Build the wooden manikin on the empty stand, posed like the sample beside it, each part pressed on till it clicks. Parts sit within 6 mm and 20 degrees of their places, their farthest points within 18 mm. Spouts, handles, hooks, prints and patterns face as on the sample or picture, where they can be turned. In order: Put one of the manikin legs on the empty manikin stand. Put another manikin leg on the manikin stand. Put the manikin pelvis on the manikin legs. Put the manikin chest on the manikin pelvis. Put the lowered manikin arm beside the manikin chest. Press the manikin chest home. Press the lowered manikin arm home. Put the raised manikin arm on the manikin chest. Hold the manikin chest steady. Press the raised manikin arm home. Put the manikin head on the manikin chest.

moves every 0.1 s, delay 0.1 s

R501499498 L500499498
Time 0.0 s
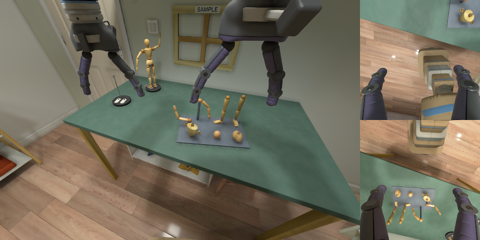C540 R529530306500600500400500508126t500426646i500574647e553476254 L459540331500600500600500492126t500575646i500426647e442480277 E503540

R501498498 L501498498
R500494498e500496501 L501494498e500494498
R500489498e502490501 L500489498e498487496
R501485498e502485501 L500484498e499485499
R501481499e501482501 L500480499e503484502
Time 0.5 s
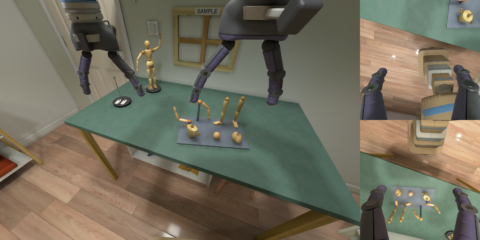C540 R529530306500600500400500508126t500426646i500574647e553476254 L459539331500600500600500492126t500575646i500426647e442480276 E503540

R501476499e498479499 L501476499e506483503
R500473499e495479497 L501473499e508483504
R501473499e496479498 L500474498e506483504
R501474499e498479499 L500474498e504481502
R500475498e498479500 L501475498e503480501
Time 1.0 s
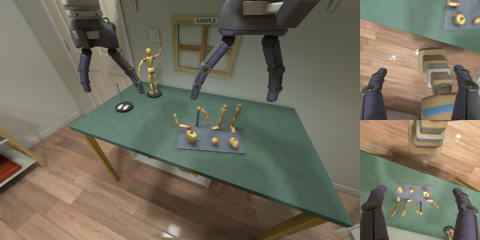C540 R529529307500600500400500508126t500426646i500574647e552477254 L459538333501600501600499492126t500575646i500426647e444482278 E503540

R500477498e499479501 L501477499e503481501
R501478499e501479501 L500477499e502481502
R501478499e501479502 L500477499e502480501
R501476498e498479500 L501476499e501479500
R500475498e498479500 L501475498500500500500e501479500
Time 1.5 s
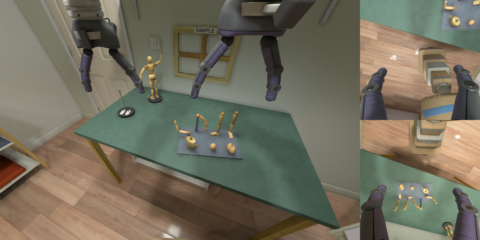C540 R529529308500600500400500508126t500426646i500574647e552477254 L459539334501600501600499492126t500575646i500426647e444482279 E503540

R500477498e500479501 L500476498e502480501
R501477499e500479501 L500477499e502480501
R501477499e500479502 L500477499e502480501
R501476499e500479501 L500475498e502479500
R501476498e499479501 L501475497e501479499
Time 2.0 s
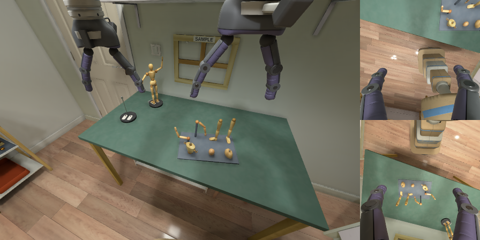C540 R529529309500600500400500508126t500426646i500574647e552477254 L459538334501600501600499492126t500575646i500426647e444482279 E503540

R501477498e500479501 L501475497e502479499
R500478498e501479502 L500476498e502479501
R500477499e500479502 L500476499e502479501
R501476499e500479501 L500475499e502479500
R501479498e501479502 L501477498500500501500e502480501
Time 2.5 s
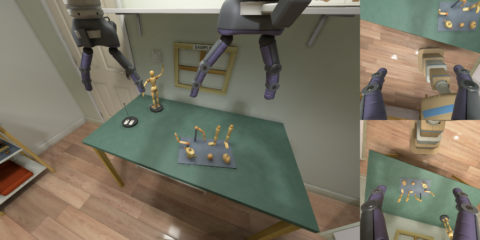C540 R529529309500600500400500508126t500426646i500574647e552477255 L459538334501600502600499492126t500575646i500426647e444482279 E503540

R501481498e504479504 L501480498e504481503
R501486499e505482505 L501485498e501485505
R501490499e502489503 L501490498e500491504
Re499497502 L500495498e501497502
hold
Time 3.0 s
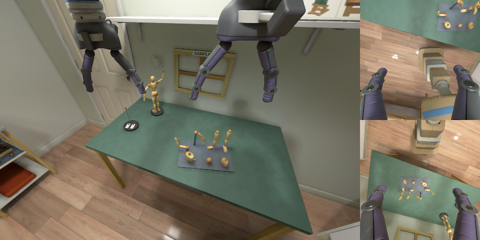C540 R529531310500600500400500508126t500426646i500574647e554475256 L459539335500600501600500492126t500575646i500426647e444482280 E503540

R500498497 L500499497
hold
hold
hold
B502501501
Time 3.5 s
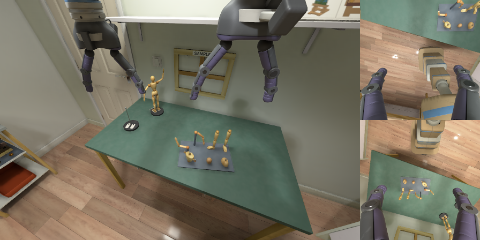C540 R529531309500600500400500508126t500426646i500574647e554475256 L459539334500600501600500492126t500575646i500426647e444482280 E503540

B505502504
B509504508
B513507512
B517509515
B521510517
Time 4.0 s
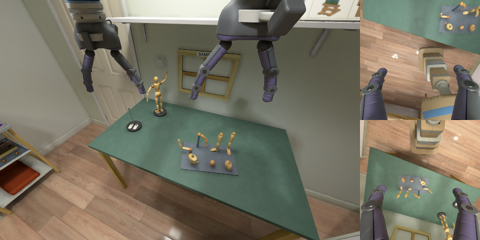C540 R529531310500600500400500508126t500426646i500574647e554475255 L459539335500600501600500492126t500575646i500426647e445482280 E503540

B525512520
B528514524
B531516527
B534517528
B537519531
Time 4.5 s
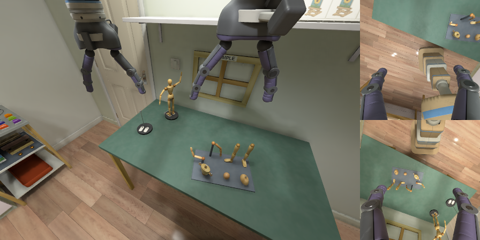C540 R529531310500600500400500508126t500426646i500574647e554475253 L459539335500600501600500492126t500575646i500426647e445482279 E503540

B539520533
B540520534
B542521535
B543522536
B543522536
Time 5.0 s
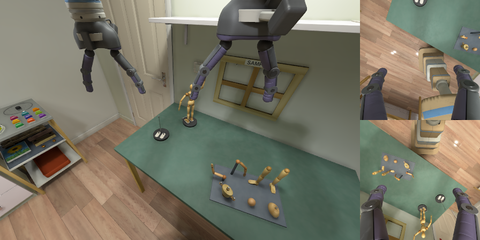C540 R529531309500600500400500508126t500426646i500574647e555475252 L459539335500600501600500492126t500575646i500426647e446482278 E503540

B543522537
B544523538
R500499499 B543523537
B542521535
B541521534
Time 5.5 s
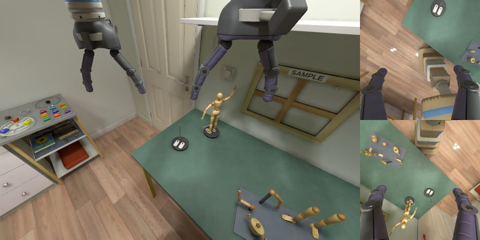C540 R529531309500600500400500508126t500426646i500574647e555475252 L459539334500600501600500492126t500575646i500426647e446481278 E503540

B539520533
B537519532
B534517529
B532516526
B529515524
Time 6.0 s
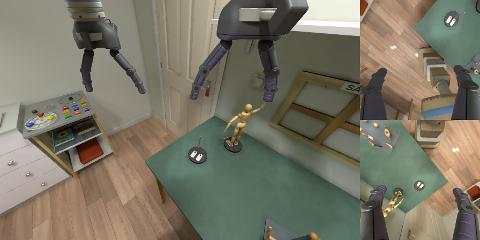C540 R529530309500600500400500508126t500426646i500574647e555475252 L459539334500600501600500492126t500575646i500426647e445481278 E503540

B526513522
B522511519
B518509515
B514507512
B510505509
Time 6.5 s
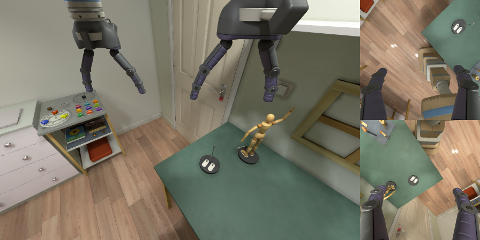C540 R529530309500600500400500508126t500426646i500574647e554475254 L459539334500600501600500492126t500575646i500426647e445481278 E503540

B506503505
hold
hold
hold
E489504
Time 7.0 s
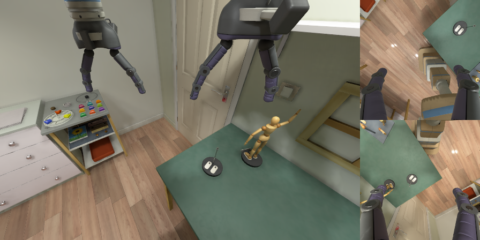C540 R529530309500600500400500508126t500426646i500574647e554475255 L459539334500600501600500492126t500575646i500426647e444481280 E503540

E463512
E429524
E398534
E377541
E372543
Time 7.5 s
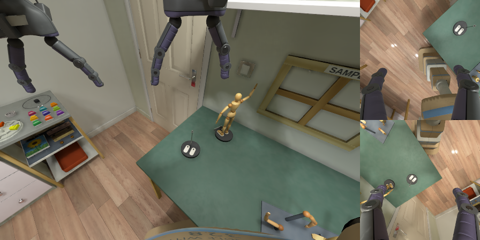C546 R504529315500600500403500477126t500426646i500574647e544473271 L429537317500600501597500523126t500575646i500426647e432480261 E486546

E384539
E411530
E446518
hold
hold
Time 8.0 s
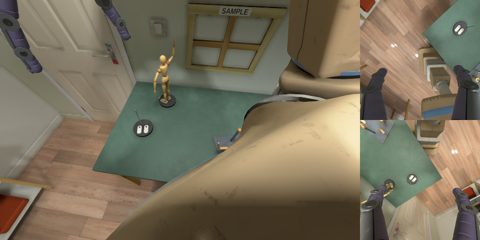C556 R463526308500600500427500432126t500426646i500574647e519470289 L397534273499600501573500568126t500575646i500426647e427477225 E456556

hold
hold
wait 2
R502506506t500506500i500493500
R502514514499499500500t500512500i500488500
R502523524497497501500t500511500i500489500
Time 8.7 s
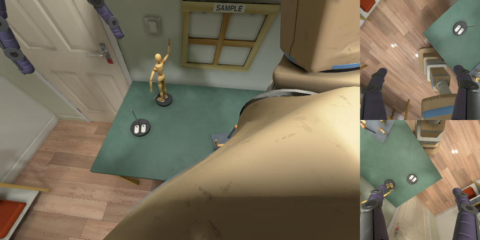C556 R461527308500600500428500431126t500427646i500572647e518471291 L396534271499600501572500569126t500575646i500426647e427477224 E455556

R503529531495495502500t500509499i500490499
R505533536492493503500t500506500i500489500
R507534538490491505500t500506500i500489500
R508535538489489507500t500506500i500488500e516520551
R510534536488489508500t500507500i500489500
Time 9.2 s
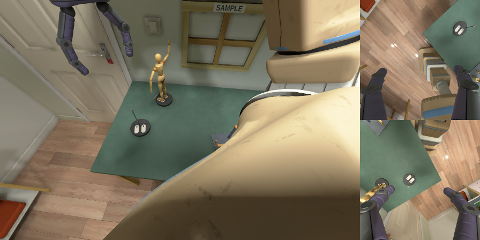C556 R463543325497599487436488424094t500443646i500553647e522477317 L396534271499600501572500569126t500575646i500426647e427477224 E455556

R512534535488489508500t500507500i500489500
R514537535488490509500t500508500i500488500
R517538533489492511500t500508500i500488500e516539543
R520539532489493512500t500508500i500488500e518542539
R523539530490494512500t500508500i500494500e518540531
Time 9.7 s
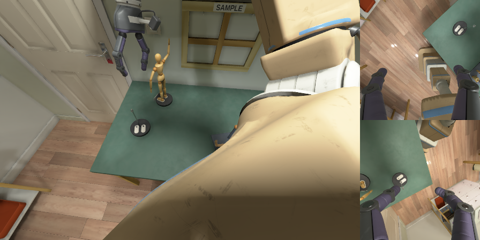C556 R469563344485592464456461419064t500455646i500535647e533492340 L396534271499600501572500569126t500575646i500426647e427476223 E455556

R525539528491495512500t500511500i500494500e518541526
R528539525493496512500t500512500i500496500e520540522
R530539522494498512500t500508500i500499500e521538517
R531537519494499512500t500507499i500487497e523535514
R535538518495500512500t500504500i500499500
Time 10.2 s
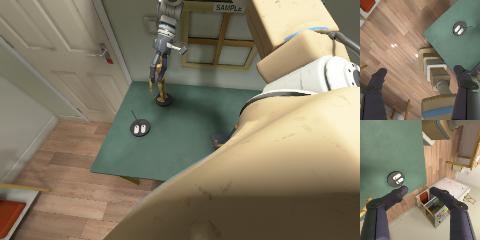C556 R483585358469579447475440424040t500470646i500527647e545514353 L396534271499600501572500569126t500575646i500426647e427476223 E455556

R537536515497502512500t500509498i500488497
R540535512498503512500t500501500i500504501
R543533510499504511500
R543531508500505509500
R546530505501506509500
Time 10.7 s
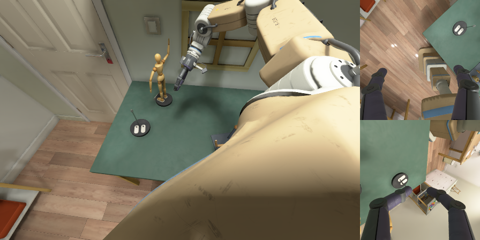C556 R503605367451566444487431429030t500475646i500522646e562530356 L396534271499600501572500569126t500575646i500426647e426476223 E455556

R546526502503507508500
R547524501504508506500i500501500
R549523499504508505500
R550521497506508504500
R550517495507508503500
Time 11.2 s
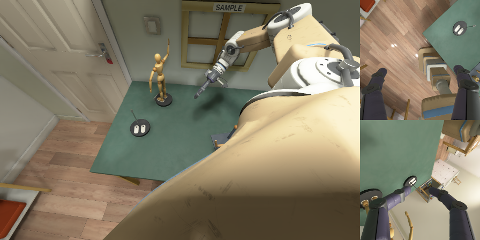C556 R529621369435561454487432428034t500474646i500525647e582540350 L396534271499600501572500569126t500575646i500426647e426477223 E455556

R552515492508509501500
R552513491508509499500
R554511490509509497500
R552507489510508496500
R553505487510508494500
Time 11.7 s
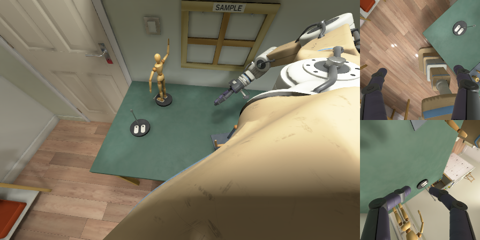C556 R556630366429566475476443421034t500474646i500525647e601540337 L396534271499600501572500569126t500575646i500426647e426477223 E455556

R551502486510507493500e523484474
R552500485511506491500e521482473
R551497484511506489500e519480471
R551495483511505488500e516480471
R551494482511504486500e514480470
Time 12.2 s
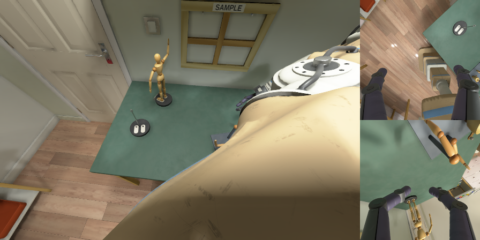C556 R585632359438578498458465416034t500474646i500525647e614531320 L395534271499600501572500569126t500575646i500426647e425477224 E455556

R550492481510503485500e511478470
R548489481509503485500e508478471
R548487480508502486500e505480475
R547486480506501488500e503484479
R542486482503500492500
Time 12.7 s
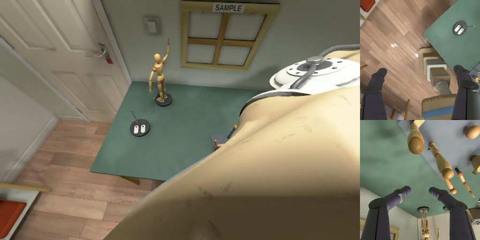C556 R613628350461591516447493415034t500474646i500525647e619519304 L395534271499600501572500569126t500575646i500426647e425477224 E455556

R535488485502500496500
R525491489
R517494492
R508496495
hold
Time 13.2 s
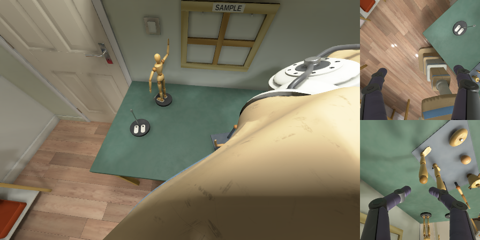C556 R629624344468593520447500415034t500474646i500525647e620516299 L395534272499600501572500569126t500575646i500426647e425477224 E455556

R500498498500500499500
hold
hold
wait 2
R499498498
hold
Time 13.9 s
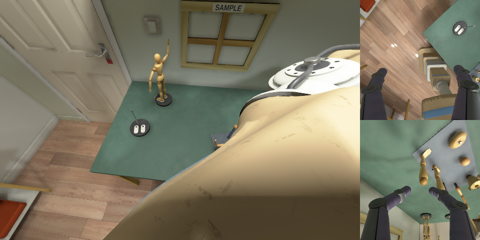C556 R630623343469593520447500415034t500474646i500525647e620516299 L395534272499600501572500569126t500575646i500426647e425477224 E455556

hold
hold
R497504498500501500500
R494510497
R493513497500501501500
R494513498t500504500i500495500
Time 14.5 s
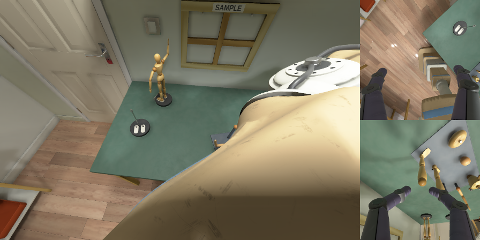C556 R629625342469593520446500416034t500474646i500525647e620517298 L395534272499600501572500569126t500575646i500426647e425477224 E455556

R496511499
R497509499t500504500i500495500
R498506499t500504500i500495500
R499503498t500504500i500495500
Rt500504500i500495500
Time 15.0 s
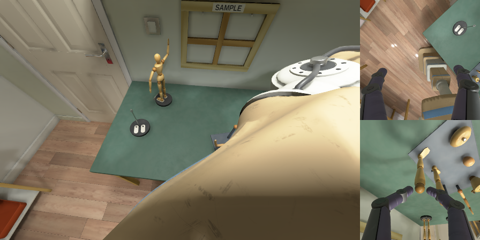C556 R627632342469593520446500416024t500479646i500520647e621522299 L395534272499600501572500569126t500575646i500426647e425477224 E455556

Rt500504500i500495500
Rt500502500i500498500
Rt500509496i500485493
Rt500519491i500470484
Rt500527485i500461475
R500498499t500526486i500463477
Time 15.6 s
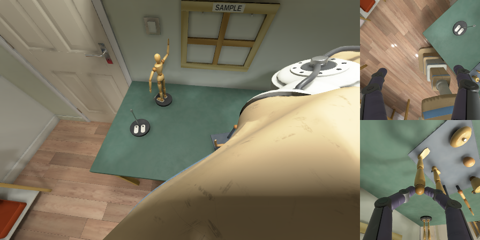C556 R627632342469593520446500416014t500484645i500514646e621522299 L395534272499600501572500569126t500575646i500426647e425477224 E455556

R500495499t500526486i500463477
R500491499
R500488498
R499486500
R495489509
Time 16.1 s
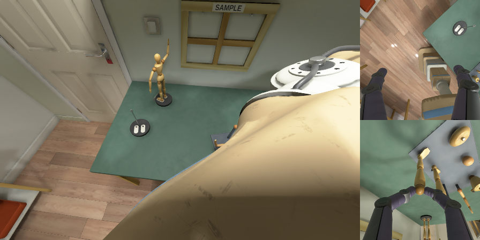C556 R627630342469593520446500416012t500485645i500514646e621520299 L395534271499600501572500569126t500575646i500426647e425477224 E455556

R489494518
R476494523
R463490524500501500500
R456488522
R451487520501501500500
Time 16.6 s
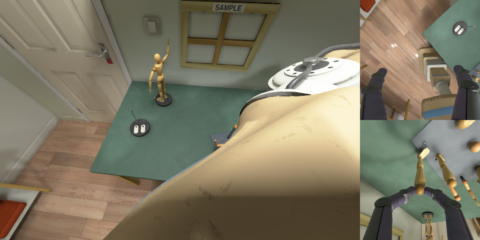C556 R617625352469593520445500416012t500485645i500514646e619516303 L395534272499600501572500569126t500575646i500426647e425477224 E455556

R451488517e497497507
R449488516e497500509
R449489515500501501500
R447490514
R447490512500501501500
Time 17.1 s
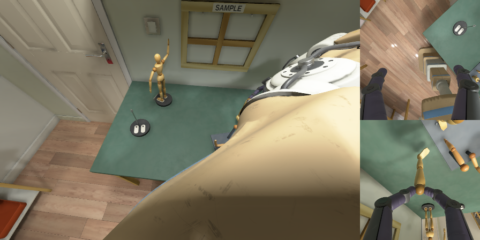C556 R590620363470593521444500417012t500485645i500514646e616514309 L395534271499600501572500569126t500575646i500426647e425477224 E455556

R448490510
R447491509501501500500
R445492509
R446492508500501501500
R446493507
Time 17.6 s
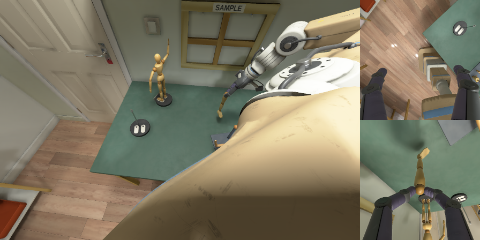C556 R561616370470593522443500418012t500485645i500514646e612519320 L396534271499600501572500569126t500575646i500426647e426477224 E455556

R447493506500501500500
R445493506
R445494505500501500500
R446495504
R447495503501501500500
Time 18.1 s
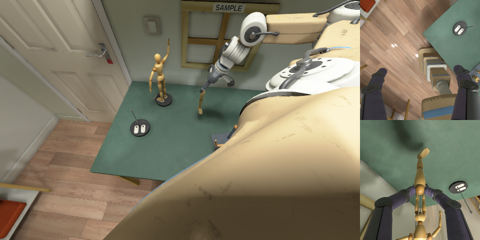C556 R531613375470593522441499419012t500485645i500514646e600535338 L396534271499600501572500569126t500575646i500426647e426477223 E455556

R445495502501502500500e449526528
R445496500e445514525
R445496500e445504521
R446497499500501500500e447498516
R445497498e445491513
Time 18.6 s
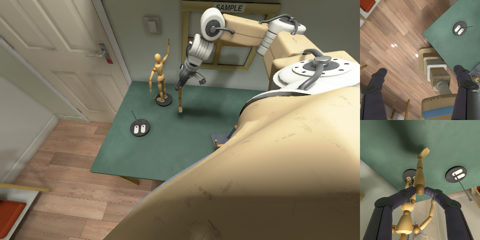C556 R502611377470593522440500420012t500485645i500514646e574545352 L396534271499600501572500569126t500575646i500426647e426477223 E455556

R445497497e444486508 Le501502503
R446498497501501500500e443487503
R446499495e444491498
R445500493501501501500
R447501491
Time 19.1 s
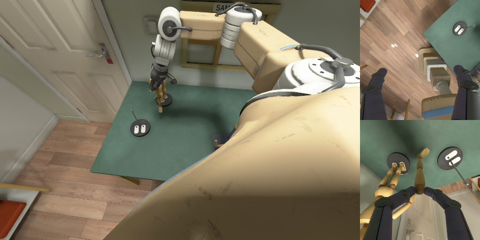C556 R472612377471593523438500421012t500485645i500514646e544539356 L396534271499600501572500569126t500575646i500426647e426477223 E455556

R448502489500501501500
R447504485
R450507480501501500500
R456512471501501500500
R467516465
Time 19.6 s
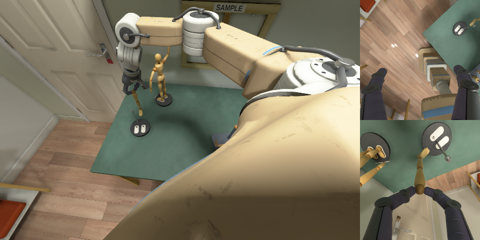C556 R443614372471593524437500422012t500485645i500514646e515540347 L396534271499600501572500569126t500575646i500426647e427476223 E455556

R484517464500501501500
R500516467
R508512474
R509508484
R506504492
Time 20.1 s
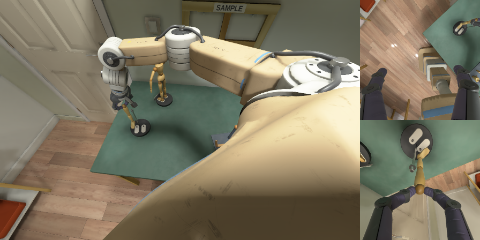C556 R435623356471593524436500423012t500485645i500514646e508546341 L396534271499600501572500569126t500575646i500426647e427476223 E455556

hold
hold
hold
R502498499
hold
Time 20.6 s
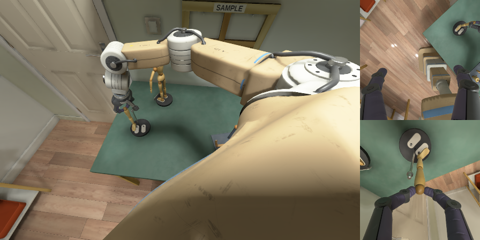C556 R436624354471593524436500423012t500485645i500514646e509547341 L396534271499600501572500569126t500575646i500426647e427476223 E455556

R503499499
R504500499
R505501500500499500500
R506502500
R505503499
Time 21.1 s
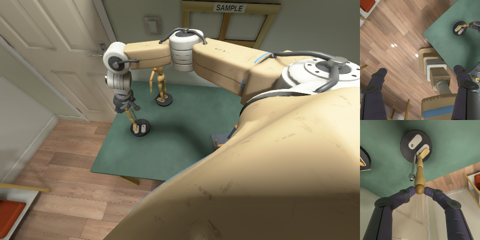C556 R438625354471593524437500423012t500485645i500514646e510548342 L396534271499600501572500569126t500575646i500426647e427476223 E455556

R503504499
R501505499
R501506499
R501507498
R501509498
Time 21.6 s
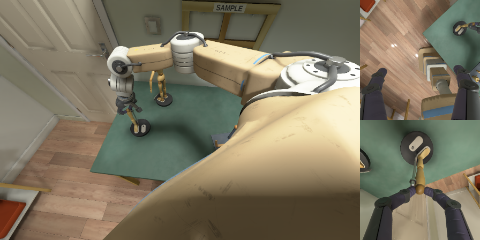C556 R438628354471593524437500423012t500485645i500514646e511550342 L396534271499600501572500569126t500575646i500426647e427476223 E455556

R501509499
R502508499
R502509498
R502510498
hold
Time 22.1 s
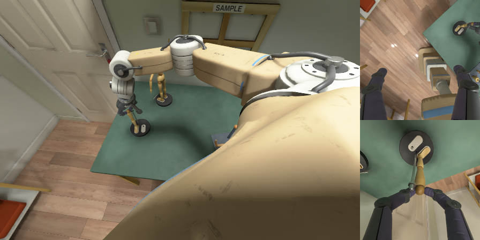C556 R437630355470592524436500423012t500485644i500514645e510551343 L396534271499600501572500569126t500575646i500426647e426477224 E455556

R503510499
R502510499
hold
hold
hold
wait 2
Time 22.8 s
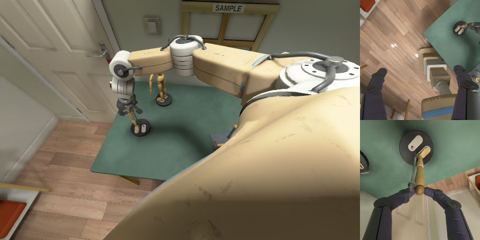C556 R438631355470592524436500423012t500484644i500513645e510552343 L396534272499600501572500569126t500575646i500426647e426477225 E455556

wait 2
R500509498
R501505498
R501501498t500520491i500471485
R500499498t500507497i500489496
R500498498t500499500i500501500
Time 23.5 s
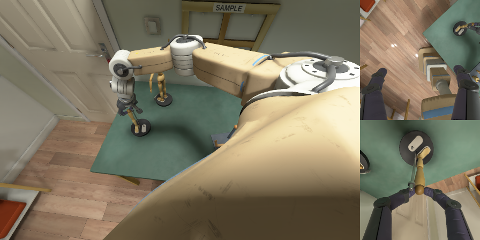C556 R438630355471593524437500423013t500484644i500513645e510551342 L396534272499600501572500569126t500575646i500426647e427477224 E455556

R501497498t500497500i500503500
Ri500503500
hold
R501496498t500499500
R503488497e500491502
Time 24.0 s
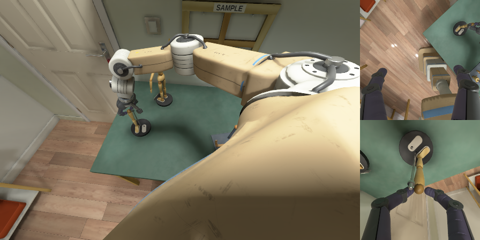C556 R439630354471593524437500423020t500480645i500516645e511551342 L396534271499600501572500569126t500575646i500426647e427476223 E455556

R506480497t500496500i500506500
R517476501499501500500t500496501i500507501
R529477507499502500500i500507501
R541483512498504500500t500498501e532486520
R551491515496507499500t500498501e539484521
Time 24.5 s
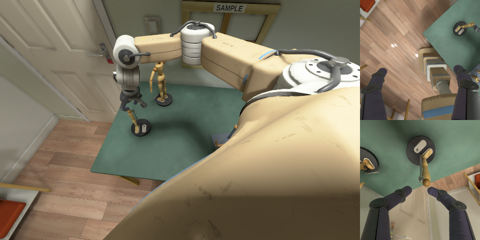C556 R447620356471593524435499424031t500476645i500523646e517546347 L396534271499600501572500569126t500575646i500426647e427476223 E455556

R554497514495509499500i500502500e540486517
R555499512495511499500
R555500510496511498500e544495511
R555500508496511498500e544492508
R556501506495511498500e544494504
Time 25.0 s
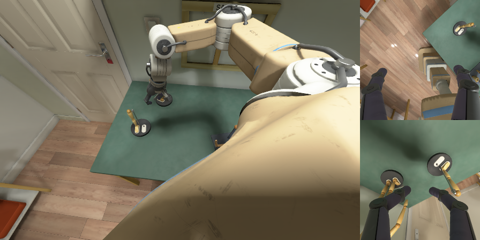C556 R476619362476595521422494437035t500474646i500525646e541540356 L396534271499600501572500569126t500575646i500426647e427477223 E455556

R556501504495511498500
R555501502496511498500
R555500500496511498500
R555500499496511498500
R555500498497510498500
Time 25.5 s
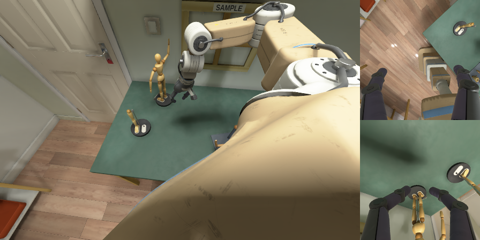C556 R507620364482597518411492456035t500474646i500526646e567538355 L396534271499600501572500569126t500575646i500426647e426477223 E455556

R554500496497510498500
R555500494497511498500
R553500492497511498500
R554500491497511498500
R554500490497511498500
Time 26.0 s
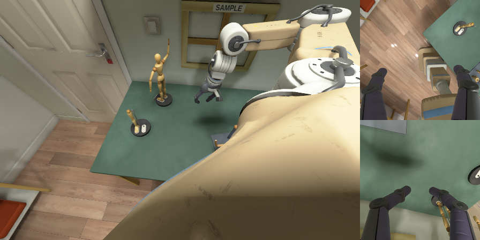C556 R534621362487598515404492473035t500474646i500526646e592537344 L396534271499600501572500569126t500575646i500426647e426477223 E455556

R553499489497511498500
R553499486497511498500
R552499485498511498500e530496463
R552499482498511498500e526493460
R551499481497511498500e521488462
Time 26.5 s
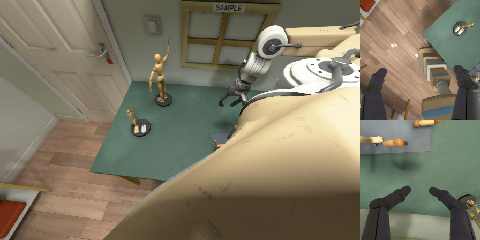C556 R566621354494599512400494496035t500474646i500526646e612534324 L396534271499600501572500569126t500575646i500426647e426477224 E455556

R552498480498511497500
R550498478498511497500
R549499476498510497500
R549499475499509498500e510493457
R543499478500507499500e507495461
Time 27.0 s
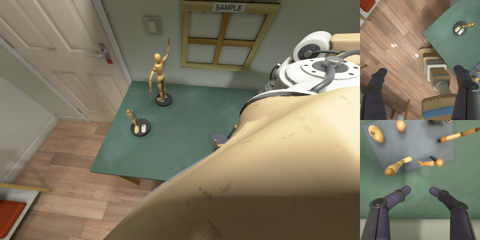C556 R593621342500600509401499516035t500474646i500526646e622527301 L396534271499600501572500569126t500575646i500426647e426477224 E455556

R535500482499504499500e504497472
R526500488
R518500493500501499500
R509499496
hold
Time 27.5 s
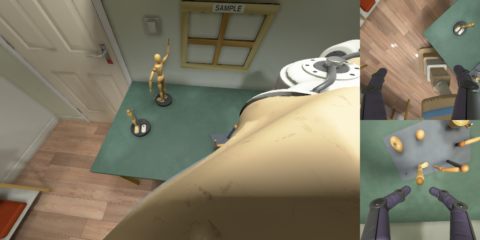C556 R608622336501600508402500522035t500474646i500526646e623526287 L395535272499600501572500569126t500575646i500426647e425477224 E455556

hold
hold
R499505499500499500500
R499512500
R499515501
R498515500500499500500t500506500i500496501
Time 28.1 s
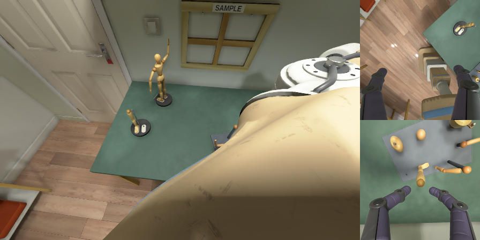C556 R608625336501600508402500521035t500474646i500526646e624527287 L395535272499600501572500569126t500575646i500426647e425477224 E455556

R499512499
R500509499t500506500i500495500
R500506499t500506500i500494500
R500503499t500506500i500494500
Rt500506500i500494500
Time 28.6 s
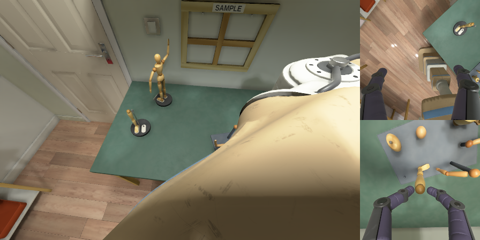C556 R608632336501600508402500520022t500482646i500520647e624531290 L395535272499600501572500569126t500575646i500426647e425477224 E455556

R500499498t500501500i500497500
Rt500510495i500484493
Rt500521489i500469484
Rt500528484i500460475
Ri500461476
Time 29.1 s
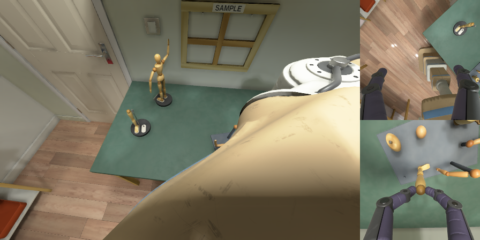C556 R608633336501600508402500520014t500486646i500516646e624531290 L395535272499600501572500569126t500575646i500426647e425477224 E455556

hold
R500495499
R500491499
R500488498e500498496
R499487500
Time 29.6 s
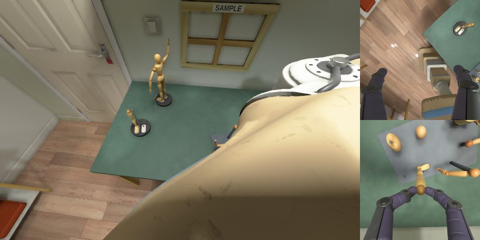C556 R608631336501600508402500520012t500487645i500516646e624530290 L395535272499600501572500569126t500575646i500426647e425477224 E455556

R497494509
R493502519500498500500
R483502530501495500500
R474495536501492500500
R465491535500488500500
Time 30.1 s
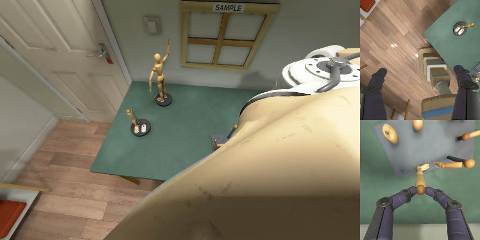C556 R604629345501600508401500517012t500487645i500516646e623531297 L395534272499600501572500569126t500575646i500426647e426477225 E455556

R459489531500485500500e486506541
R453489527501484500500e483509540
R452490522501484500500
R450492517500484500500
R447493514500485500500
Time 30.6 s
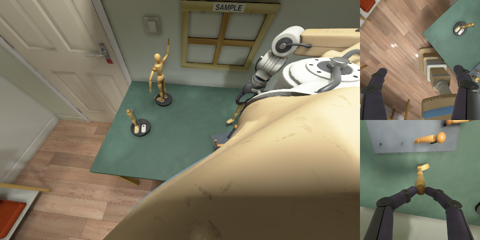C556 R582624362499600509401500490012t500487645i500516646e615533319 L395534271499600501572500569126t500575646i500426647e426477224 E455556

R447495510500485500500
R447495506500484501500
R445496504500484501500
R445497502501484501500
R446498499501485501500
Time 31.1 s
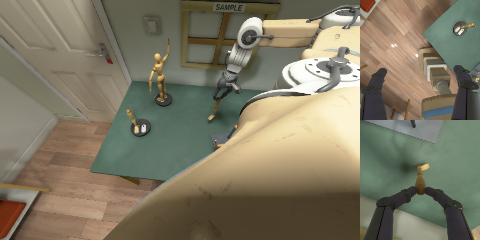C556 R553622368496600507408499461012t500487645i500516646e599536339 L396534271499600501572500569126t500575646i500426647e426477224 E455556

R446498497500485500500e458502526
R446499495500484500500
R444499494501484501500e451498521
R445500492500484501500e449494518
R447499491500485500500e449494512
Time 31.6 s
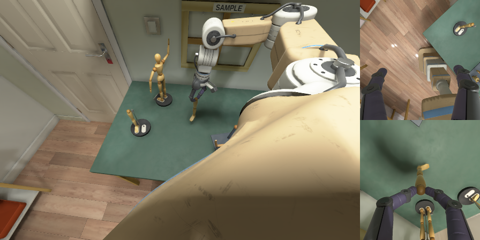C556 R523623368494600506424499435012t500487645i500516646e576538352 L396534271499600501572500569126t500575646i500426647e426477223 E455556

R448499490501485501500e450498509
R446500488501484501500
R446500487500484501500
R445500486500484500500
R446500486500484500500
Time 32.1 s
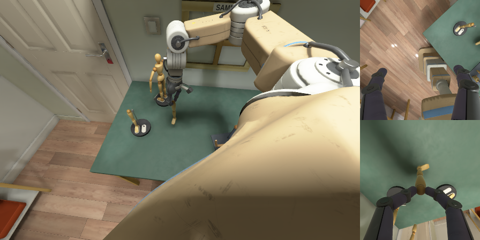C556 R493624363492600504446499416012t500487645i500516646e549536357 L396534271499600501572500569126t500575646i500426647e426477223 E455556

R448499485501485501500
R448498485501486501500
R448498486500487501500
R454497489500491501500
R461497491501495501500
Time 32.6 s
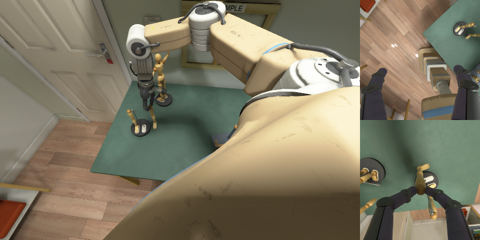C556 R464624357491600502471499404012t500487645i500516646e521537350 L396534271499600501572500569126t500575646i500426647e427477223 E455556

R473498495501498501500
R482498498
R492499499
hold
hold
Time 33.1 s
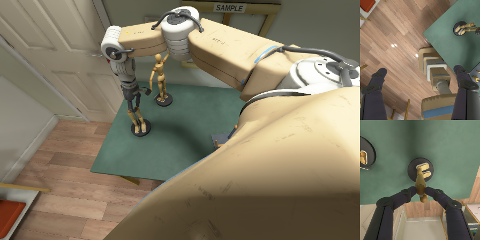C556 R450624355490600502476499403012t500487645i500516646e507537341 L396534271499600501572500569126t500575646i500426647e427476223 E455556

R502498499
hold
hold
R503498498
hold
hold
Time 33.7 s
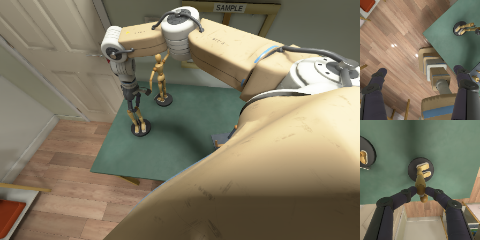C556 R450624355490599502476499403012t500487645i500516646e507537341 L396534271499600501572500569126t500575646i500426647e427477223 E455556

hold
R500502501499498499500
R497505502498497498500
R497505501
R500504499
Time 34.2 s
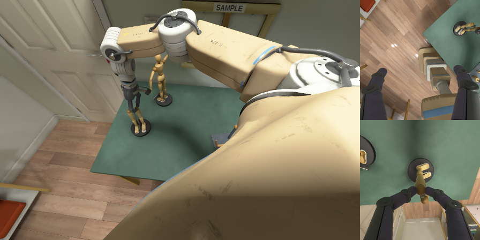C556 R450625356491600500477498403012t500487645i500516646e504538339 L396534271499600501572500569126t500575646i500426647e427477223 E455556

R502505498
R502507498
R502509498
R502510498
R502508498
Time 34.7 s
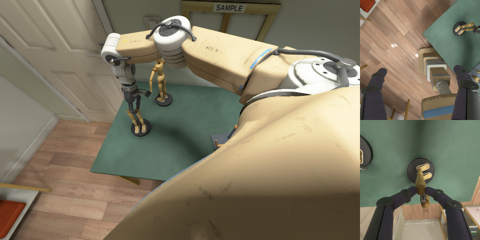C556 R449630356492600500478498402012t500487645i500516646e502541337 L396534271499600501572500569126t500575646i500426647e427476223 E455556

R502509498
R502510498
R503511498
hold
hold
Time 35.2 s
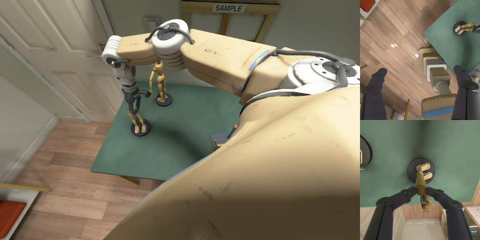C556 R449631357491600500478498402012t500487644i500516645e501542337 L396534272499600501572500569126t500575646i500426647e426477225 E455556

hold
R502506497
R503502497t500520491i500469485
R502500498t500507497i500489496
R502499498t500499500i500501500
R503498497t500497500i500503500
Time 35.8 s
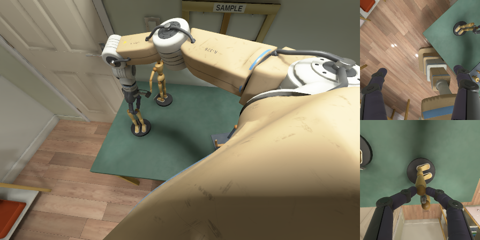C556 R449630357492600500478498402013t500487645i500517646e502542337 L396534272499600501572500569126t500575646i500426647e427477224 E455556

Rt500496500i500503500
R502498498
R502496498i500501500
R502488498t500497500
R505480498t500491501i500506501
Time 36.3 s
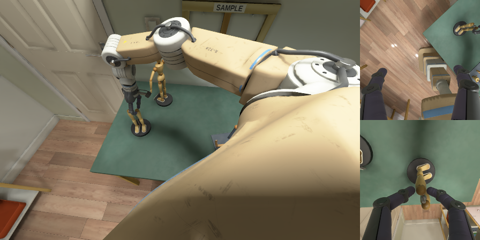C556 R449630356492600500478498402022t500482645i500521646e502541337 L396534271499600501572500569126t500575646i500426647e427476223 E455556

R517474496500499501500t500482501i500515501e521481520
R530474493499497501500e536476528 Le500502503
R544482490498493502500e548483530
R554491487497489503500
R557496487496487504500i500502500
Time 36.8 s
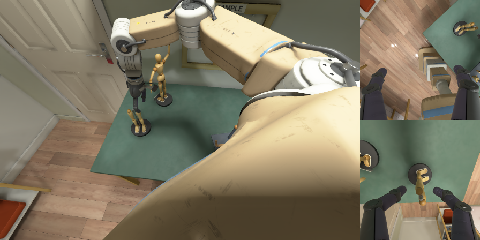C556 R461619354490599499483497401053t500465646i500534647e519532349 L396534271499600501572500569126t500575646i500426647e427476223 E455556

R557499487495485504500
R556501487495484504500
R556503487495484505500
R556504486495483505500
R555504487496484504500
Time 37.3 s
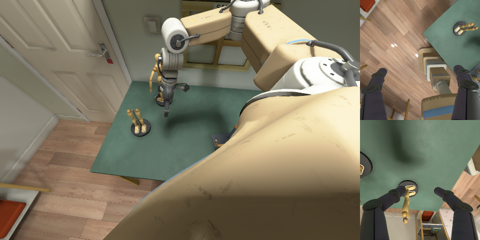C556 R490619347482598488511490401055t500464646i500536647e554533357 L396534271499600501572500569126t500575646i500426647e427476223 E455556

R555504487496484504500
R554504487496484504500
R555505487496484505500
R555506487496484505500
R554506487496484505500
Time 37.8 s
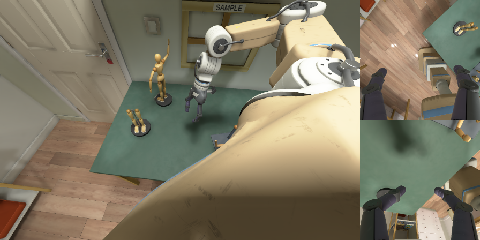C556 R517621340479595477539486409055t500464646i500536647e585536349 L396534271499600501572500569126t500575646i500426647e426477223 E455556

R554507487496483504500
R554508487496483504500
R554508488496484505500
R554509488496484505500
R553510487496484505500
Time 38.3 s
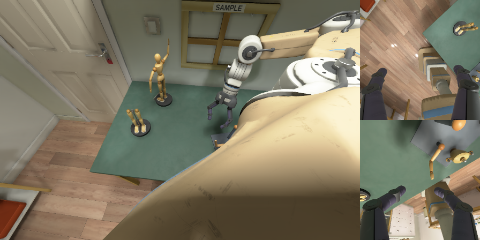C556 R549626333478590462567486428055t500464646i500536647e605537334 L396534271499600501572500569126t500575646i500426647e426477223 E455556

R552510487497484505500e512501485
R552511488497484504500
R552512488497483504500
R553513487497483505500
R551515487497484505500
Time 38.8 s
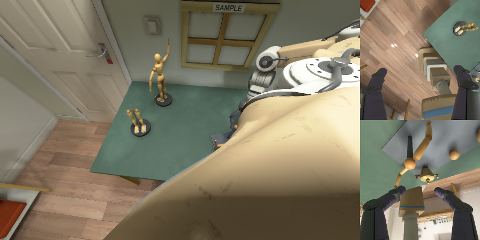C556 R578633326483585450587489452055t500464646i500536647e611536326 L396534271499600501572500569126t500575646i500426647e426477224 E455556

R550516488497484504500
R549518489497483504500
R550521488497483505500
R549524488497485504500
R546525489498487503500
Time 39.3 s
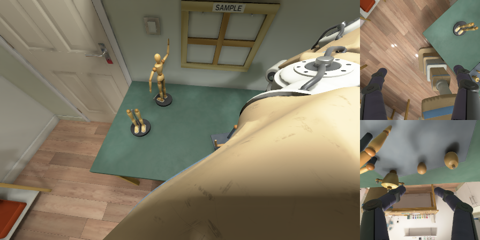C556 R606643319491580440598496480055t500464646i500536647e606538332 L396534271499600501572500569126t500575646i500426647e426477224 E455556

R539524491499491503500e484527509
R532522492500495502500
R525519491
R516512493
R507505496501499499500
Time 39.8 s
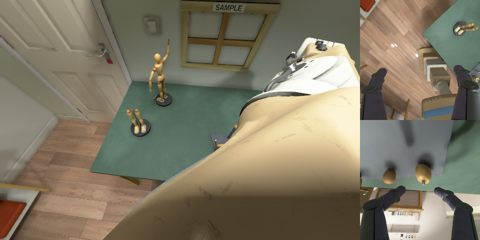C556 R625656314496577437600501494055t500464646i500536647e598552337 L396534271499600501572500569126t500575646i500426647e426476223 E455556

hold
hold
hold
hold
hold
R499499499
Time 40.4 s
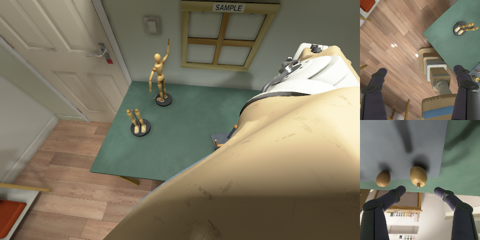C556 R627658314497578437600500495055t500464646i500536647e598554337 L396534271499600501572500569126t500575646i500426647e426476223 E455556

hold
R499498499
hold
hold
hold
R499505496
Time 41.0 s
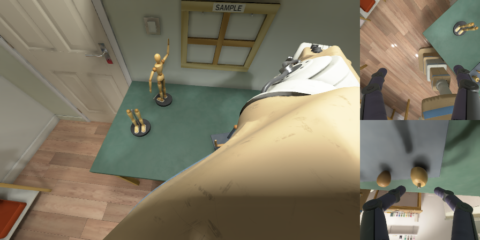C556 R627658314497578437600500495055t500464646i500536647e598554337 L395534271499600501572500569126t500575646i500426647e426476223 E455556

R498511494
R498513493500501500500
R499514493t500505500i500495500
R500512494
R500508496501500500500t500505500i500495500
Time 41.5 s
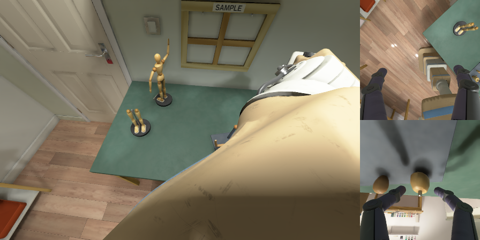C556 R626664312496577437600500494053t500465646i500535647e597560335 L396534271499600501572500569126t500575646i500426647e426476223 E455556

R499506496t500504500i500495500
R500503497t500504500i500495500
Rt500504500i500494500
Rt500504500i500495500
Rt500504501i500499500
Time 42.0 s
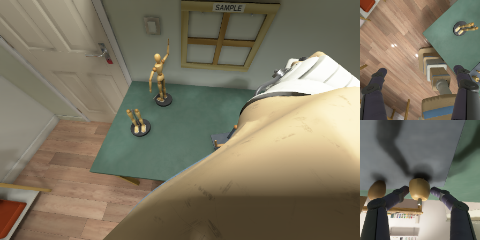C556 R626667311496578437600500494038t500472646i500527647e596563334 L395534271499600501572500569126t500575646i500426647e426476223 E455556

Rt500505499i500491497
Rt500516494i500474490
Rt500525489i500460481
Rt500527488i500459479
R500495499t500528488i500458479
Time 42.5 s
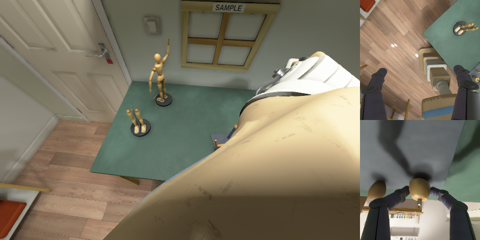C556 R626667311496578437600500494033t500476645i500525646e596563334 L396534271499600501572500569126t500575646i500426647e426476223 E455556

R500491498t500527488
R500487499
R499483499
R494479500
R487475501500502500500
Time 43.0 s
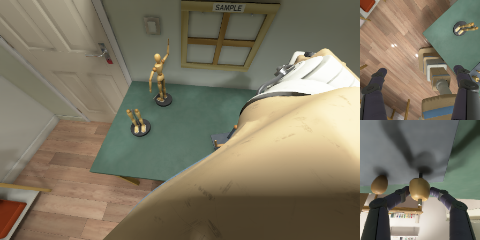C556 R626663311496578438600500494032t500476645i500525646e598557335 L395534271499600501572500569126t500575646i500426647e426476223 E455556

R475470504500505500500
R465468507499508500500
R458468508499512501500
R455471509499516501500
R453473509499517500500
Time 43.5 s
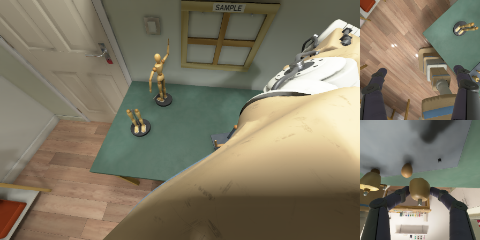C556 R611648314489578439598500483032t500476645i500525646e603540335 L395534271499600501572500569126t500575646i500426647e426476223 E455556

R452475510499517500500
R451476510499517500500
R451477509499517501500
R450478510500518501500
R450480510500517500500
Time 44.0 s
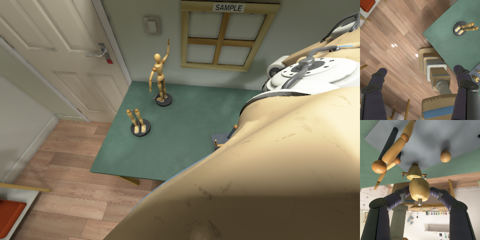C556 R587636320473578444590499456032t500476645i500525646e609532328 L396534271499600501572500569126t500575646i500426647e426476223 E455556

R449481510500517500500
R450482510500517501500
R450482509499518501500
R448483510499518501500
R448484510500517501500
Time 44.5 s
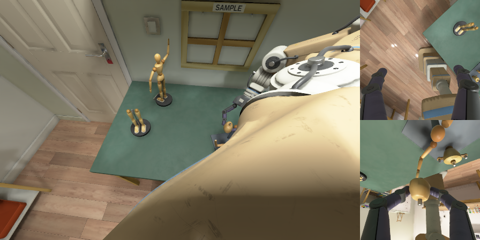C556 R557625328455578457569499428032t500476645i500525646e611530325 L396534271499600501572500569126t500575646i500426647e426476223 E455556

R449484509500517500500
R449486509500517500500
R448487510500517500500
R447487510500517500500
R448488510500517501500
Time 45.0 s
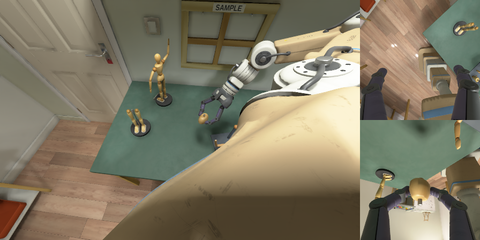C556 R528618335444578472543499410032t500476645i500525646e608533330 L396534271499600501572500569126t500575646i500426647e426476223 E455556

R447489509500518501500
R447490509500518500500
R448491510501517500500
R446492510501517500500
R446494510500517500500e450510527
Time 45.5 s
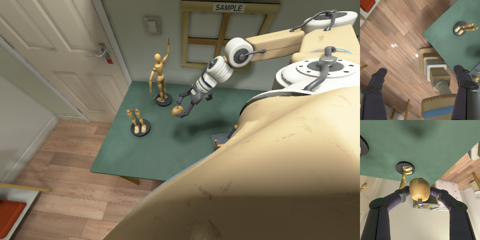C556 R499613342438578491512499401032t500476645i500525646e594539343 L396534271499600501572500569126t500575646i500426647e426476223 E455556

R446496509500517500500e446507525
R447498509501517500500
R446500510501517500500
R447503510500515500500
R449506510500513500500
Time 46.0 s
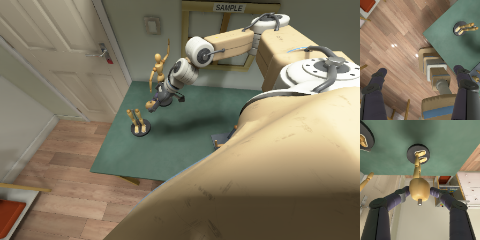C556 R470612349439578511481499402032t500476645i500525646e565544355 L396534271499600501572500569126t500575646i500426647e426476223 E455556

R456509508501510500500
R464510507501506500500
R474509505
R485507503
R494504501
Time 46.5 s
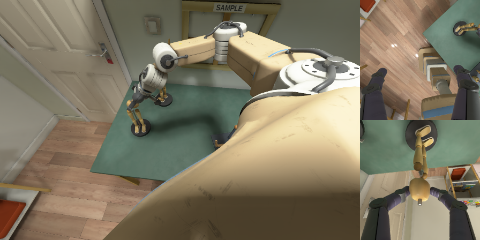C556 R447617355441578520467499406032t500476645i500525646e541549355 L396534271499600501572500569126t500575646i500426647e427476223 E455556

hold
R501499499
hold
R500499499
R498502498502500498500
R497504497503500497500e487497498
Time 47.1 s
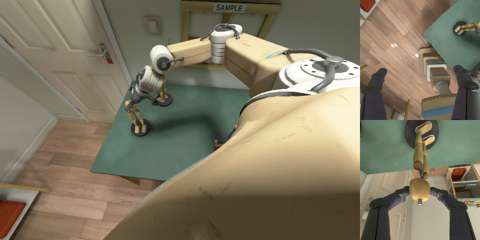C556 R445618355441578520467499406032t500476645i500525646e539550354 L396534271499600501572500569126t500575646i500426647e427476223 E455556

R498505498
R499505498
R500506498
R501507499
R501509499
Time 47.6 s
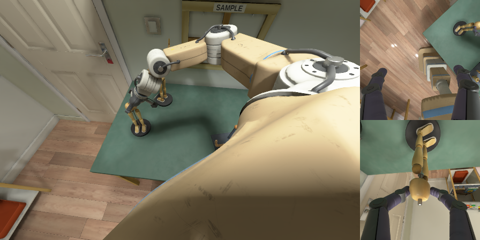C556 R444622355443579522467502406032t500476645i500525646e536550354 L396534271499600501572500569126t500575646i500426647e427476223 E455556

R501510499
R501508498
R501510498
R501511498
R502511498
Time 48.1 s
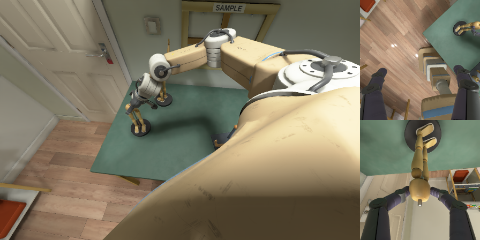C556 R444624356442579522467502406032t500476645i500525646e536552354 L396534271499600501572500569126t500575646i500426647e426476224 E455556

hold
R502511498500500498500
hold
hold
R502506499
R502502498t500521492i500468487
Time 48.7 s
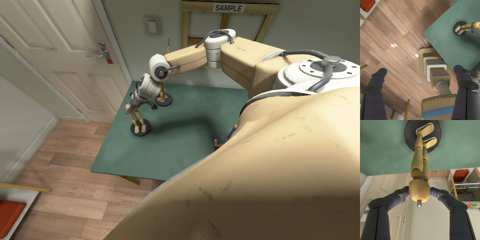C556 R443625356442578522466502406032t500476645i500524645e536553354 L396534272499600501572500569126t500575646i500426647e426477224 E455556

R502500498t500507498i500488497
R502498498t500499500i500501500
Rt500497500i500503500
Rt500496500i500504500
R501498498t500493500i500506500
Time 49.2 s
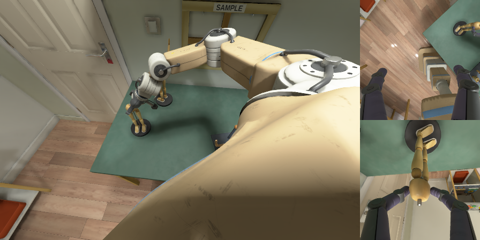C556 R444624355443579522467502406037t500473645i500527646e536552353 L396534271499600501572500569126t500575646i500426647e427476223 E455556

R501495498t500495501
R503488498
R505482497i500502501
R504486497e504503500
Re503518496
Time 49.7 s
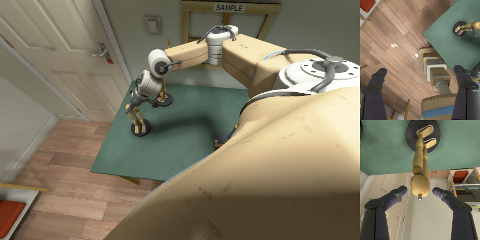C556 R446620354443579522467502406049t500467646i500533646e537550354 L396534271499600501572500569126t500575646i500426647e427476223 E455556

Rt500499500e503525494
Re502527492
Re501528490
Re500527489
Re499525488
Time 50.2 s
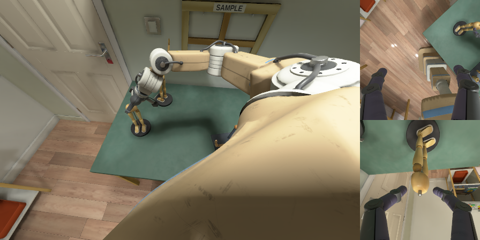C556 R446619354443579522467502406051t500466646i500533647e540562351 L396534271499600501572500569126t500575646i500426647e427476223 E455556

Re498525487
R504497499t500497500i500503500e499521488
R518490500e510509497
R533484501e524490509
R546489503500499498500e538484513
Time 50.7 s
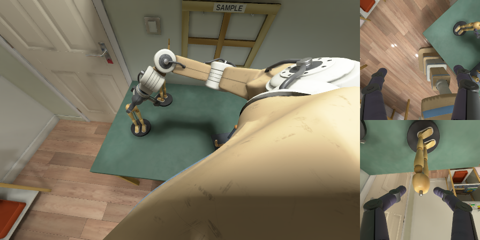C556 R449617355443579522467502406054t500464646i500535647e542573346 L396534271499600501572500569126t500575646i500426647e427476223 E455556

R554497503499498497500t500499500
R556501501499498497500
R556503497498498497500
R556504494498498497500
R554505492499497496500
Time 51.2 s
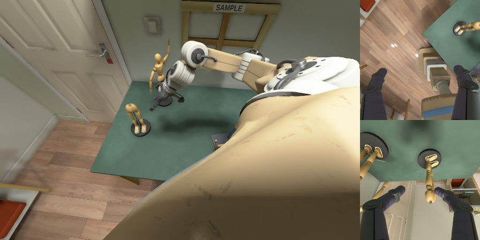C556 R477616355446582520469503405057t500463646i500536647e567566348 L396534271499600501572500569126t500575646i500426647e427476223 E455556

R555505489499497496500
R554505487498498497500
R554505485498498497500
R553505483499497497500
R551506480499497497500
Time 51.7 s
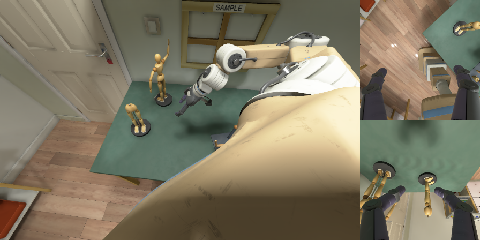C556 R506620350450585516473502404057t500463646i500536647e595548341 L396534271499600501572500569126t500575646i500426647e426476223 E455556

R550506478499498497500
R550507476499498497500
R547507476499498498500
R547508473499498498500
R546509471499498498500
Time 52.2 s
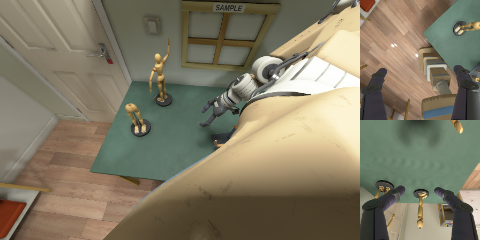C556 R534624337455589512478502403057t500463646i500536647e602519334 L396534271499600501572500569126t500575646i500426647e426476223 E455556

R544512469499498498500
R542514467499498497500
R539516465499498497500
R539519463499498497500
R536523462499498497500
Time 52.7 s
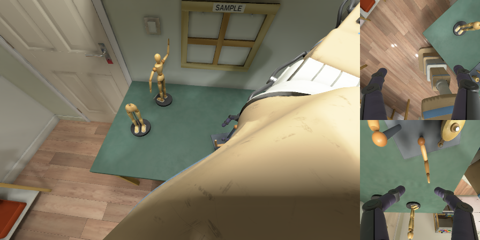C556 R557632321459591508481501402057t500463646i500536647e603518332 L396534271499600501572500569126t500575646i500426647e426477223 E455556

R532525465499498497500
R527525470
R521523477500499498500
R516518484
R510512491
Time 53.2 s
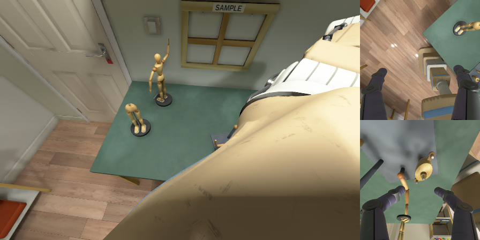C556 R572644305462592506484499401057t500463646i500536647e606538332 L396534271499600501572500569126t500575646i500426647e426477224 E455556

hold
R501501498
hold
hold
R498505500
R496511501500501500500
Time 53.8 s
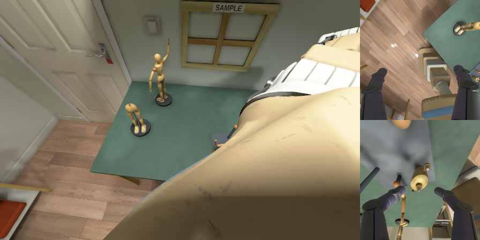C556 R576649302463593506485500401057t500463646i500536647e606542332 L396534272499600501572500569126t500575646i500426647e426477224 E455556

R495514501
R496514500t500505500i500495500
R497513499
R497510499t500505500i500495500
R498506499t500505500i500495500
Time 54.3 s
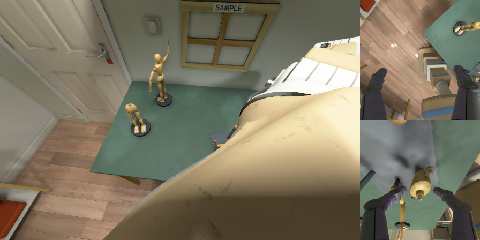C556 R574657303463593506484500401050t500466646i500533647e605549331 L396534272499600501572500569126t500575646i500426647e426477224 E455556

R499503499t500505500i500494500
Rt500505500i500494500
R500499499t500505500i500494500
R500499499t500505500i500498500
Rt500510497i500484495
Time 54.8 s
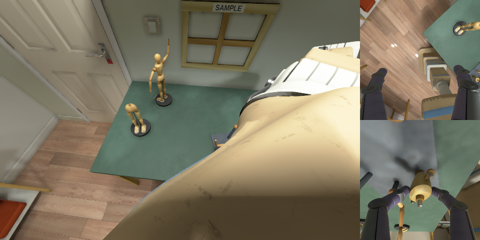C556 R573659303463593506484500401037t500473646i500526647e605550331 L396534272499600501572500569126t500575646i500426647e426477224 E455556

Rt500520493i500469487
Rt500528487i500458477
Ri500459479
R500495498t500529487i500459479
R500491498
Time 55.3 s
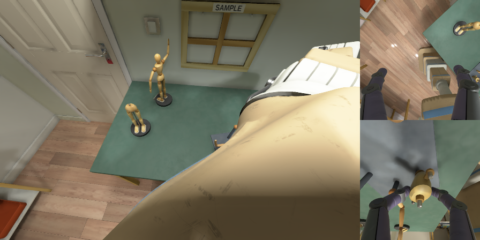C556 R573659303463593506484500401032t500475645i500524646e605551331 L396534272499600501572500569126t500575646i500426647e426477224 E455556

R500487499t500528488
R499484499
R496480498500500501500
R490475498500499502500
R478471497498496505500
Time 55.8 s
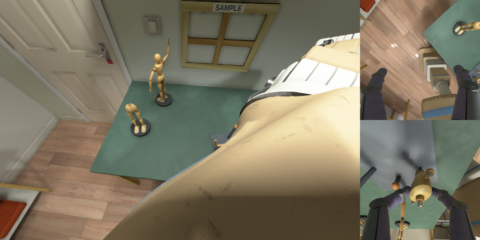C556 R573652303463593506484500401032t500476645i500524646e606545332 L396534271499600501572500569126t500575646i500426647e426477224 E455556

R467470497496494509500
R459472498495491511500
R454476499494489512500
R450480501494488512500
R449484502495487511500
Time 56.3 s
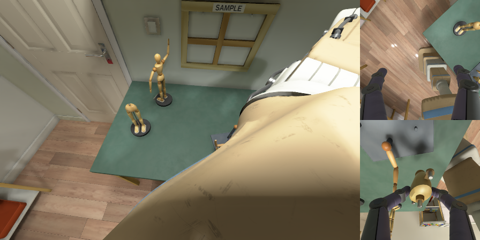C556 R554638302449586494497491400032t500476645i500524646e605532333 L396534272499600501572500569126t500575646i500426647e426477224 E455556

R447486505496486509500
R447488507497487507500
R448489510498487506500
R447489513499487504500
R449490515500488502500
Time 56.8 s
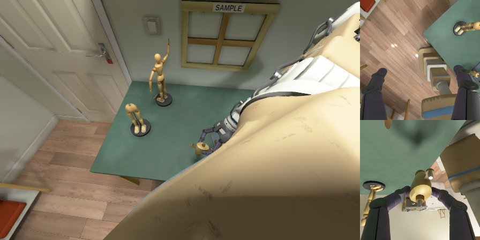C556 R525631306440576474524486404032t500476645i500524646e603536336 L396534271499600501572500569126t500575646i500426647e426477223 E455556

R450490517501488501500
R451489519502489499500e465534519
R450488522503490498500
R452488524504491497500
R453486524505493496500
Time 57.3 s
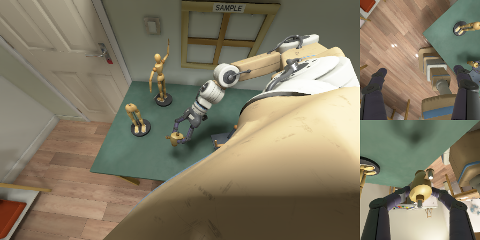C556 R498626317446576464544488411032t500476645i500524646e587554344 L396534271499600501572500569126t500575646i500426647e426476223 E455556

R455484524506495495500
R457483526507496495500
R458481527507497494500
R459479526507499494500e443480509
R460477526508501494500e445466507
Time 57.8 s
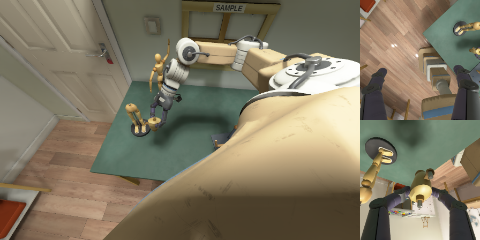C556 R474618332457584466552492415032t500476645i500524646e557557353 L396534271499600501572500569126t500575646i500426647e426476223 E455556

R462476528509502494500e447458503
R463473528508503495500e450457497
R464471527507505495500e452455490
R468473523506505497500e459462488
R474478519505503499500
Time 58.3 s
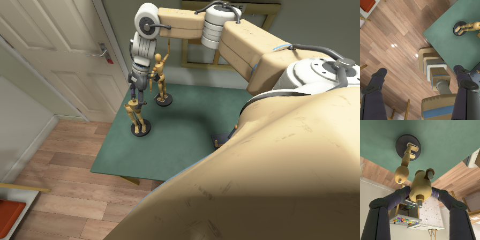C556 R453605348466591479548497412032t500476645i500524646e530536353 L396534271499600501572500569126t500575646i500426647e427476223 E455556

R481486513
R487494508
hold
R499498499
R501499498
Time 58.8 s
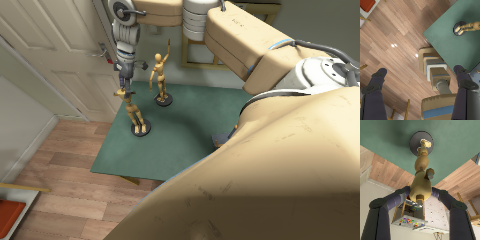C556 R444599356466593483546501411032t500476645i500524646e518528348 L396534271499600501572500569126t500575646i500426647e427476223 E455556

hold
hold
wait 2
R502499497
hold
hold
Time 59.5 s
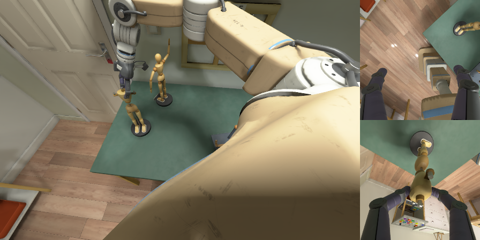C556 R444600356466593483545501411032t500476645i500524646e518529348 L396534271499600501572500569126t500575646i500426647e427476223 E455556

hold
R502502497500502499500
R502504497501504499500
R501505497501503499500
R501505498
R501506498
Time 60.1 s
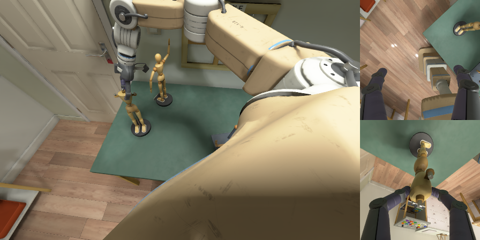C556 R444602355467593485542501409032t500476645i500524646e519530349 L396534271499600501572500569126t500575646i500426647e427476223 E455556

R501506498
R501505498
R501504498
hold
R502500498
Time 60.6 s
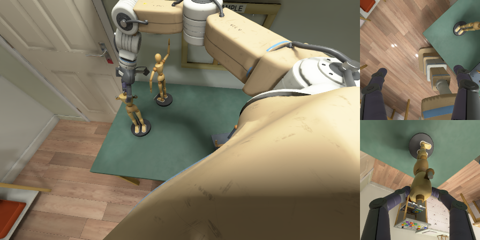C556 R444605355467593485542501409032t500476645i500524646e518532349 L396534271499600501572500569126t500575646i500426647e427476223 E455556

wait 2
R501499498t500515495i500478493
Rt500499500i500499500
Rt500498500i500502500
Rt500496500i500504500
R501498498t500493500i500507500
R501496499t500492500i500507500
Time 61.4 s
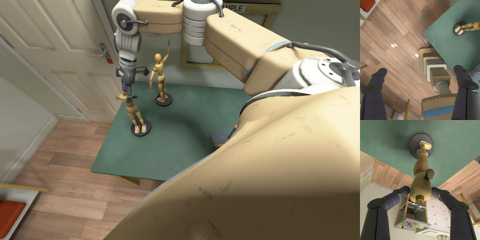C556 R444605356467593485542501409040t500471646i500528646e518532349 L396534271499600501572500569126t500575646i500426647e427476223 E455556

R503488499t500496500i500505500
R507480499t500504500i500496500
R518478498t500504500i500496500
R532482497t500504500i500495500e530489512
R545493495500499500500t500504500i500496500e545494516
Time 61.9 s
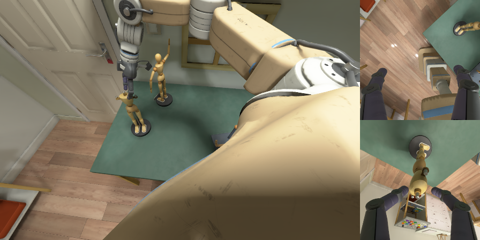C556 R449598356466593486542501409043t500470646i500529646e523529350 L396534271499600501572500569126t500575646i500426647e427476223 E455556

R552505492499498500500t500504500i500496500
R555512491499498500500t500506499i500491498
R555514491t500502500i500498500
R554515491499499500500t500509498i500488497
R553515491499498500500t500499501i500503501
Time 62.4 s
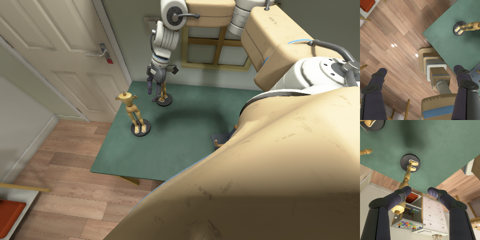C556 R477602352466593485544501410030t500476645i500522646e551531357 L396534271499600501572500569126t500575646i500426647e427476223 E455556

R553515491499498500500
R552514492
R553514491499498500500
R553514491
R552514492500498500500
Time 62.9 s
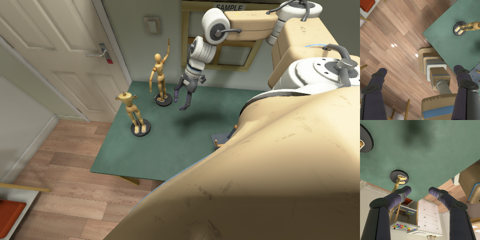C556 R505611347465592483546501411033t500475646i500525646e579536351 L396534271499600501572500569126t500575646i500426647e426476223 E455556

R553514491
R553513491500499501500
R552512492499499501500
R553512492499498500500
R553512492
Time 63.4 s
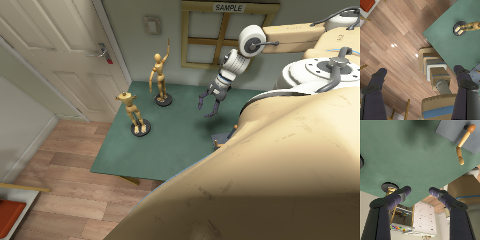C556 R534619343464592482548501412034t500475646i500525646e603536335 L396534271499600501572500569126t500575646i500426647e426476223 E455556

R552512491500499500500e524495468
R553512491500499500500e521495469
R553512492500499500500e516493473
R553512492500498500500e513492477
R545510493
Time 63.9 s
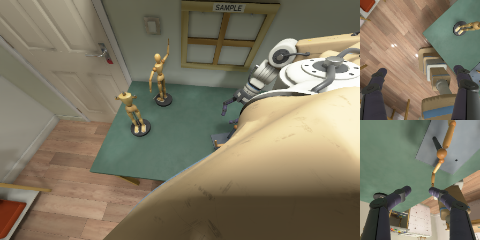C556 R563626339464591481550501413034t500475646i500525646e616532317 L396534271499600501572500569126t500575646i500426647e426477224 E455556

R537509494
R527507495
R518505496
R509501498
R503499498
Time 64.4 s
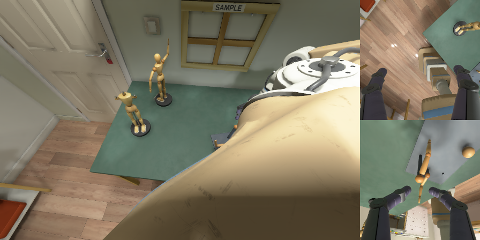C556 R579631336464591480551501414034t500475646i500525646e618529311 L395534271499600501572500569126t500575646i500426647e426477224 E455556

hold
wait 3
R499498499
R498498500
hold
hold
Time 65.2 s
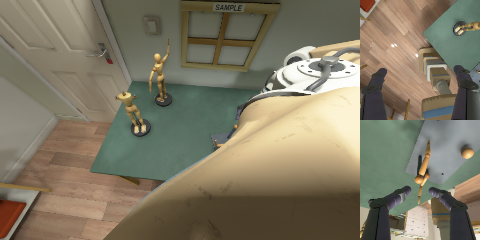C556 R579631337464591480551501414034t500475646i500525646e618529311 L396534271499600501572500569126t500575646i500426647e426477224 E455556

hold
R498505498
R496511498
R496514498
R496514498t500505500i500496500
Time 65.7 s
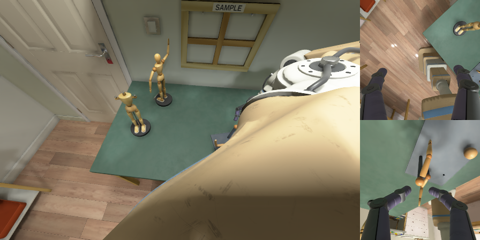C556 R578634337464591480551501414034t500475646i500525646e618530313 L396534271499600501572500569126t500575646i500426647e426477224 E455556

R497512497
R498509497t500505500i500496500
R498505498t500505500i500496500
R499503498t500505500i500496500
Rt500505500i500496500
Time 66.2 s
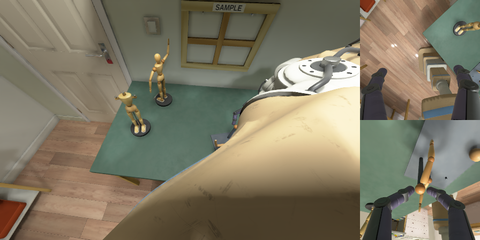C556 R576640336464591480551501414021t500482646i500520646e616533317 L396534271499600501572500569126t500575646i500426647e426477224 E455556

Rt500503500i500496500
Rt500500499i500496500
Rt500506498i500493498
Rt500517492i500478490
Rt500527486i500466480
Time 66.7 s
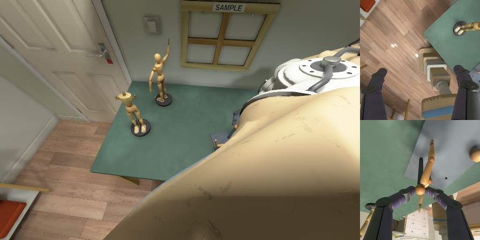C556 R576641336464591480551501414015t500484646i500516646e616533317 L396534271499600501572500569126t500575646i500426647e426477224 E455556

Rt500529484i500463477
R500495498
R500491498t500527485e501502495
R500487498
R499484499i500463477
R494481503
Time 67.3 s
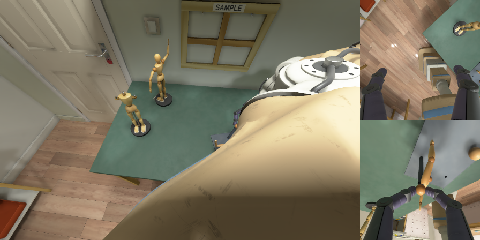C556 R576638336464591481551501414012t500487645i500515646e617533314 L396534271499600501572500569126t500575646i500426647e426477223 E455556

R486478507
R474479513
R462481518
R455482519500501500500
R452484518
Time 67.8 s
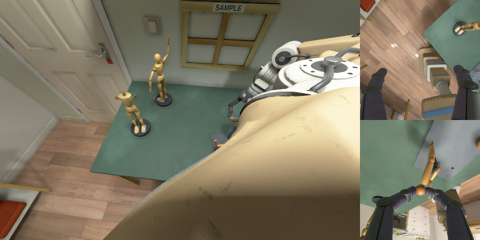C556 R565628342465591481551501414012t500487645i500515646e615532318 L395534272499600501572500569126t500575646i500426647e426477224 E455556

R449484517
R449484516500501500500
R448484515
R449485514
R448485513501501500500
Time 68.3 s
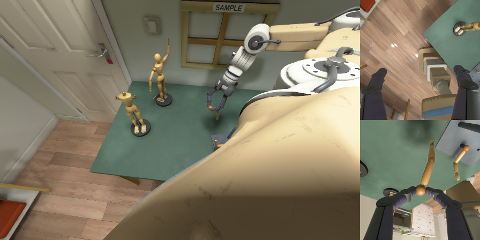C556 R539620352465592481550501413012t500487645i500515646e604536335 L396534271499600501572500569126t500575646i500426647e426477223 E455556

R448485512
R449485510e458499528
R448484509500501500500 Le501502504
R447484509
R448484507501501500500e451495518
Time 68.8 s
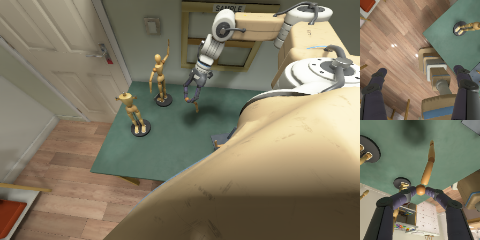C556 R510613360465592481548501413012t500487645i500515646e582537350 L396535271499600501572500569126t500575646i500426647e426477223 E455556

R447483506501501500500e448491514 Le501501503
R447484504
R449484503501501500500
R447482501501501500500e445485500
R447483497e443484495
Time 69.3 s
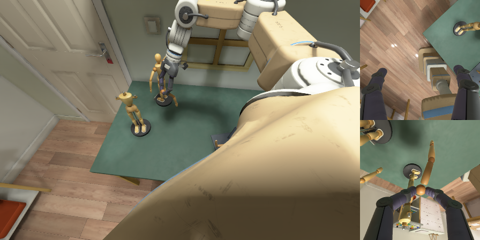C556 R485605364466592482548500412012t500487645i500515646e556533357 L396534271499600501572500569126t500575646i500426647e427476223 E455556

R449483493501501500500e446487491
R458487487
R468490483
R481495482
R491498484
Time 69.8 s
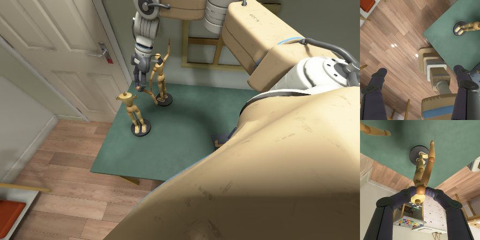C556 R457597361466593483546500411012t500487645i500515646e532527353 L396534271499600501572500569126t500575646i500426647e427476223 E455556

R497499489500500500500
hold
hold
hold
hold
hold
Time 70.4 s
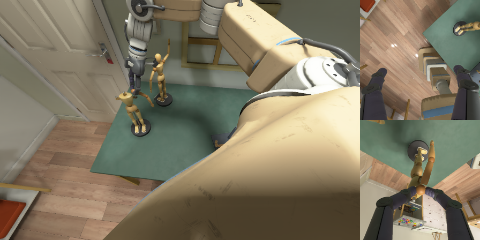C556 R454597357466593483546501411012t500487645i500515646e530527353 L396534271499600501572500569126t500575646i500426647e427476223 E455556

R502499498
hold
hold
hold
R500502497499499499500
R499504497499498498500
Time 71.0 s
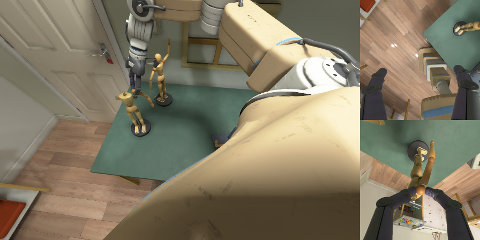C556 R455598357466593483546500411012t500487645i500515646e530528353 L396534271499600501572500569126t500575646i500426647e427476223 E455556

R499505498
R500505498500499499500
R501506498
R501506498
R501506498
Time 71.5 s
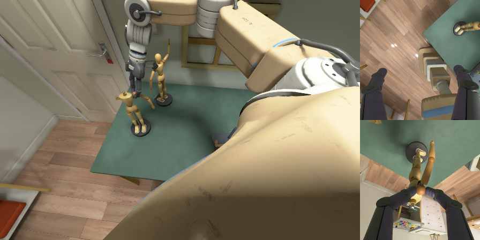C556 R454601357469593481548498413012t500487645i500515646e527529352 L396534271499600501572500569126t500575646i500426647e427476223 E455556

R501504498
hold
R500500498
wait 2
R501499498t500520491i500470484
Rt500507497i500489496
Rt500499500i500501500
R500499498t500497500i500503500
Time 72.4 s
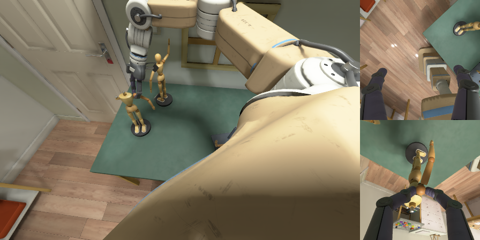C556 R454603357469593481548498412014t500486645i500516646e527530352 L396534271499600501572500569126t500575646i500426647e427477223 E455556

Rt500496500i500504500
hold
R501498498t500497500i500501500
Rt500497500
R500498498500501500500t500492500i500506500
R498498497500507500500t500486501i500513501
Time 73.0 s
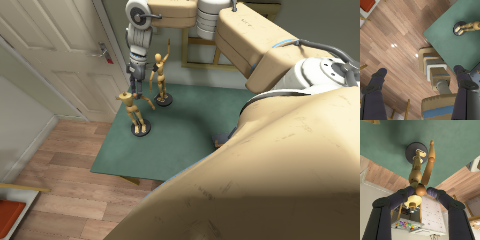C556 R454603357469593481548498412024t500480645i500520646e527530352 L396534271499600501572500569126t500575646i500426647e427476223 E455556

R495498496500514500500t500488501
R491498496500517501500i500508500
R487498496500517500500t500497500
R484497495500517500500
R485497495501516500500i500501500
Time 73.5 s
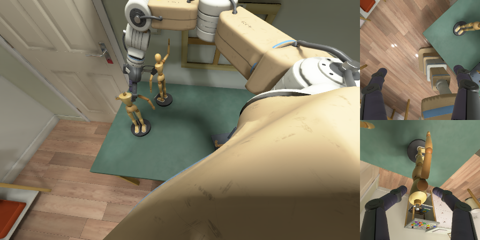C556 R451603357465593488529498404050t500467646i500533647e527532352 L396534271499600501572500569126t500575646i500426647e427476223 E455556

R488497496501511500500
R493498497500505500500
R497498498
hold
hold
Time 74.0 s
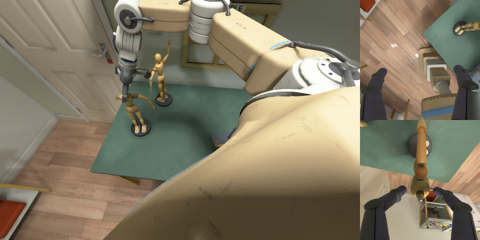C556 R445602356464593495510498400052t500466646i500534647e523532351 L396534271499600501572500569126t500575646i500426647e427476223 E455556

Rt500505500i500495500
hold
Rt500505500i500495500
Rt500506500i500495500
Rt500506500i500495500
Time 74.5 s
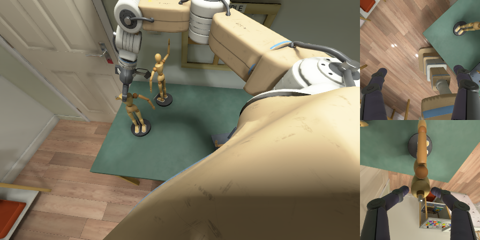C556 R444602356464593495510498400043t500470646i500529647e523532351 L396534271499600501572500569126t500575646i500426647e427476223 E455556

Rt500506500i500495500
Rt500501500i500499500
Rt500511496i500483495
Rt500522491i500468487
Rt500529486i500459478
Rt500528487i500460479
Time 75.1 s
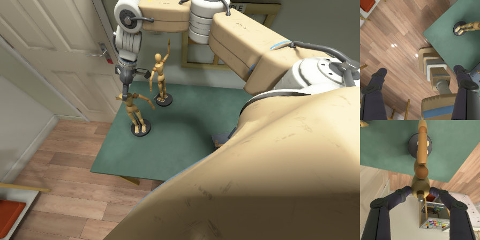C556 R444602356464593495510498400032t500477646i500525646e523532351 L396534271499600501572500569126t500575646i500426647e427476223 E455556

Rt500528487i500459479
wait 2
R501502498
R501506498500499500500
R501508498
R501510498
R501512498
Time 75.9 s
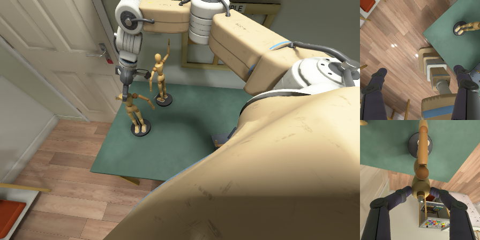C556 R444603356463593495511498401031t500477645i500525646e522533351 L396534271499600501572500569126t500575646i500426647e427476224 E455556

hold
hold
R501511498
hold
hold
R501506498
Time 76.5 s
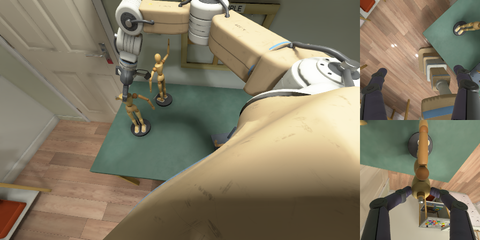C556 R444604357463593495511498401031t500478645i500525645e522533351 L396534272499600501572500569126t500575646i500426647e426477225 E455556

R502502498t500521492i500468487
R501500498t500508498i500488497
R501498498t500499500i500501500
R501498497501500500500t500497500i500502500
Rt500495500i500504500
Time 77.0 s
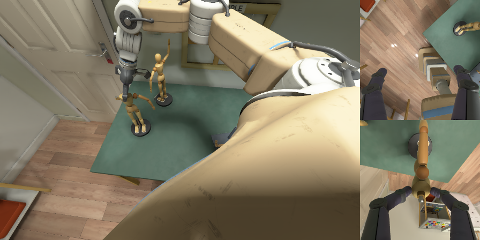C556 R444603356464593494511498401035t500476645i500527646e522532351 L396534271499600501572500569126t500575646i500426647e427477224 E455556

R501498498t500493500i500505500
R502498498500499500500t500494501
R504498499500493500500i500502501
R507498499500486500500t500504501i500496501
R511497500500483500500
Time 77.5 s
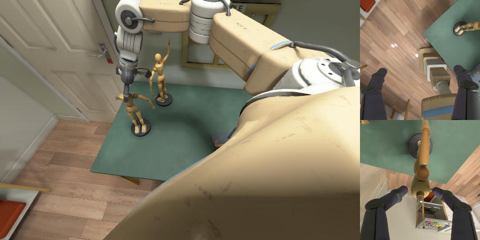C556 R445603356464593492518499402047t500468646i500532646e523532351 L396534271499600501572500569126t500575646i500426647e427476223 E455556

R514497500500483500500t500505500i500495500
R516498500501485500500t500506500i500495500
R516499500501488500500t500506500i500495500
R513498499500493500500t500505500i500495500
R509498498t500505500i500495500
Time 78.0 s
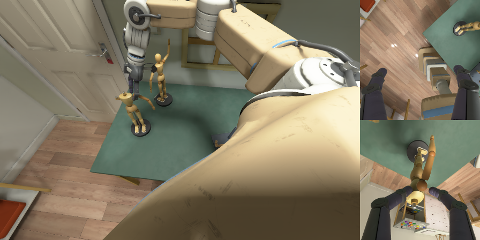C556 R453602356467593484544500410030t500478646i500524647e527531352 L396534271499600501572500569126t500575646i500426647e427476223 E455556

Rt500505500i500495500
Rt500505500i500495500
Rt500505500i500495500
Rt500501500i500495500
Ri500495500
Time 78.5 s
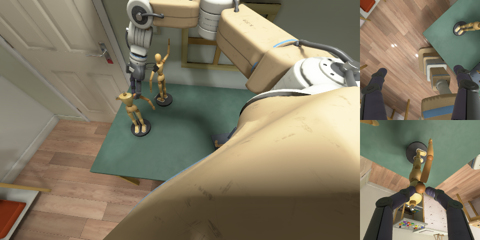C556 R454602356467593483544499410017t500484646i500518647e529531353 L396534271499600501572500569126t500575646i500426647e427476223 E455556

Rt500507497i500492497
Rt500519492i500477489
Rt500528486i500465479
Rt500529484i500462476
R501503499i500462476
R501507499499501500500
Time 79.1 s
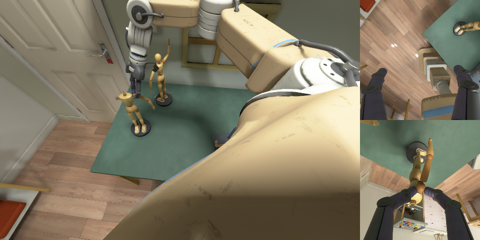C556 R454602356467593483544499410010t500487645i500514646e529530353 L396534271499600501572500569126t500575646i500426647e427476223 E455556

R501509498
R501512498500501500500
R500512498
R501512498
hold
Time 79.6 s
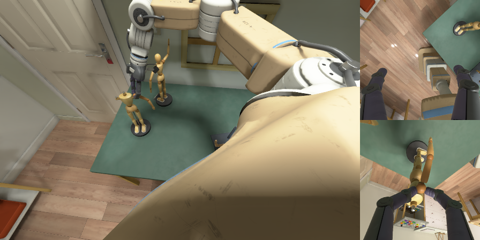C556 R453603357466592483543499410011t500488645i500516645e528532354 L396534272499600501572500569126t500575646i500426647e426477224 E455556

hold
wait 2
R501506498
R502502498t500521490i500469485
R502500498t500507497i500489496
R502500498t500499500i500501500
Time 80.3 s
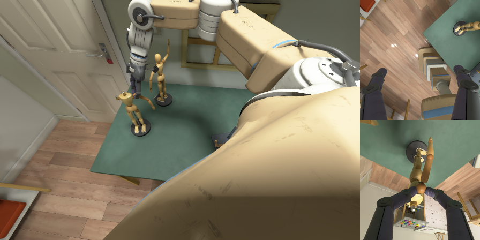C556 R454603357466592483543499410011t500488645i500516645e528531354 L396534272499600501572500569126t500575646i500426647e427477224 E455556

R502500497t500496500i500503500
R502499497t500495500i500504500
Ri500503500
R501496498i500501500
R502488499t500497500
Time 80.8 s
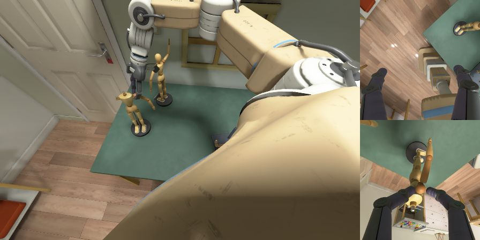C556 R454603357467593483543499410020t500483645i500520646e529531353 L396534271499600501572500569126t500575646i500426647e427476223 E455556

R505481501t500496501i500501501
R515482505501499500500
R527490509501498500500t500495501i500504501e522490505
R537507509502497501500i500504500e534499508
R542522506504495502500
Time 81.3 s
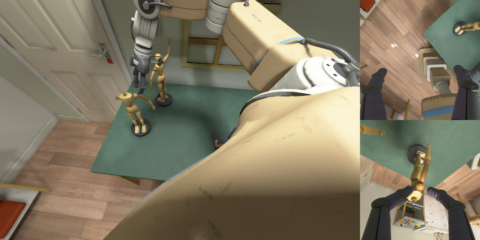C556 R459597359467593483544500410027t500478646i500521647e536527355 L396534271499600501572500569126t500575646i500426647e427476223 E455556

R545529501504494503500
R547531495504494503500
R547529490504494502500
R547526487504495501500
R547524484503496501500
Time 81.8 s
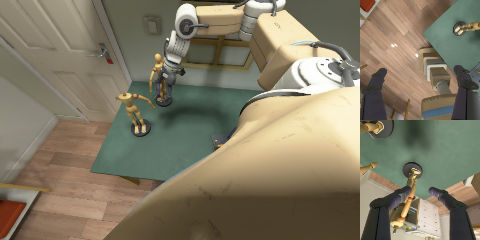C556 R485612359464592487553509416033t500475646i500525646e561535356 L396534271499600501572500569126t500575646i500426647e426476223 E455556

R546522482502496501500
R547521480502497501500
R548519478503498500500
R547516477503498500500
R547515476502499500500
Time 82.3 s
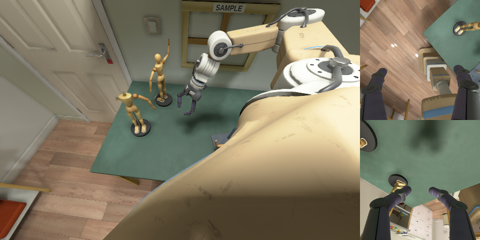C556 R510624349463592490558514420033t500475646i500525646e586540348 L396534271499600501572500569126t500575646i500426647e426477223 E455556

R547514475502500499500
R548513474502501498500
R547512474502502497500e531492469
R546512474502503497500e529492469
R545513474503504497500e525490470
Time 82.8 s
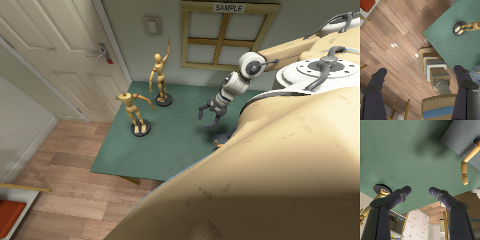C556 R536633336466594494557516420033t500475646i500525646e606537333 L396534271499600501572500569126t500575646i500426647e426477224 E455556

R547516474503505495500e520489473
R545520476504505494500
R541524478504505494500e504495493
R534525482503504495500e495498508
R527524487502503497500e489504517
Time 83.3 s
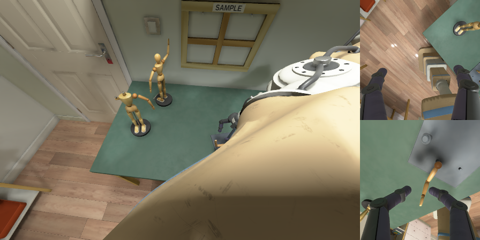C556 R560643324474596503552516416034t500475646i500525646e614532321 L396534271499600501572500569126t500575646i500426647e426477224 E455556

R518519492e489507517
R511513495e490508513
R505506497
hold
R499499498500500499500
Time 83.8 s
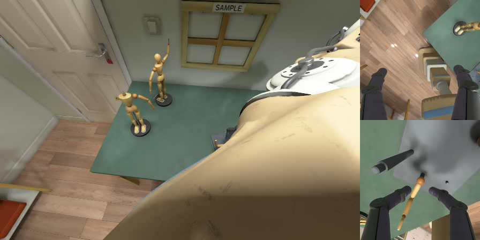C556 R569653320477597505550516415034t500475646i500525646e610534328 L396534271499600501572500569126t500575646i500426647e426477224 E455556

hold
hold
hold
hold
R499499499
R499499500
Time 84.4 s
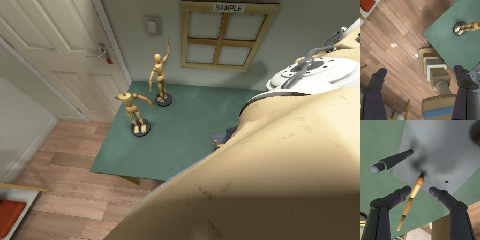C556 R569653320477597505550516415034t500475646i500525646e609535328 L396534271499600501572500569126t500575646i500426647e426477224 E455556

hold
hold
hold
R499505499
R497511499
R497514499
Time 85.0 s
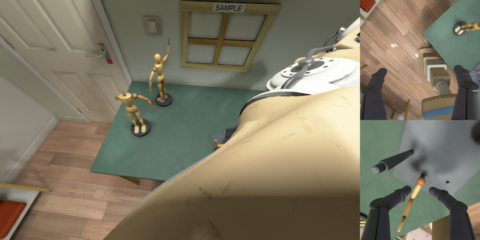C556 R568654320477597505550516415034t500475646i500525646e608536329 L396534271499600501572500569126t500575646i500426647e426477224 E455556

R497514499501500500500t500505500i500495500
R498512499
R499509498t500506500i500495500
R499506498t500505500i500495500
R499503499t500505500i500495500
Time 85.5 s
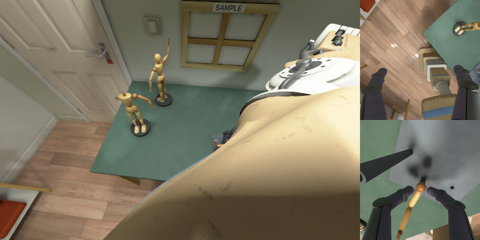C556 R567662320477597505550516415024t500480646i500521646e603543335 L396534271499600501572500569126t500575646i500426647e426477224 E455556

R500501499t500505500i500495500
Rt500505500i500501500e502499497
Rt500506498i500491497
Rt500516492i500475488
Rt500525486i500463479
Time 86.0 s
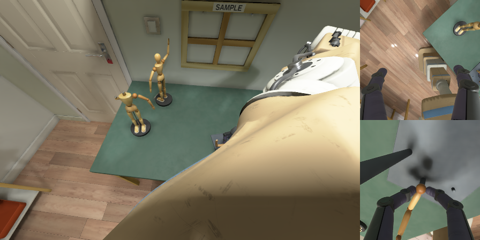C556 R567662320477597505550516415016t500485647i500518647e602544335 L396534271499600501572500569126t500575646i500426647e426477224 E455556

Rt500526484i500461476
R500498498t500526485
R500496498
R500492498
R500488498
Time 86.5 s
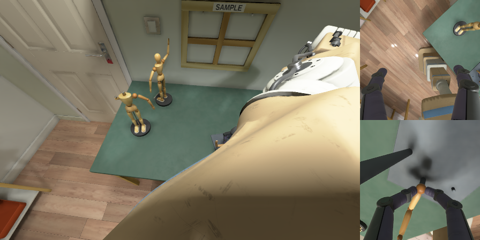C556 R567662320477597505550516415012t500487645i500516646e603544335 L396534271499600501572500569126t500575646i500426647e426477224 E455556

R500484499
R495480502e507483495
R489477506e505481495 Le499500502
R479474512
R468471518
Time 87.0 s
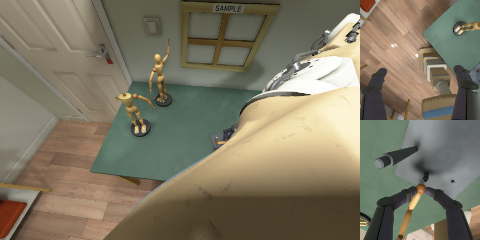C556 R564654322477597505550516415012t500487645i500516646e606537332 L396535271499600501572500569126t500575646i500426647e425477224 E455556

R462469520
R460469519
R459469518500501500500
R459470518
R458469517
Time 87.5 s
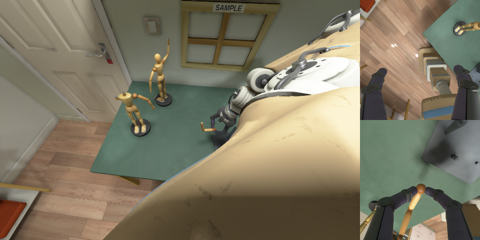C556 R545638333477597506549517415012t500487645i500516646e605534334 L396534271499600501572500569126t500575646i500426647e426477224 E455556

R458469516
R458470515
R457470515500501500500e459508526
R456470513e455500525
R457469513e452492522
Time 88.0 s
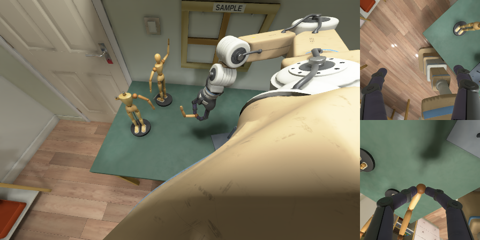C556 R522621343476597505549517414012t500487645i500516646e589542346 L396534271499600501572500569126t500575646i500426647e426477224 E455556

R456469513500501499500e453485519
R455470512e454477515
R454470511e455473511
R455470511e457469505
R454470511e456464500
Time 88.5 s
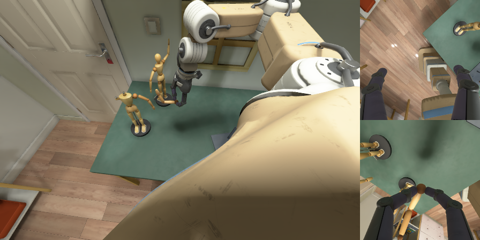C556 R498606351477597505548516414012t500487645i500516646e564532356 L396534271499600501572500569126t500575646i500426647e426477223 E455556

R454472510501501501500e458466496
R452472509e456465491
R452474508e455467486
R451475508e453475483
R450477507501501501500
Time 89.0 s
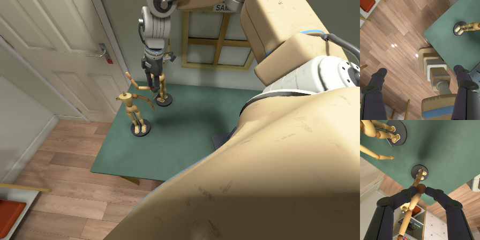C556 R472591358477597506547516413012t500487645i500516646e541513353 L396534271499600501572500569126t500575646i500426647e427477223 E455556

R449482504
R448489501
R448500497
R453512492
R466522487
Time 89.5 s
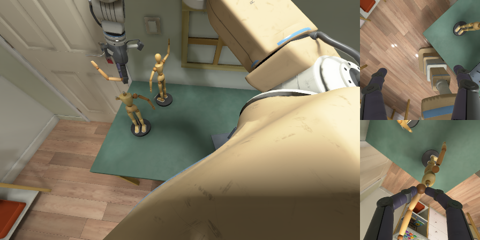C556 R444585360477597506547516413012t500487645i500516646e513510340 L396534271499600501572500569126t500575646i500426647e427477223 E455556

R481527485
R492524488
R498517492
R501508495500501500500
R502502497
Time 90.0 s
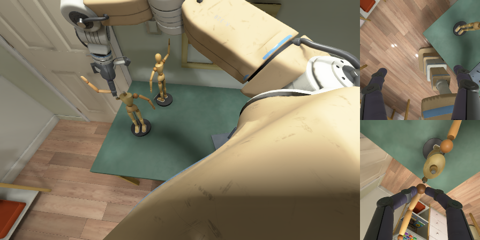C556 R433595355477597507546517413012t500487645i500516646e501519334 L396534271499600501572500569126t500575646i500426647e427476223 E455556

hold
hold
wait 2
R503498498
R504498498
hold
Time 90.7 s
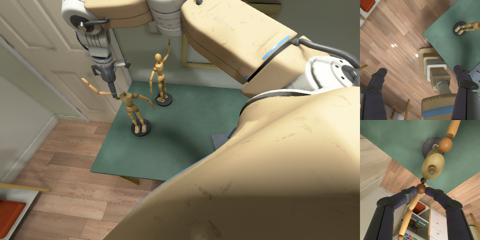C556 R433597355477597507546517413012t500487645i500516646e501519334 L396534271499600501572500569126t500575646i500426647e427476223 E455556

R503499499
hold
hold
R501501499498501500500
R501504499497502500500
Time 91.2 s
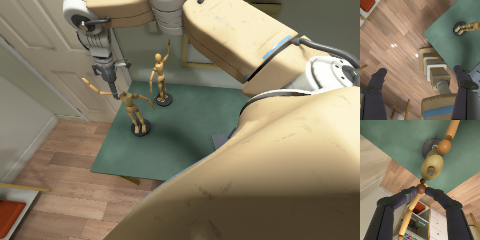C556 R434597355477597507546517413012t500487645i500516646e502519335 L396534271499600501572500569126t500575646i500426647e427476223 E455556

R501505499
R502505499
R502506499
R502507498
R502509498
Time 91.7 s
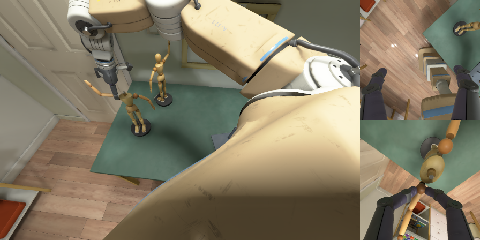C556 R434601355477597505544515412012t500487645i500516646e501521334 L396534271499600501572500569126t500575646i500426647e427476223 E455556

R502510499
R502509499
R503510499500500499500
R503510499
R503510499
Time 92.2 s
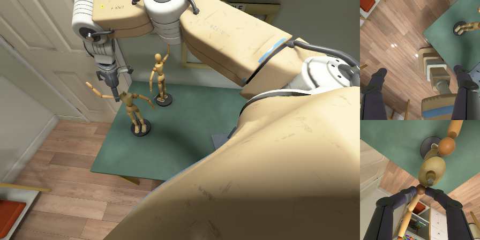C556 R433604355477597505544515412012t500486645i500515645e500524335 L396534271499600501572500569126t500575646i500426647e427477224 E455556

hold
R503509500i500463479
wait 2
R503510500
hold
R503511500
hold
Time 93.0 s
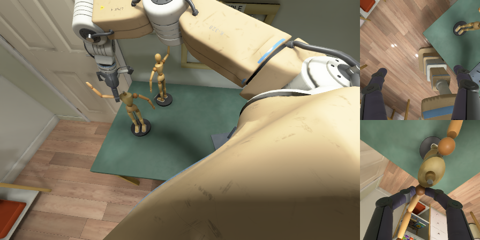C556 R433604356477597505544515411012t500486645i500514644e500524335 L396534272499600501572500569126t500575646i500426647e427477225 E455556

hold
hold
hold
Ri500467481
hold
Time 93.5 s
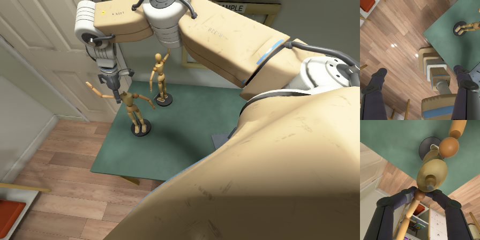C556 R434607355478598504544514411007t500488645i500511643e500525334 L396534271499600501572500569126t500575646i500426647e427477224 E455556

hold
R502498500t500520490i500474487
Rt500507497i500491497
Rt500499500i500501500
Rt500497500i500502500
Rt500496500i500504500
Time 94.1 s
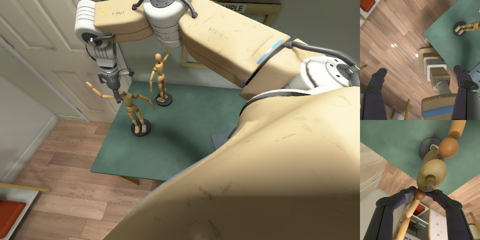C556 R434607355478597504544514411012t500485645i500514644e500525335 L396534271499600501572500569126t500575646i500426647e427477224 E455556

hold
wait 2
Rt500498500
Rt500497500i500502501
R501498498t500497500i500503502
Ri500504502
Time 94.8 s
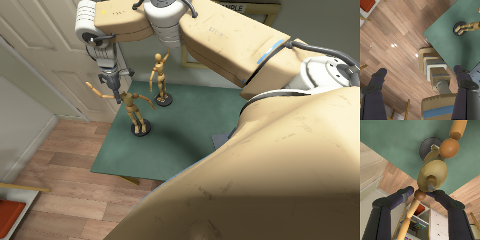C556 R434607355478597505544514412021t500480645i500518644e500525335 L396534271499600501572500569126t500575646i500426647e427476223 E455556

R502497498t500496501i500505502
Ri500504501
R502496498
R502495498t500499500i500502500
R503493498
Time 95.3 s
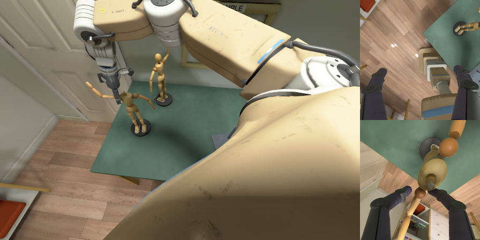C556 R433606355478597505544514412031t500476646i500523647e500525334 L396534271499600501572500569126t500575646i500426647e427476223 E455556

R503492498
R503492498
R502494498
R502496499
hold
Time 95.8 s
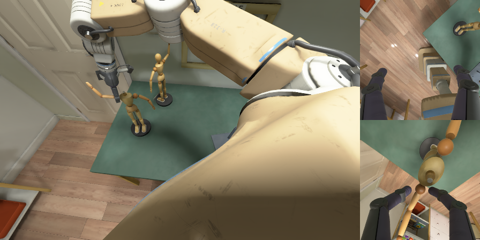C556 R434603355478597505544514412032t500475646i500524647e501523335 L396534271499600501572500569126t500575646i500426647e427476223 E455556

hold
Rt500505500i500495500
hold
Rt500505500i500495500
Rt500505500i500495500
Rt500505500i500495500
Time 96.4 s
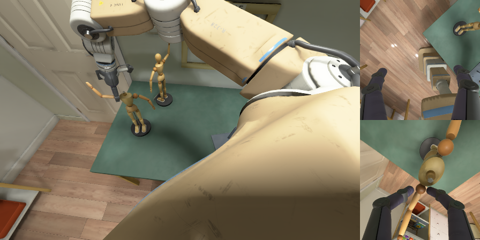C556 R434602355478597505544514412023t500480646i500520647e501523335 L396534271499600501572500569126t500575646i500426647e427476223 E455556

Rt500505500i500495500
Rt500505500i500500499
Rt500510496i500485494
Rt500520490i500470485
Rt500527484i500459475
Rt500525485
Rt500526485
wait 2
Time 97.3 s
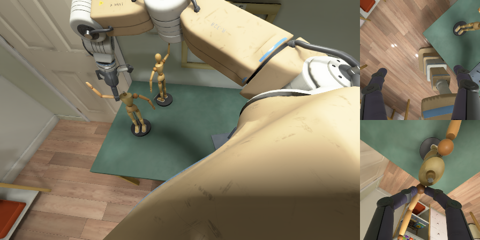C556 R434602355478597505544514412011t500488645i500515646e501523335 L396534271499600501572500569126t500575646i500426647e427476223 E455556

R502501498500500499500
R502504498
R502507498500500499500
R503509499
R503510499
hold
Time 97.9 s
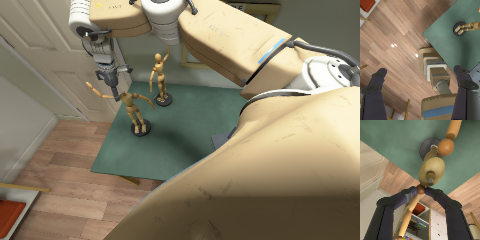C556 R433603355478598505544514411011t500487645i500515646e499523334 L396534271499600501572500569126t500575646i500426647e427477224 E455556

R503510499
hold
hold
R502506498
R502502498t500520490i500469484
R502500499t500507497i500489496
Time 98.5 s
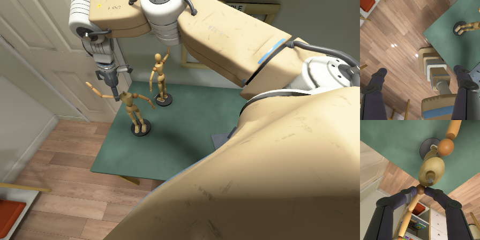C556 R433603355479598505544514411011t500487645i500515645e499523334 L396534272499600501572500569126t500575646i500426647e427477225 E455556

R502499499t500499500i500501500
R502498498t500497500i500502500
Rt500495500i500504500
hold
R502496498
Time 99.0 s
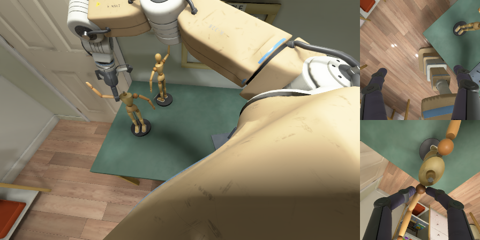C556 R434603355479598505544514411018t500483645i500518646e499523333 L396534271499600501572500569126t500575646i500426647e427477224 E455556

R503488498t500497500
R506479498t500492501i500506500
R517473498t500488501i500511500
R528469499
R542474499499501500500
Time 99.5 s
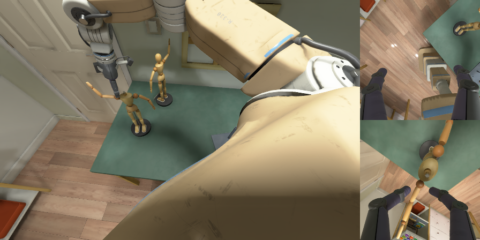C556 R438593355479598505544514411039t500472646i500527646e504518336 L396534271499600501572500569126t500575646i500426647e428476223 E455556

R552484498498502501500t500498500e550485529
R557492496498502501500e556489527
R559498494498502500500
R556503494497502500500
R555507493497503501500
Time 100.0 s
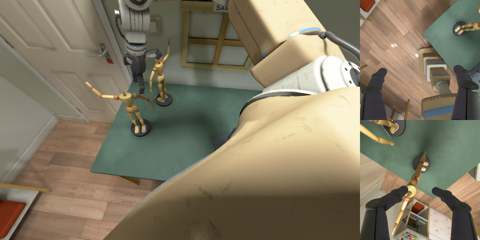C556 R465588353477597504541513410046t500469646i500531646e532510350 L396534271499600501572500569126t500575646i500426647e427476223 E455556

R556509492498503501500
R556511491498502500500
R554512490497502500500
R554514489497502500500
R554515489498502500500
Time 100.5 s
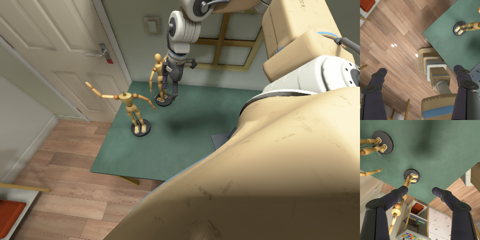C556 R495594348474597501536511407046t500468646i500531646e562517354 L396534271499600501572500569126t500575646i500426647e427477223 E455556

R553516489498503501500
R551517489498503501500
R552519488498502500500
R551519487498502500500
R549519487498502501500
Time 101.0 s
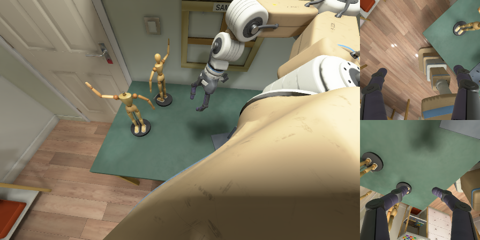C556 R523604342472596499532509406046t500468646i500531646e592531344 L396534271499600501572500569126t500575646i500426647e426477224 E455556

R549520487498502501500
R550522486498503501500e542513448
R550523486498503501500e536499446
R549522487498502500500e528494447
R549522487499502500500
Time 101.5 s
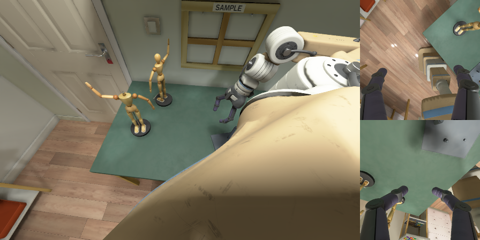C556 R549616335469595497527506404046t500468646i500531646e616540317 L396534271499600501572500569126t500575646i500426647e426477224 E455556

R548523486499503501500
R547524484499503501500
R546524483498502501500e506504464
R546526483498502501500e503503469
R545526483499502501500e502495481
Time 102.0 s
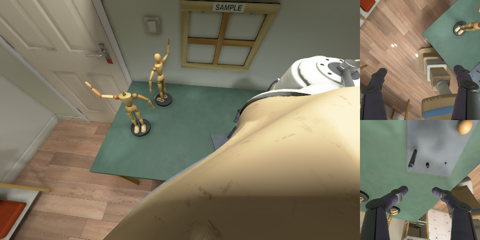C556 R573628328467594495523503403046t500468646i500531646e624539291 L396534272499600501572500569126t500575646i500426647e426477224 E455556

R544526481499502501500e501488491
R543527480499502501500e501495496
R542528478499502500500e501504497
R538529476499502500500e500512496
R530527475
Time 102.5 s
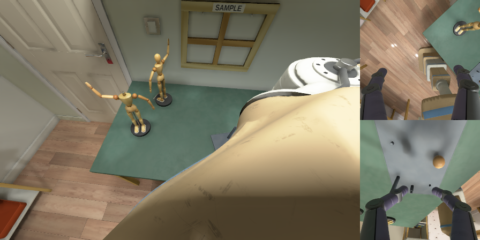C556 R599646317463593494518501402046t500468646i500531646e624538285 L395534272499600501572500569126t500575646i500426647e426477224 E455556

R520521476
R510515480
R503510485
R499504491
hold
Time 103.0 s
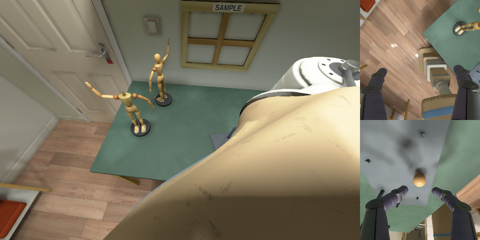C556 R606656307463593494518501402046t500468646i500531646e623544281 L395534272499600501572500569126t500575646i500426647e426477225 E455556

hold
hold
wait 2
R499498499
R498498499
hold
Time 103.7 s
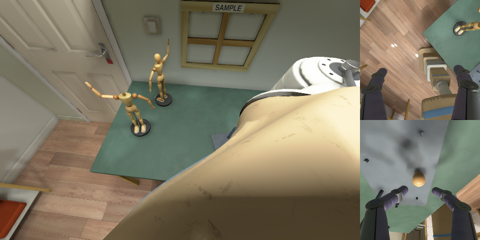C556 R606656306464593494518501402046t500468646i500531646e623544281 L395534272499600501572500569126t500575646i500426647e426477225 E455556

hold
hold
R498505500
R497511500
R497514500e497519499
R497515500t500505500i500496500e495524494
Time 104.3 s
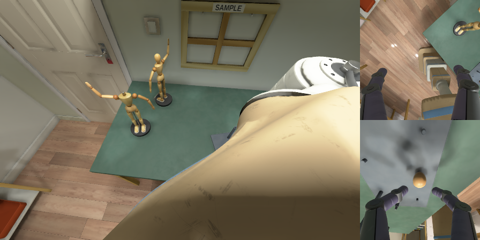C556 R605659307464593494518501402046t500468646i500531646e623546282 L395534272499600501572500569126t500575646i500426647e426477225 E455556

R497512500e495521495
R497508498t500505500i500496500e496515497
R498505498t500505500i500496500e497510498
R499503499t500505500i500496500e498507499
R499501499t500505500i500496500
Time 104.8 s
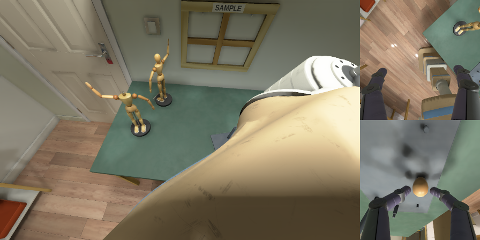C556 R603665307464593494518501402035t500475646i500527646e621556279 L395534272499600501572500569126t500575646i500426647e425477225 E455556

Rt500505500i500496500
Rt500505500i500496500
Rt500505498i500493498
Rt500515494i500477492
Rt500525488i500464482
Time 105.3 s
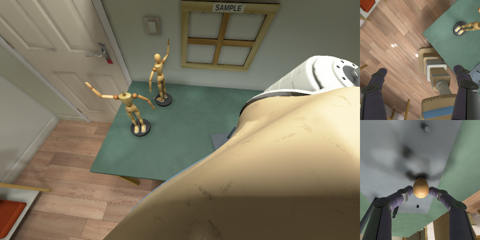C556 R603666307464593494518501402027t500480646i500523646e621556279 L395534272499600501572500569126t500575646i500426647e426477225 E455556

Rt500527486i500461479
R500496499t500528486i500460478
R500492498
R500488498t500527487
R500485499
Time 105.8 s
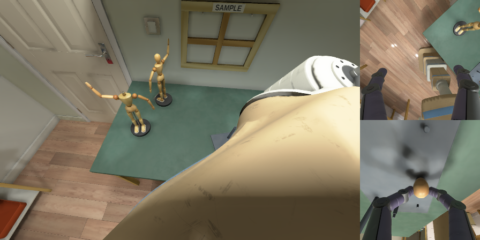C556 R603664307464593494518501402023t500482645i500522646e621555278 L395534272499600501572500569126t500575646i500426647e426477224 E455556

R497480501
R492476505
R483471510e505477507
R474467516500501500500e505468514
R466466519e504469520
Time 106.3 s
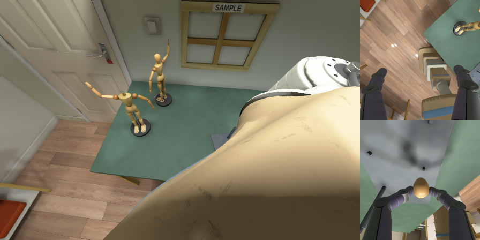C556 R599653310464593494518501402023t500482645i500522646e623546278 L395534272499600501572500569126t500575646i500426647e426477225 E455556

R462468519e503475523
R459470519500501501500e500485520
R458472519e500495519
R458473519e498499523 Le501500501
R457474519499501501500e496501528
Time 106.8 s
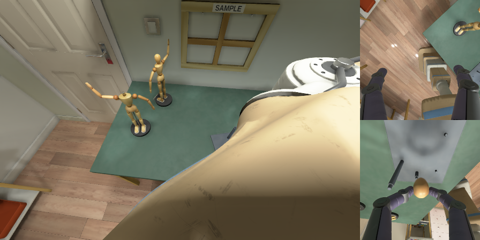C556 R579638321464593494516500401023t500482645i500522646e624536288 L395535272499600501572500569126t500575646i500426647e425477224 E455556

R456476519
R455476519500501501500
R455477518500501501500
R455477517500501501500
R453477517500501501500
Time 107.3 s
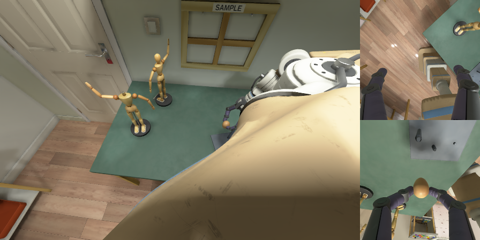C556 R555624332464593494515499401023t500482645i500522646e620535307 L396534272499600501572500569126t500575646i500426647e426477224 E455556

R453478516
R453479516500501501500
R452479516
R451479515500501501500
R452480514
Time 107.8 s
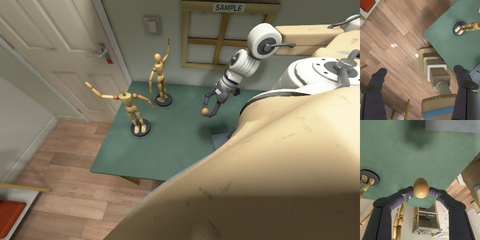C556 R530613342463593494514499401023t500482645i500522646e606536332 L396534271499600501572500569126t500575646i500426647e426477224 E455556

R453481514500501500500
R452481514e455492529
R452482513500501501500e455488524
R452481513e453485519
R451481512500501500500e451487517
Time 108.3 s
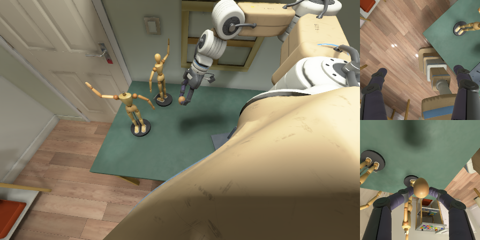C556 R504604351463593494512499401023t500482645i500522646e583532350 L396534271499600501572500569126t500575646i500426647e426477223 E455556

R451482511500502500500
R450483510
R450482509
R450482508
R450483506500501501500
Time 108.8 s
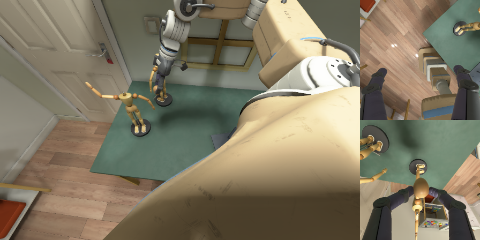C556 R477594359463593494510498401023t500482645i500522646e556526356 L396534271499600501572500569126t500575646i500426647e427477223 E455556

R450483503
R452484500501501501500
R459487494
R466490489
R479495487
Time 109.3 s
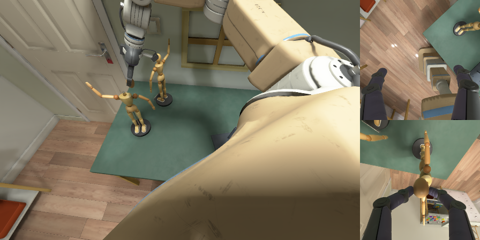C556 R451587360462592494509497400023t500482645i500522646e530520352 L396534271499600501572500569126t500575646i500426647e427476223 E455556

R489498487
R497499491
hold
hold
hold
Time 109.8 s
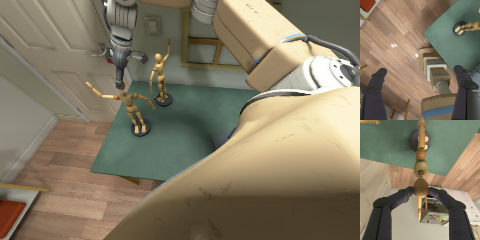C556 R444586356462592495509498400023t500482645i500522646e524520350 L396534271499600501572500569126t500575646i500426647e427476223 E455556

hold
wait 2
R502499497
hold
R501498498
hold
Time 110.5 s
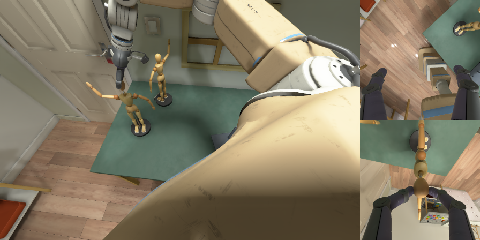C556 R445586356462592495509498400023t500482645i500522646e524520350 L396534271499600501572500569126t500575646i500426647e427476223 E455556

hold
R500502498498500500500
R499506498496500500500
R499507499t500526488
R500505498
R500505498
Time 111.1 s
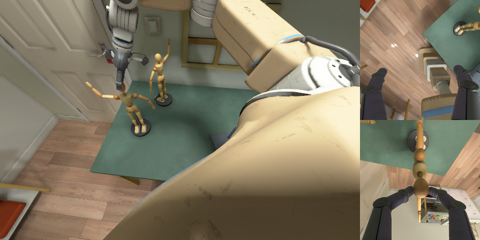C556 R444588356462592491509494401023t500482645i500522646e523521350 L396534271499600501572500569126t500575646i500426647e427476223 E455556

R501507498
R501509498
R501511498
R501512498500500499500
R501512498
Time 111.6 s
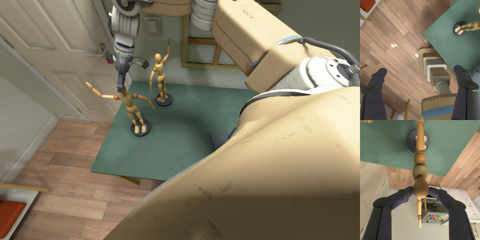C556 R444592356461592491509495401023t500482645i500522646e523524351 L396534271499600501572500569126t500575646i500426647e427477224 E455556

R501511498
R501512499t500527486i500460479
hold
hold
hold
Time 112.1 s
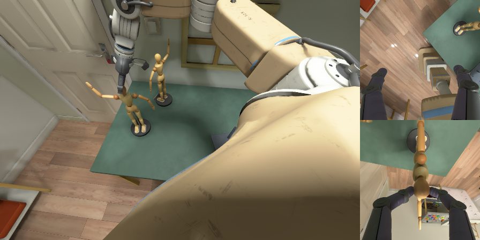C556 R443593357461592492509495401023t500483644i500523646e522525351 L396534272499600501572500569126t500575646i500426647e426477225 E455556

R502506498
R502502497t500519492i500468487
R501500498t500507498i500488497
R502498498t500499500i500501500
Rt500497500i500503500
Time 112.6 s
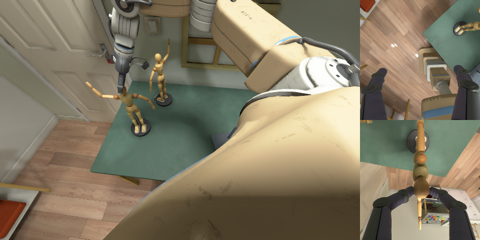C556 R444592357462592491509494401024t500483645i500524646e523524350 L396534272499600501572500569126t500575646i500426647e427477224 E455556

Rt500496500i500504500
R501498498t500492500i500505500
R501497498t500491501i500503500
R501494498t500494501i500500501
R502492498i500499500
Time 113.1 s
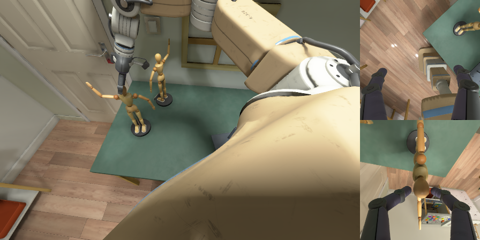C556 R444592356462592491509494401039t500474645i500529646e523524350 L396534271499600501572500569126t500575646i500426647e427476223 E455556

R502490498i500499500e499492498
R503488499
R504485499
R505480499t500494500i500506500
R505474499t500492500i500507500
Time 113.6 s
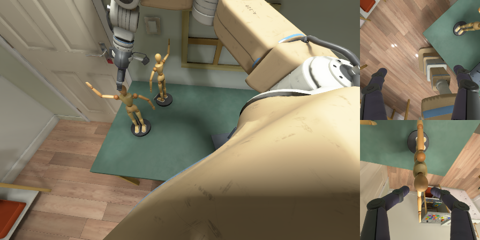C556 R445587356462592491509494401041t500471646i500528646e524520350 L396534271499600501572500569126t500575646i500426647e427476223 E455556

R506470499e501478494
R506470499e502473492
R506473499i500502500e501478492
R505479499e499486494
R503485499
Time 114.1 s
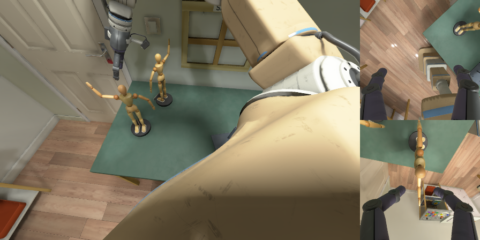C556 R448572357462592491509495401055t500464646i500535646e527509347 L396534271499600501572500569126t500575646i500426647e427476223 E455556

R502492499
hold
hold
hold
hold
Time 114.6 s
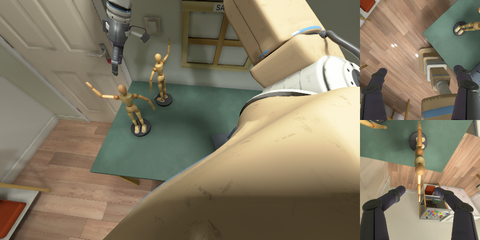C556 R449569357462592491509494401056t500463646i500536646e527507347 L396534271499600501572500569126t500575646i500426647e427477223 E455556

hold
hold
hold
hold
hold
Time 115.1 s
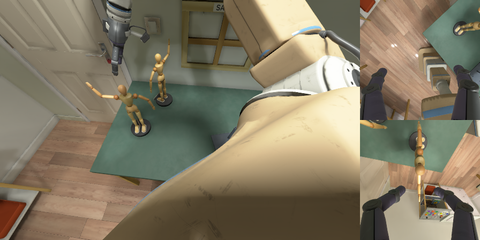C556 R449569357462592491509494401056t500463646i500536646e527507347 L396534271499600501572500569126t500575646i500426647e427477223 E455556

hold
R501498498
done
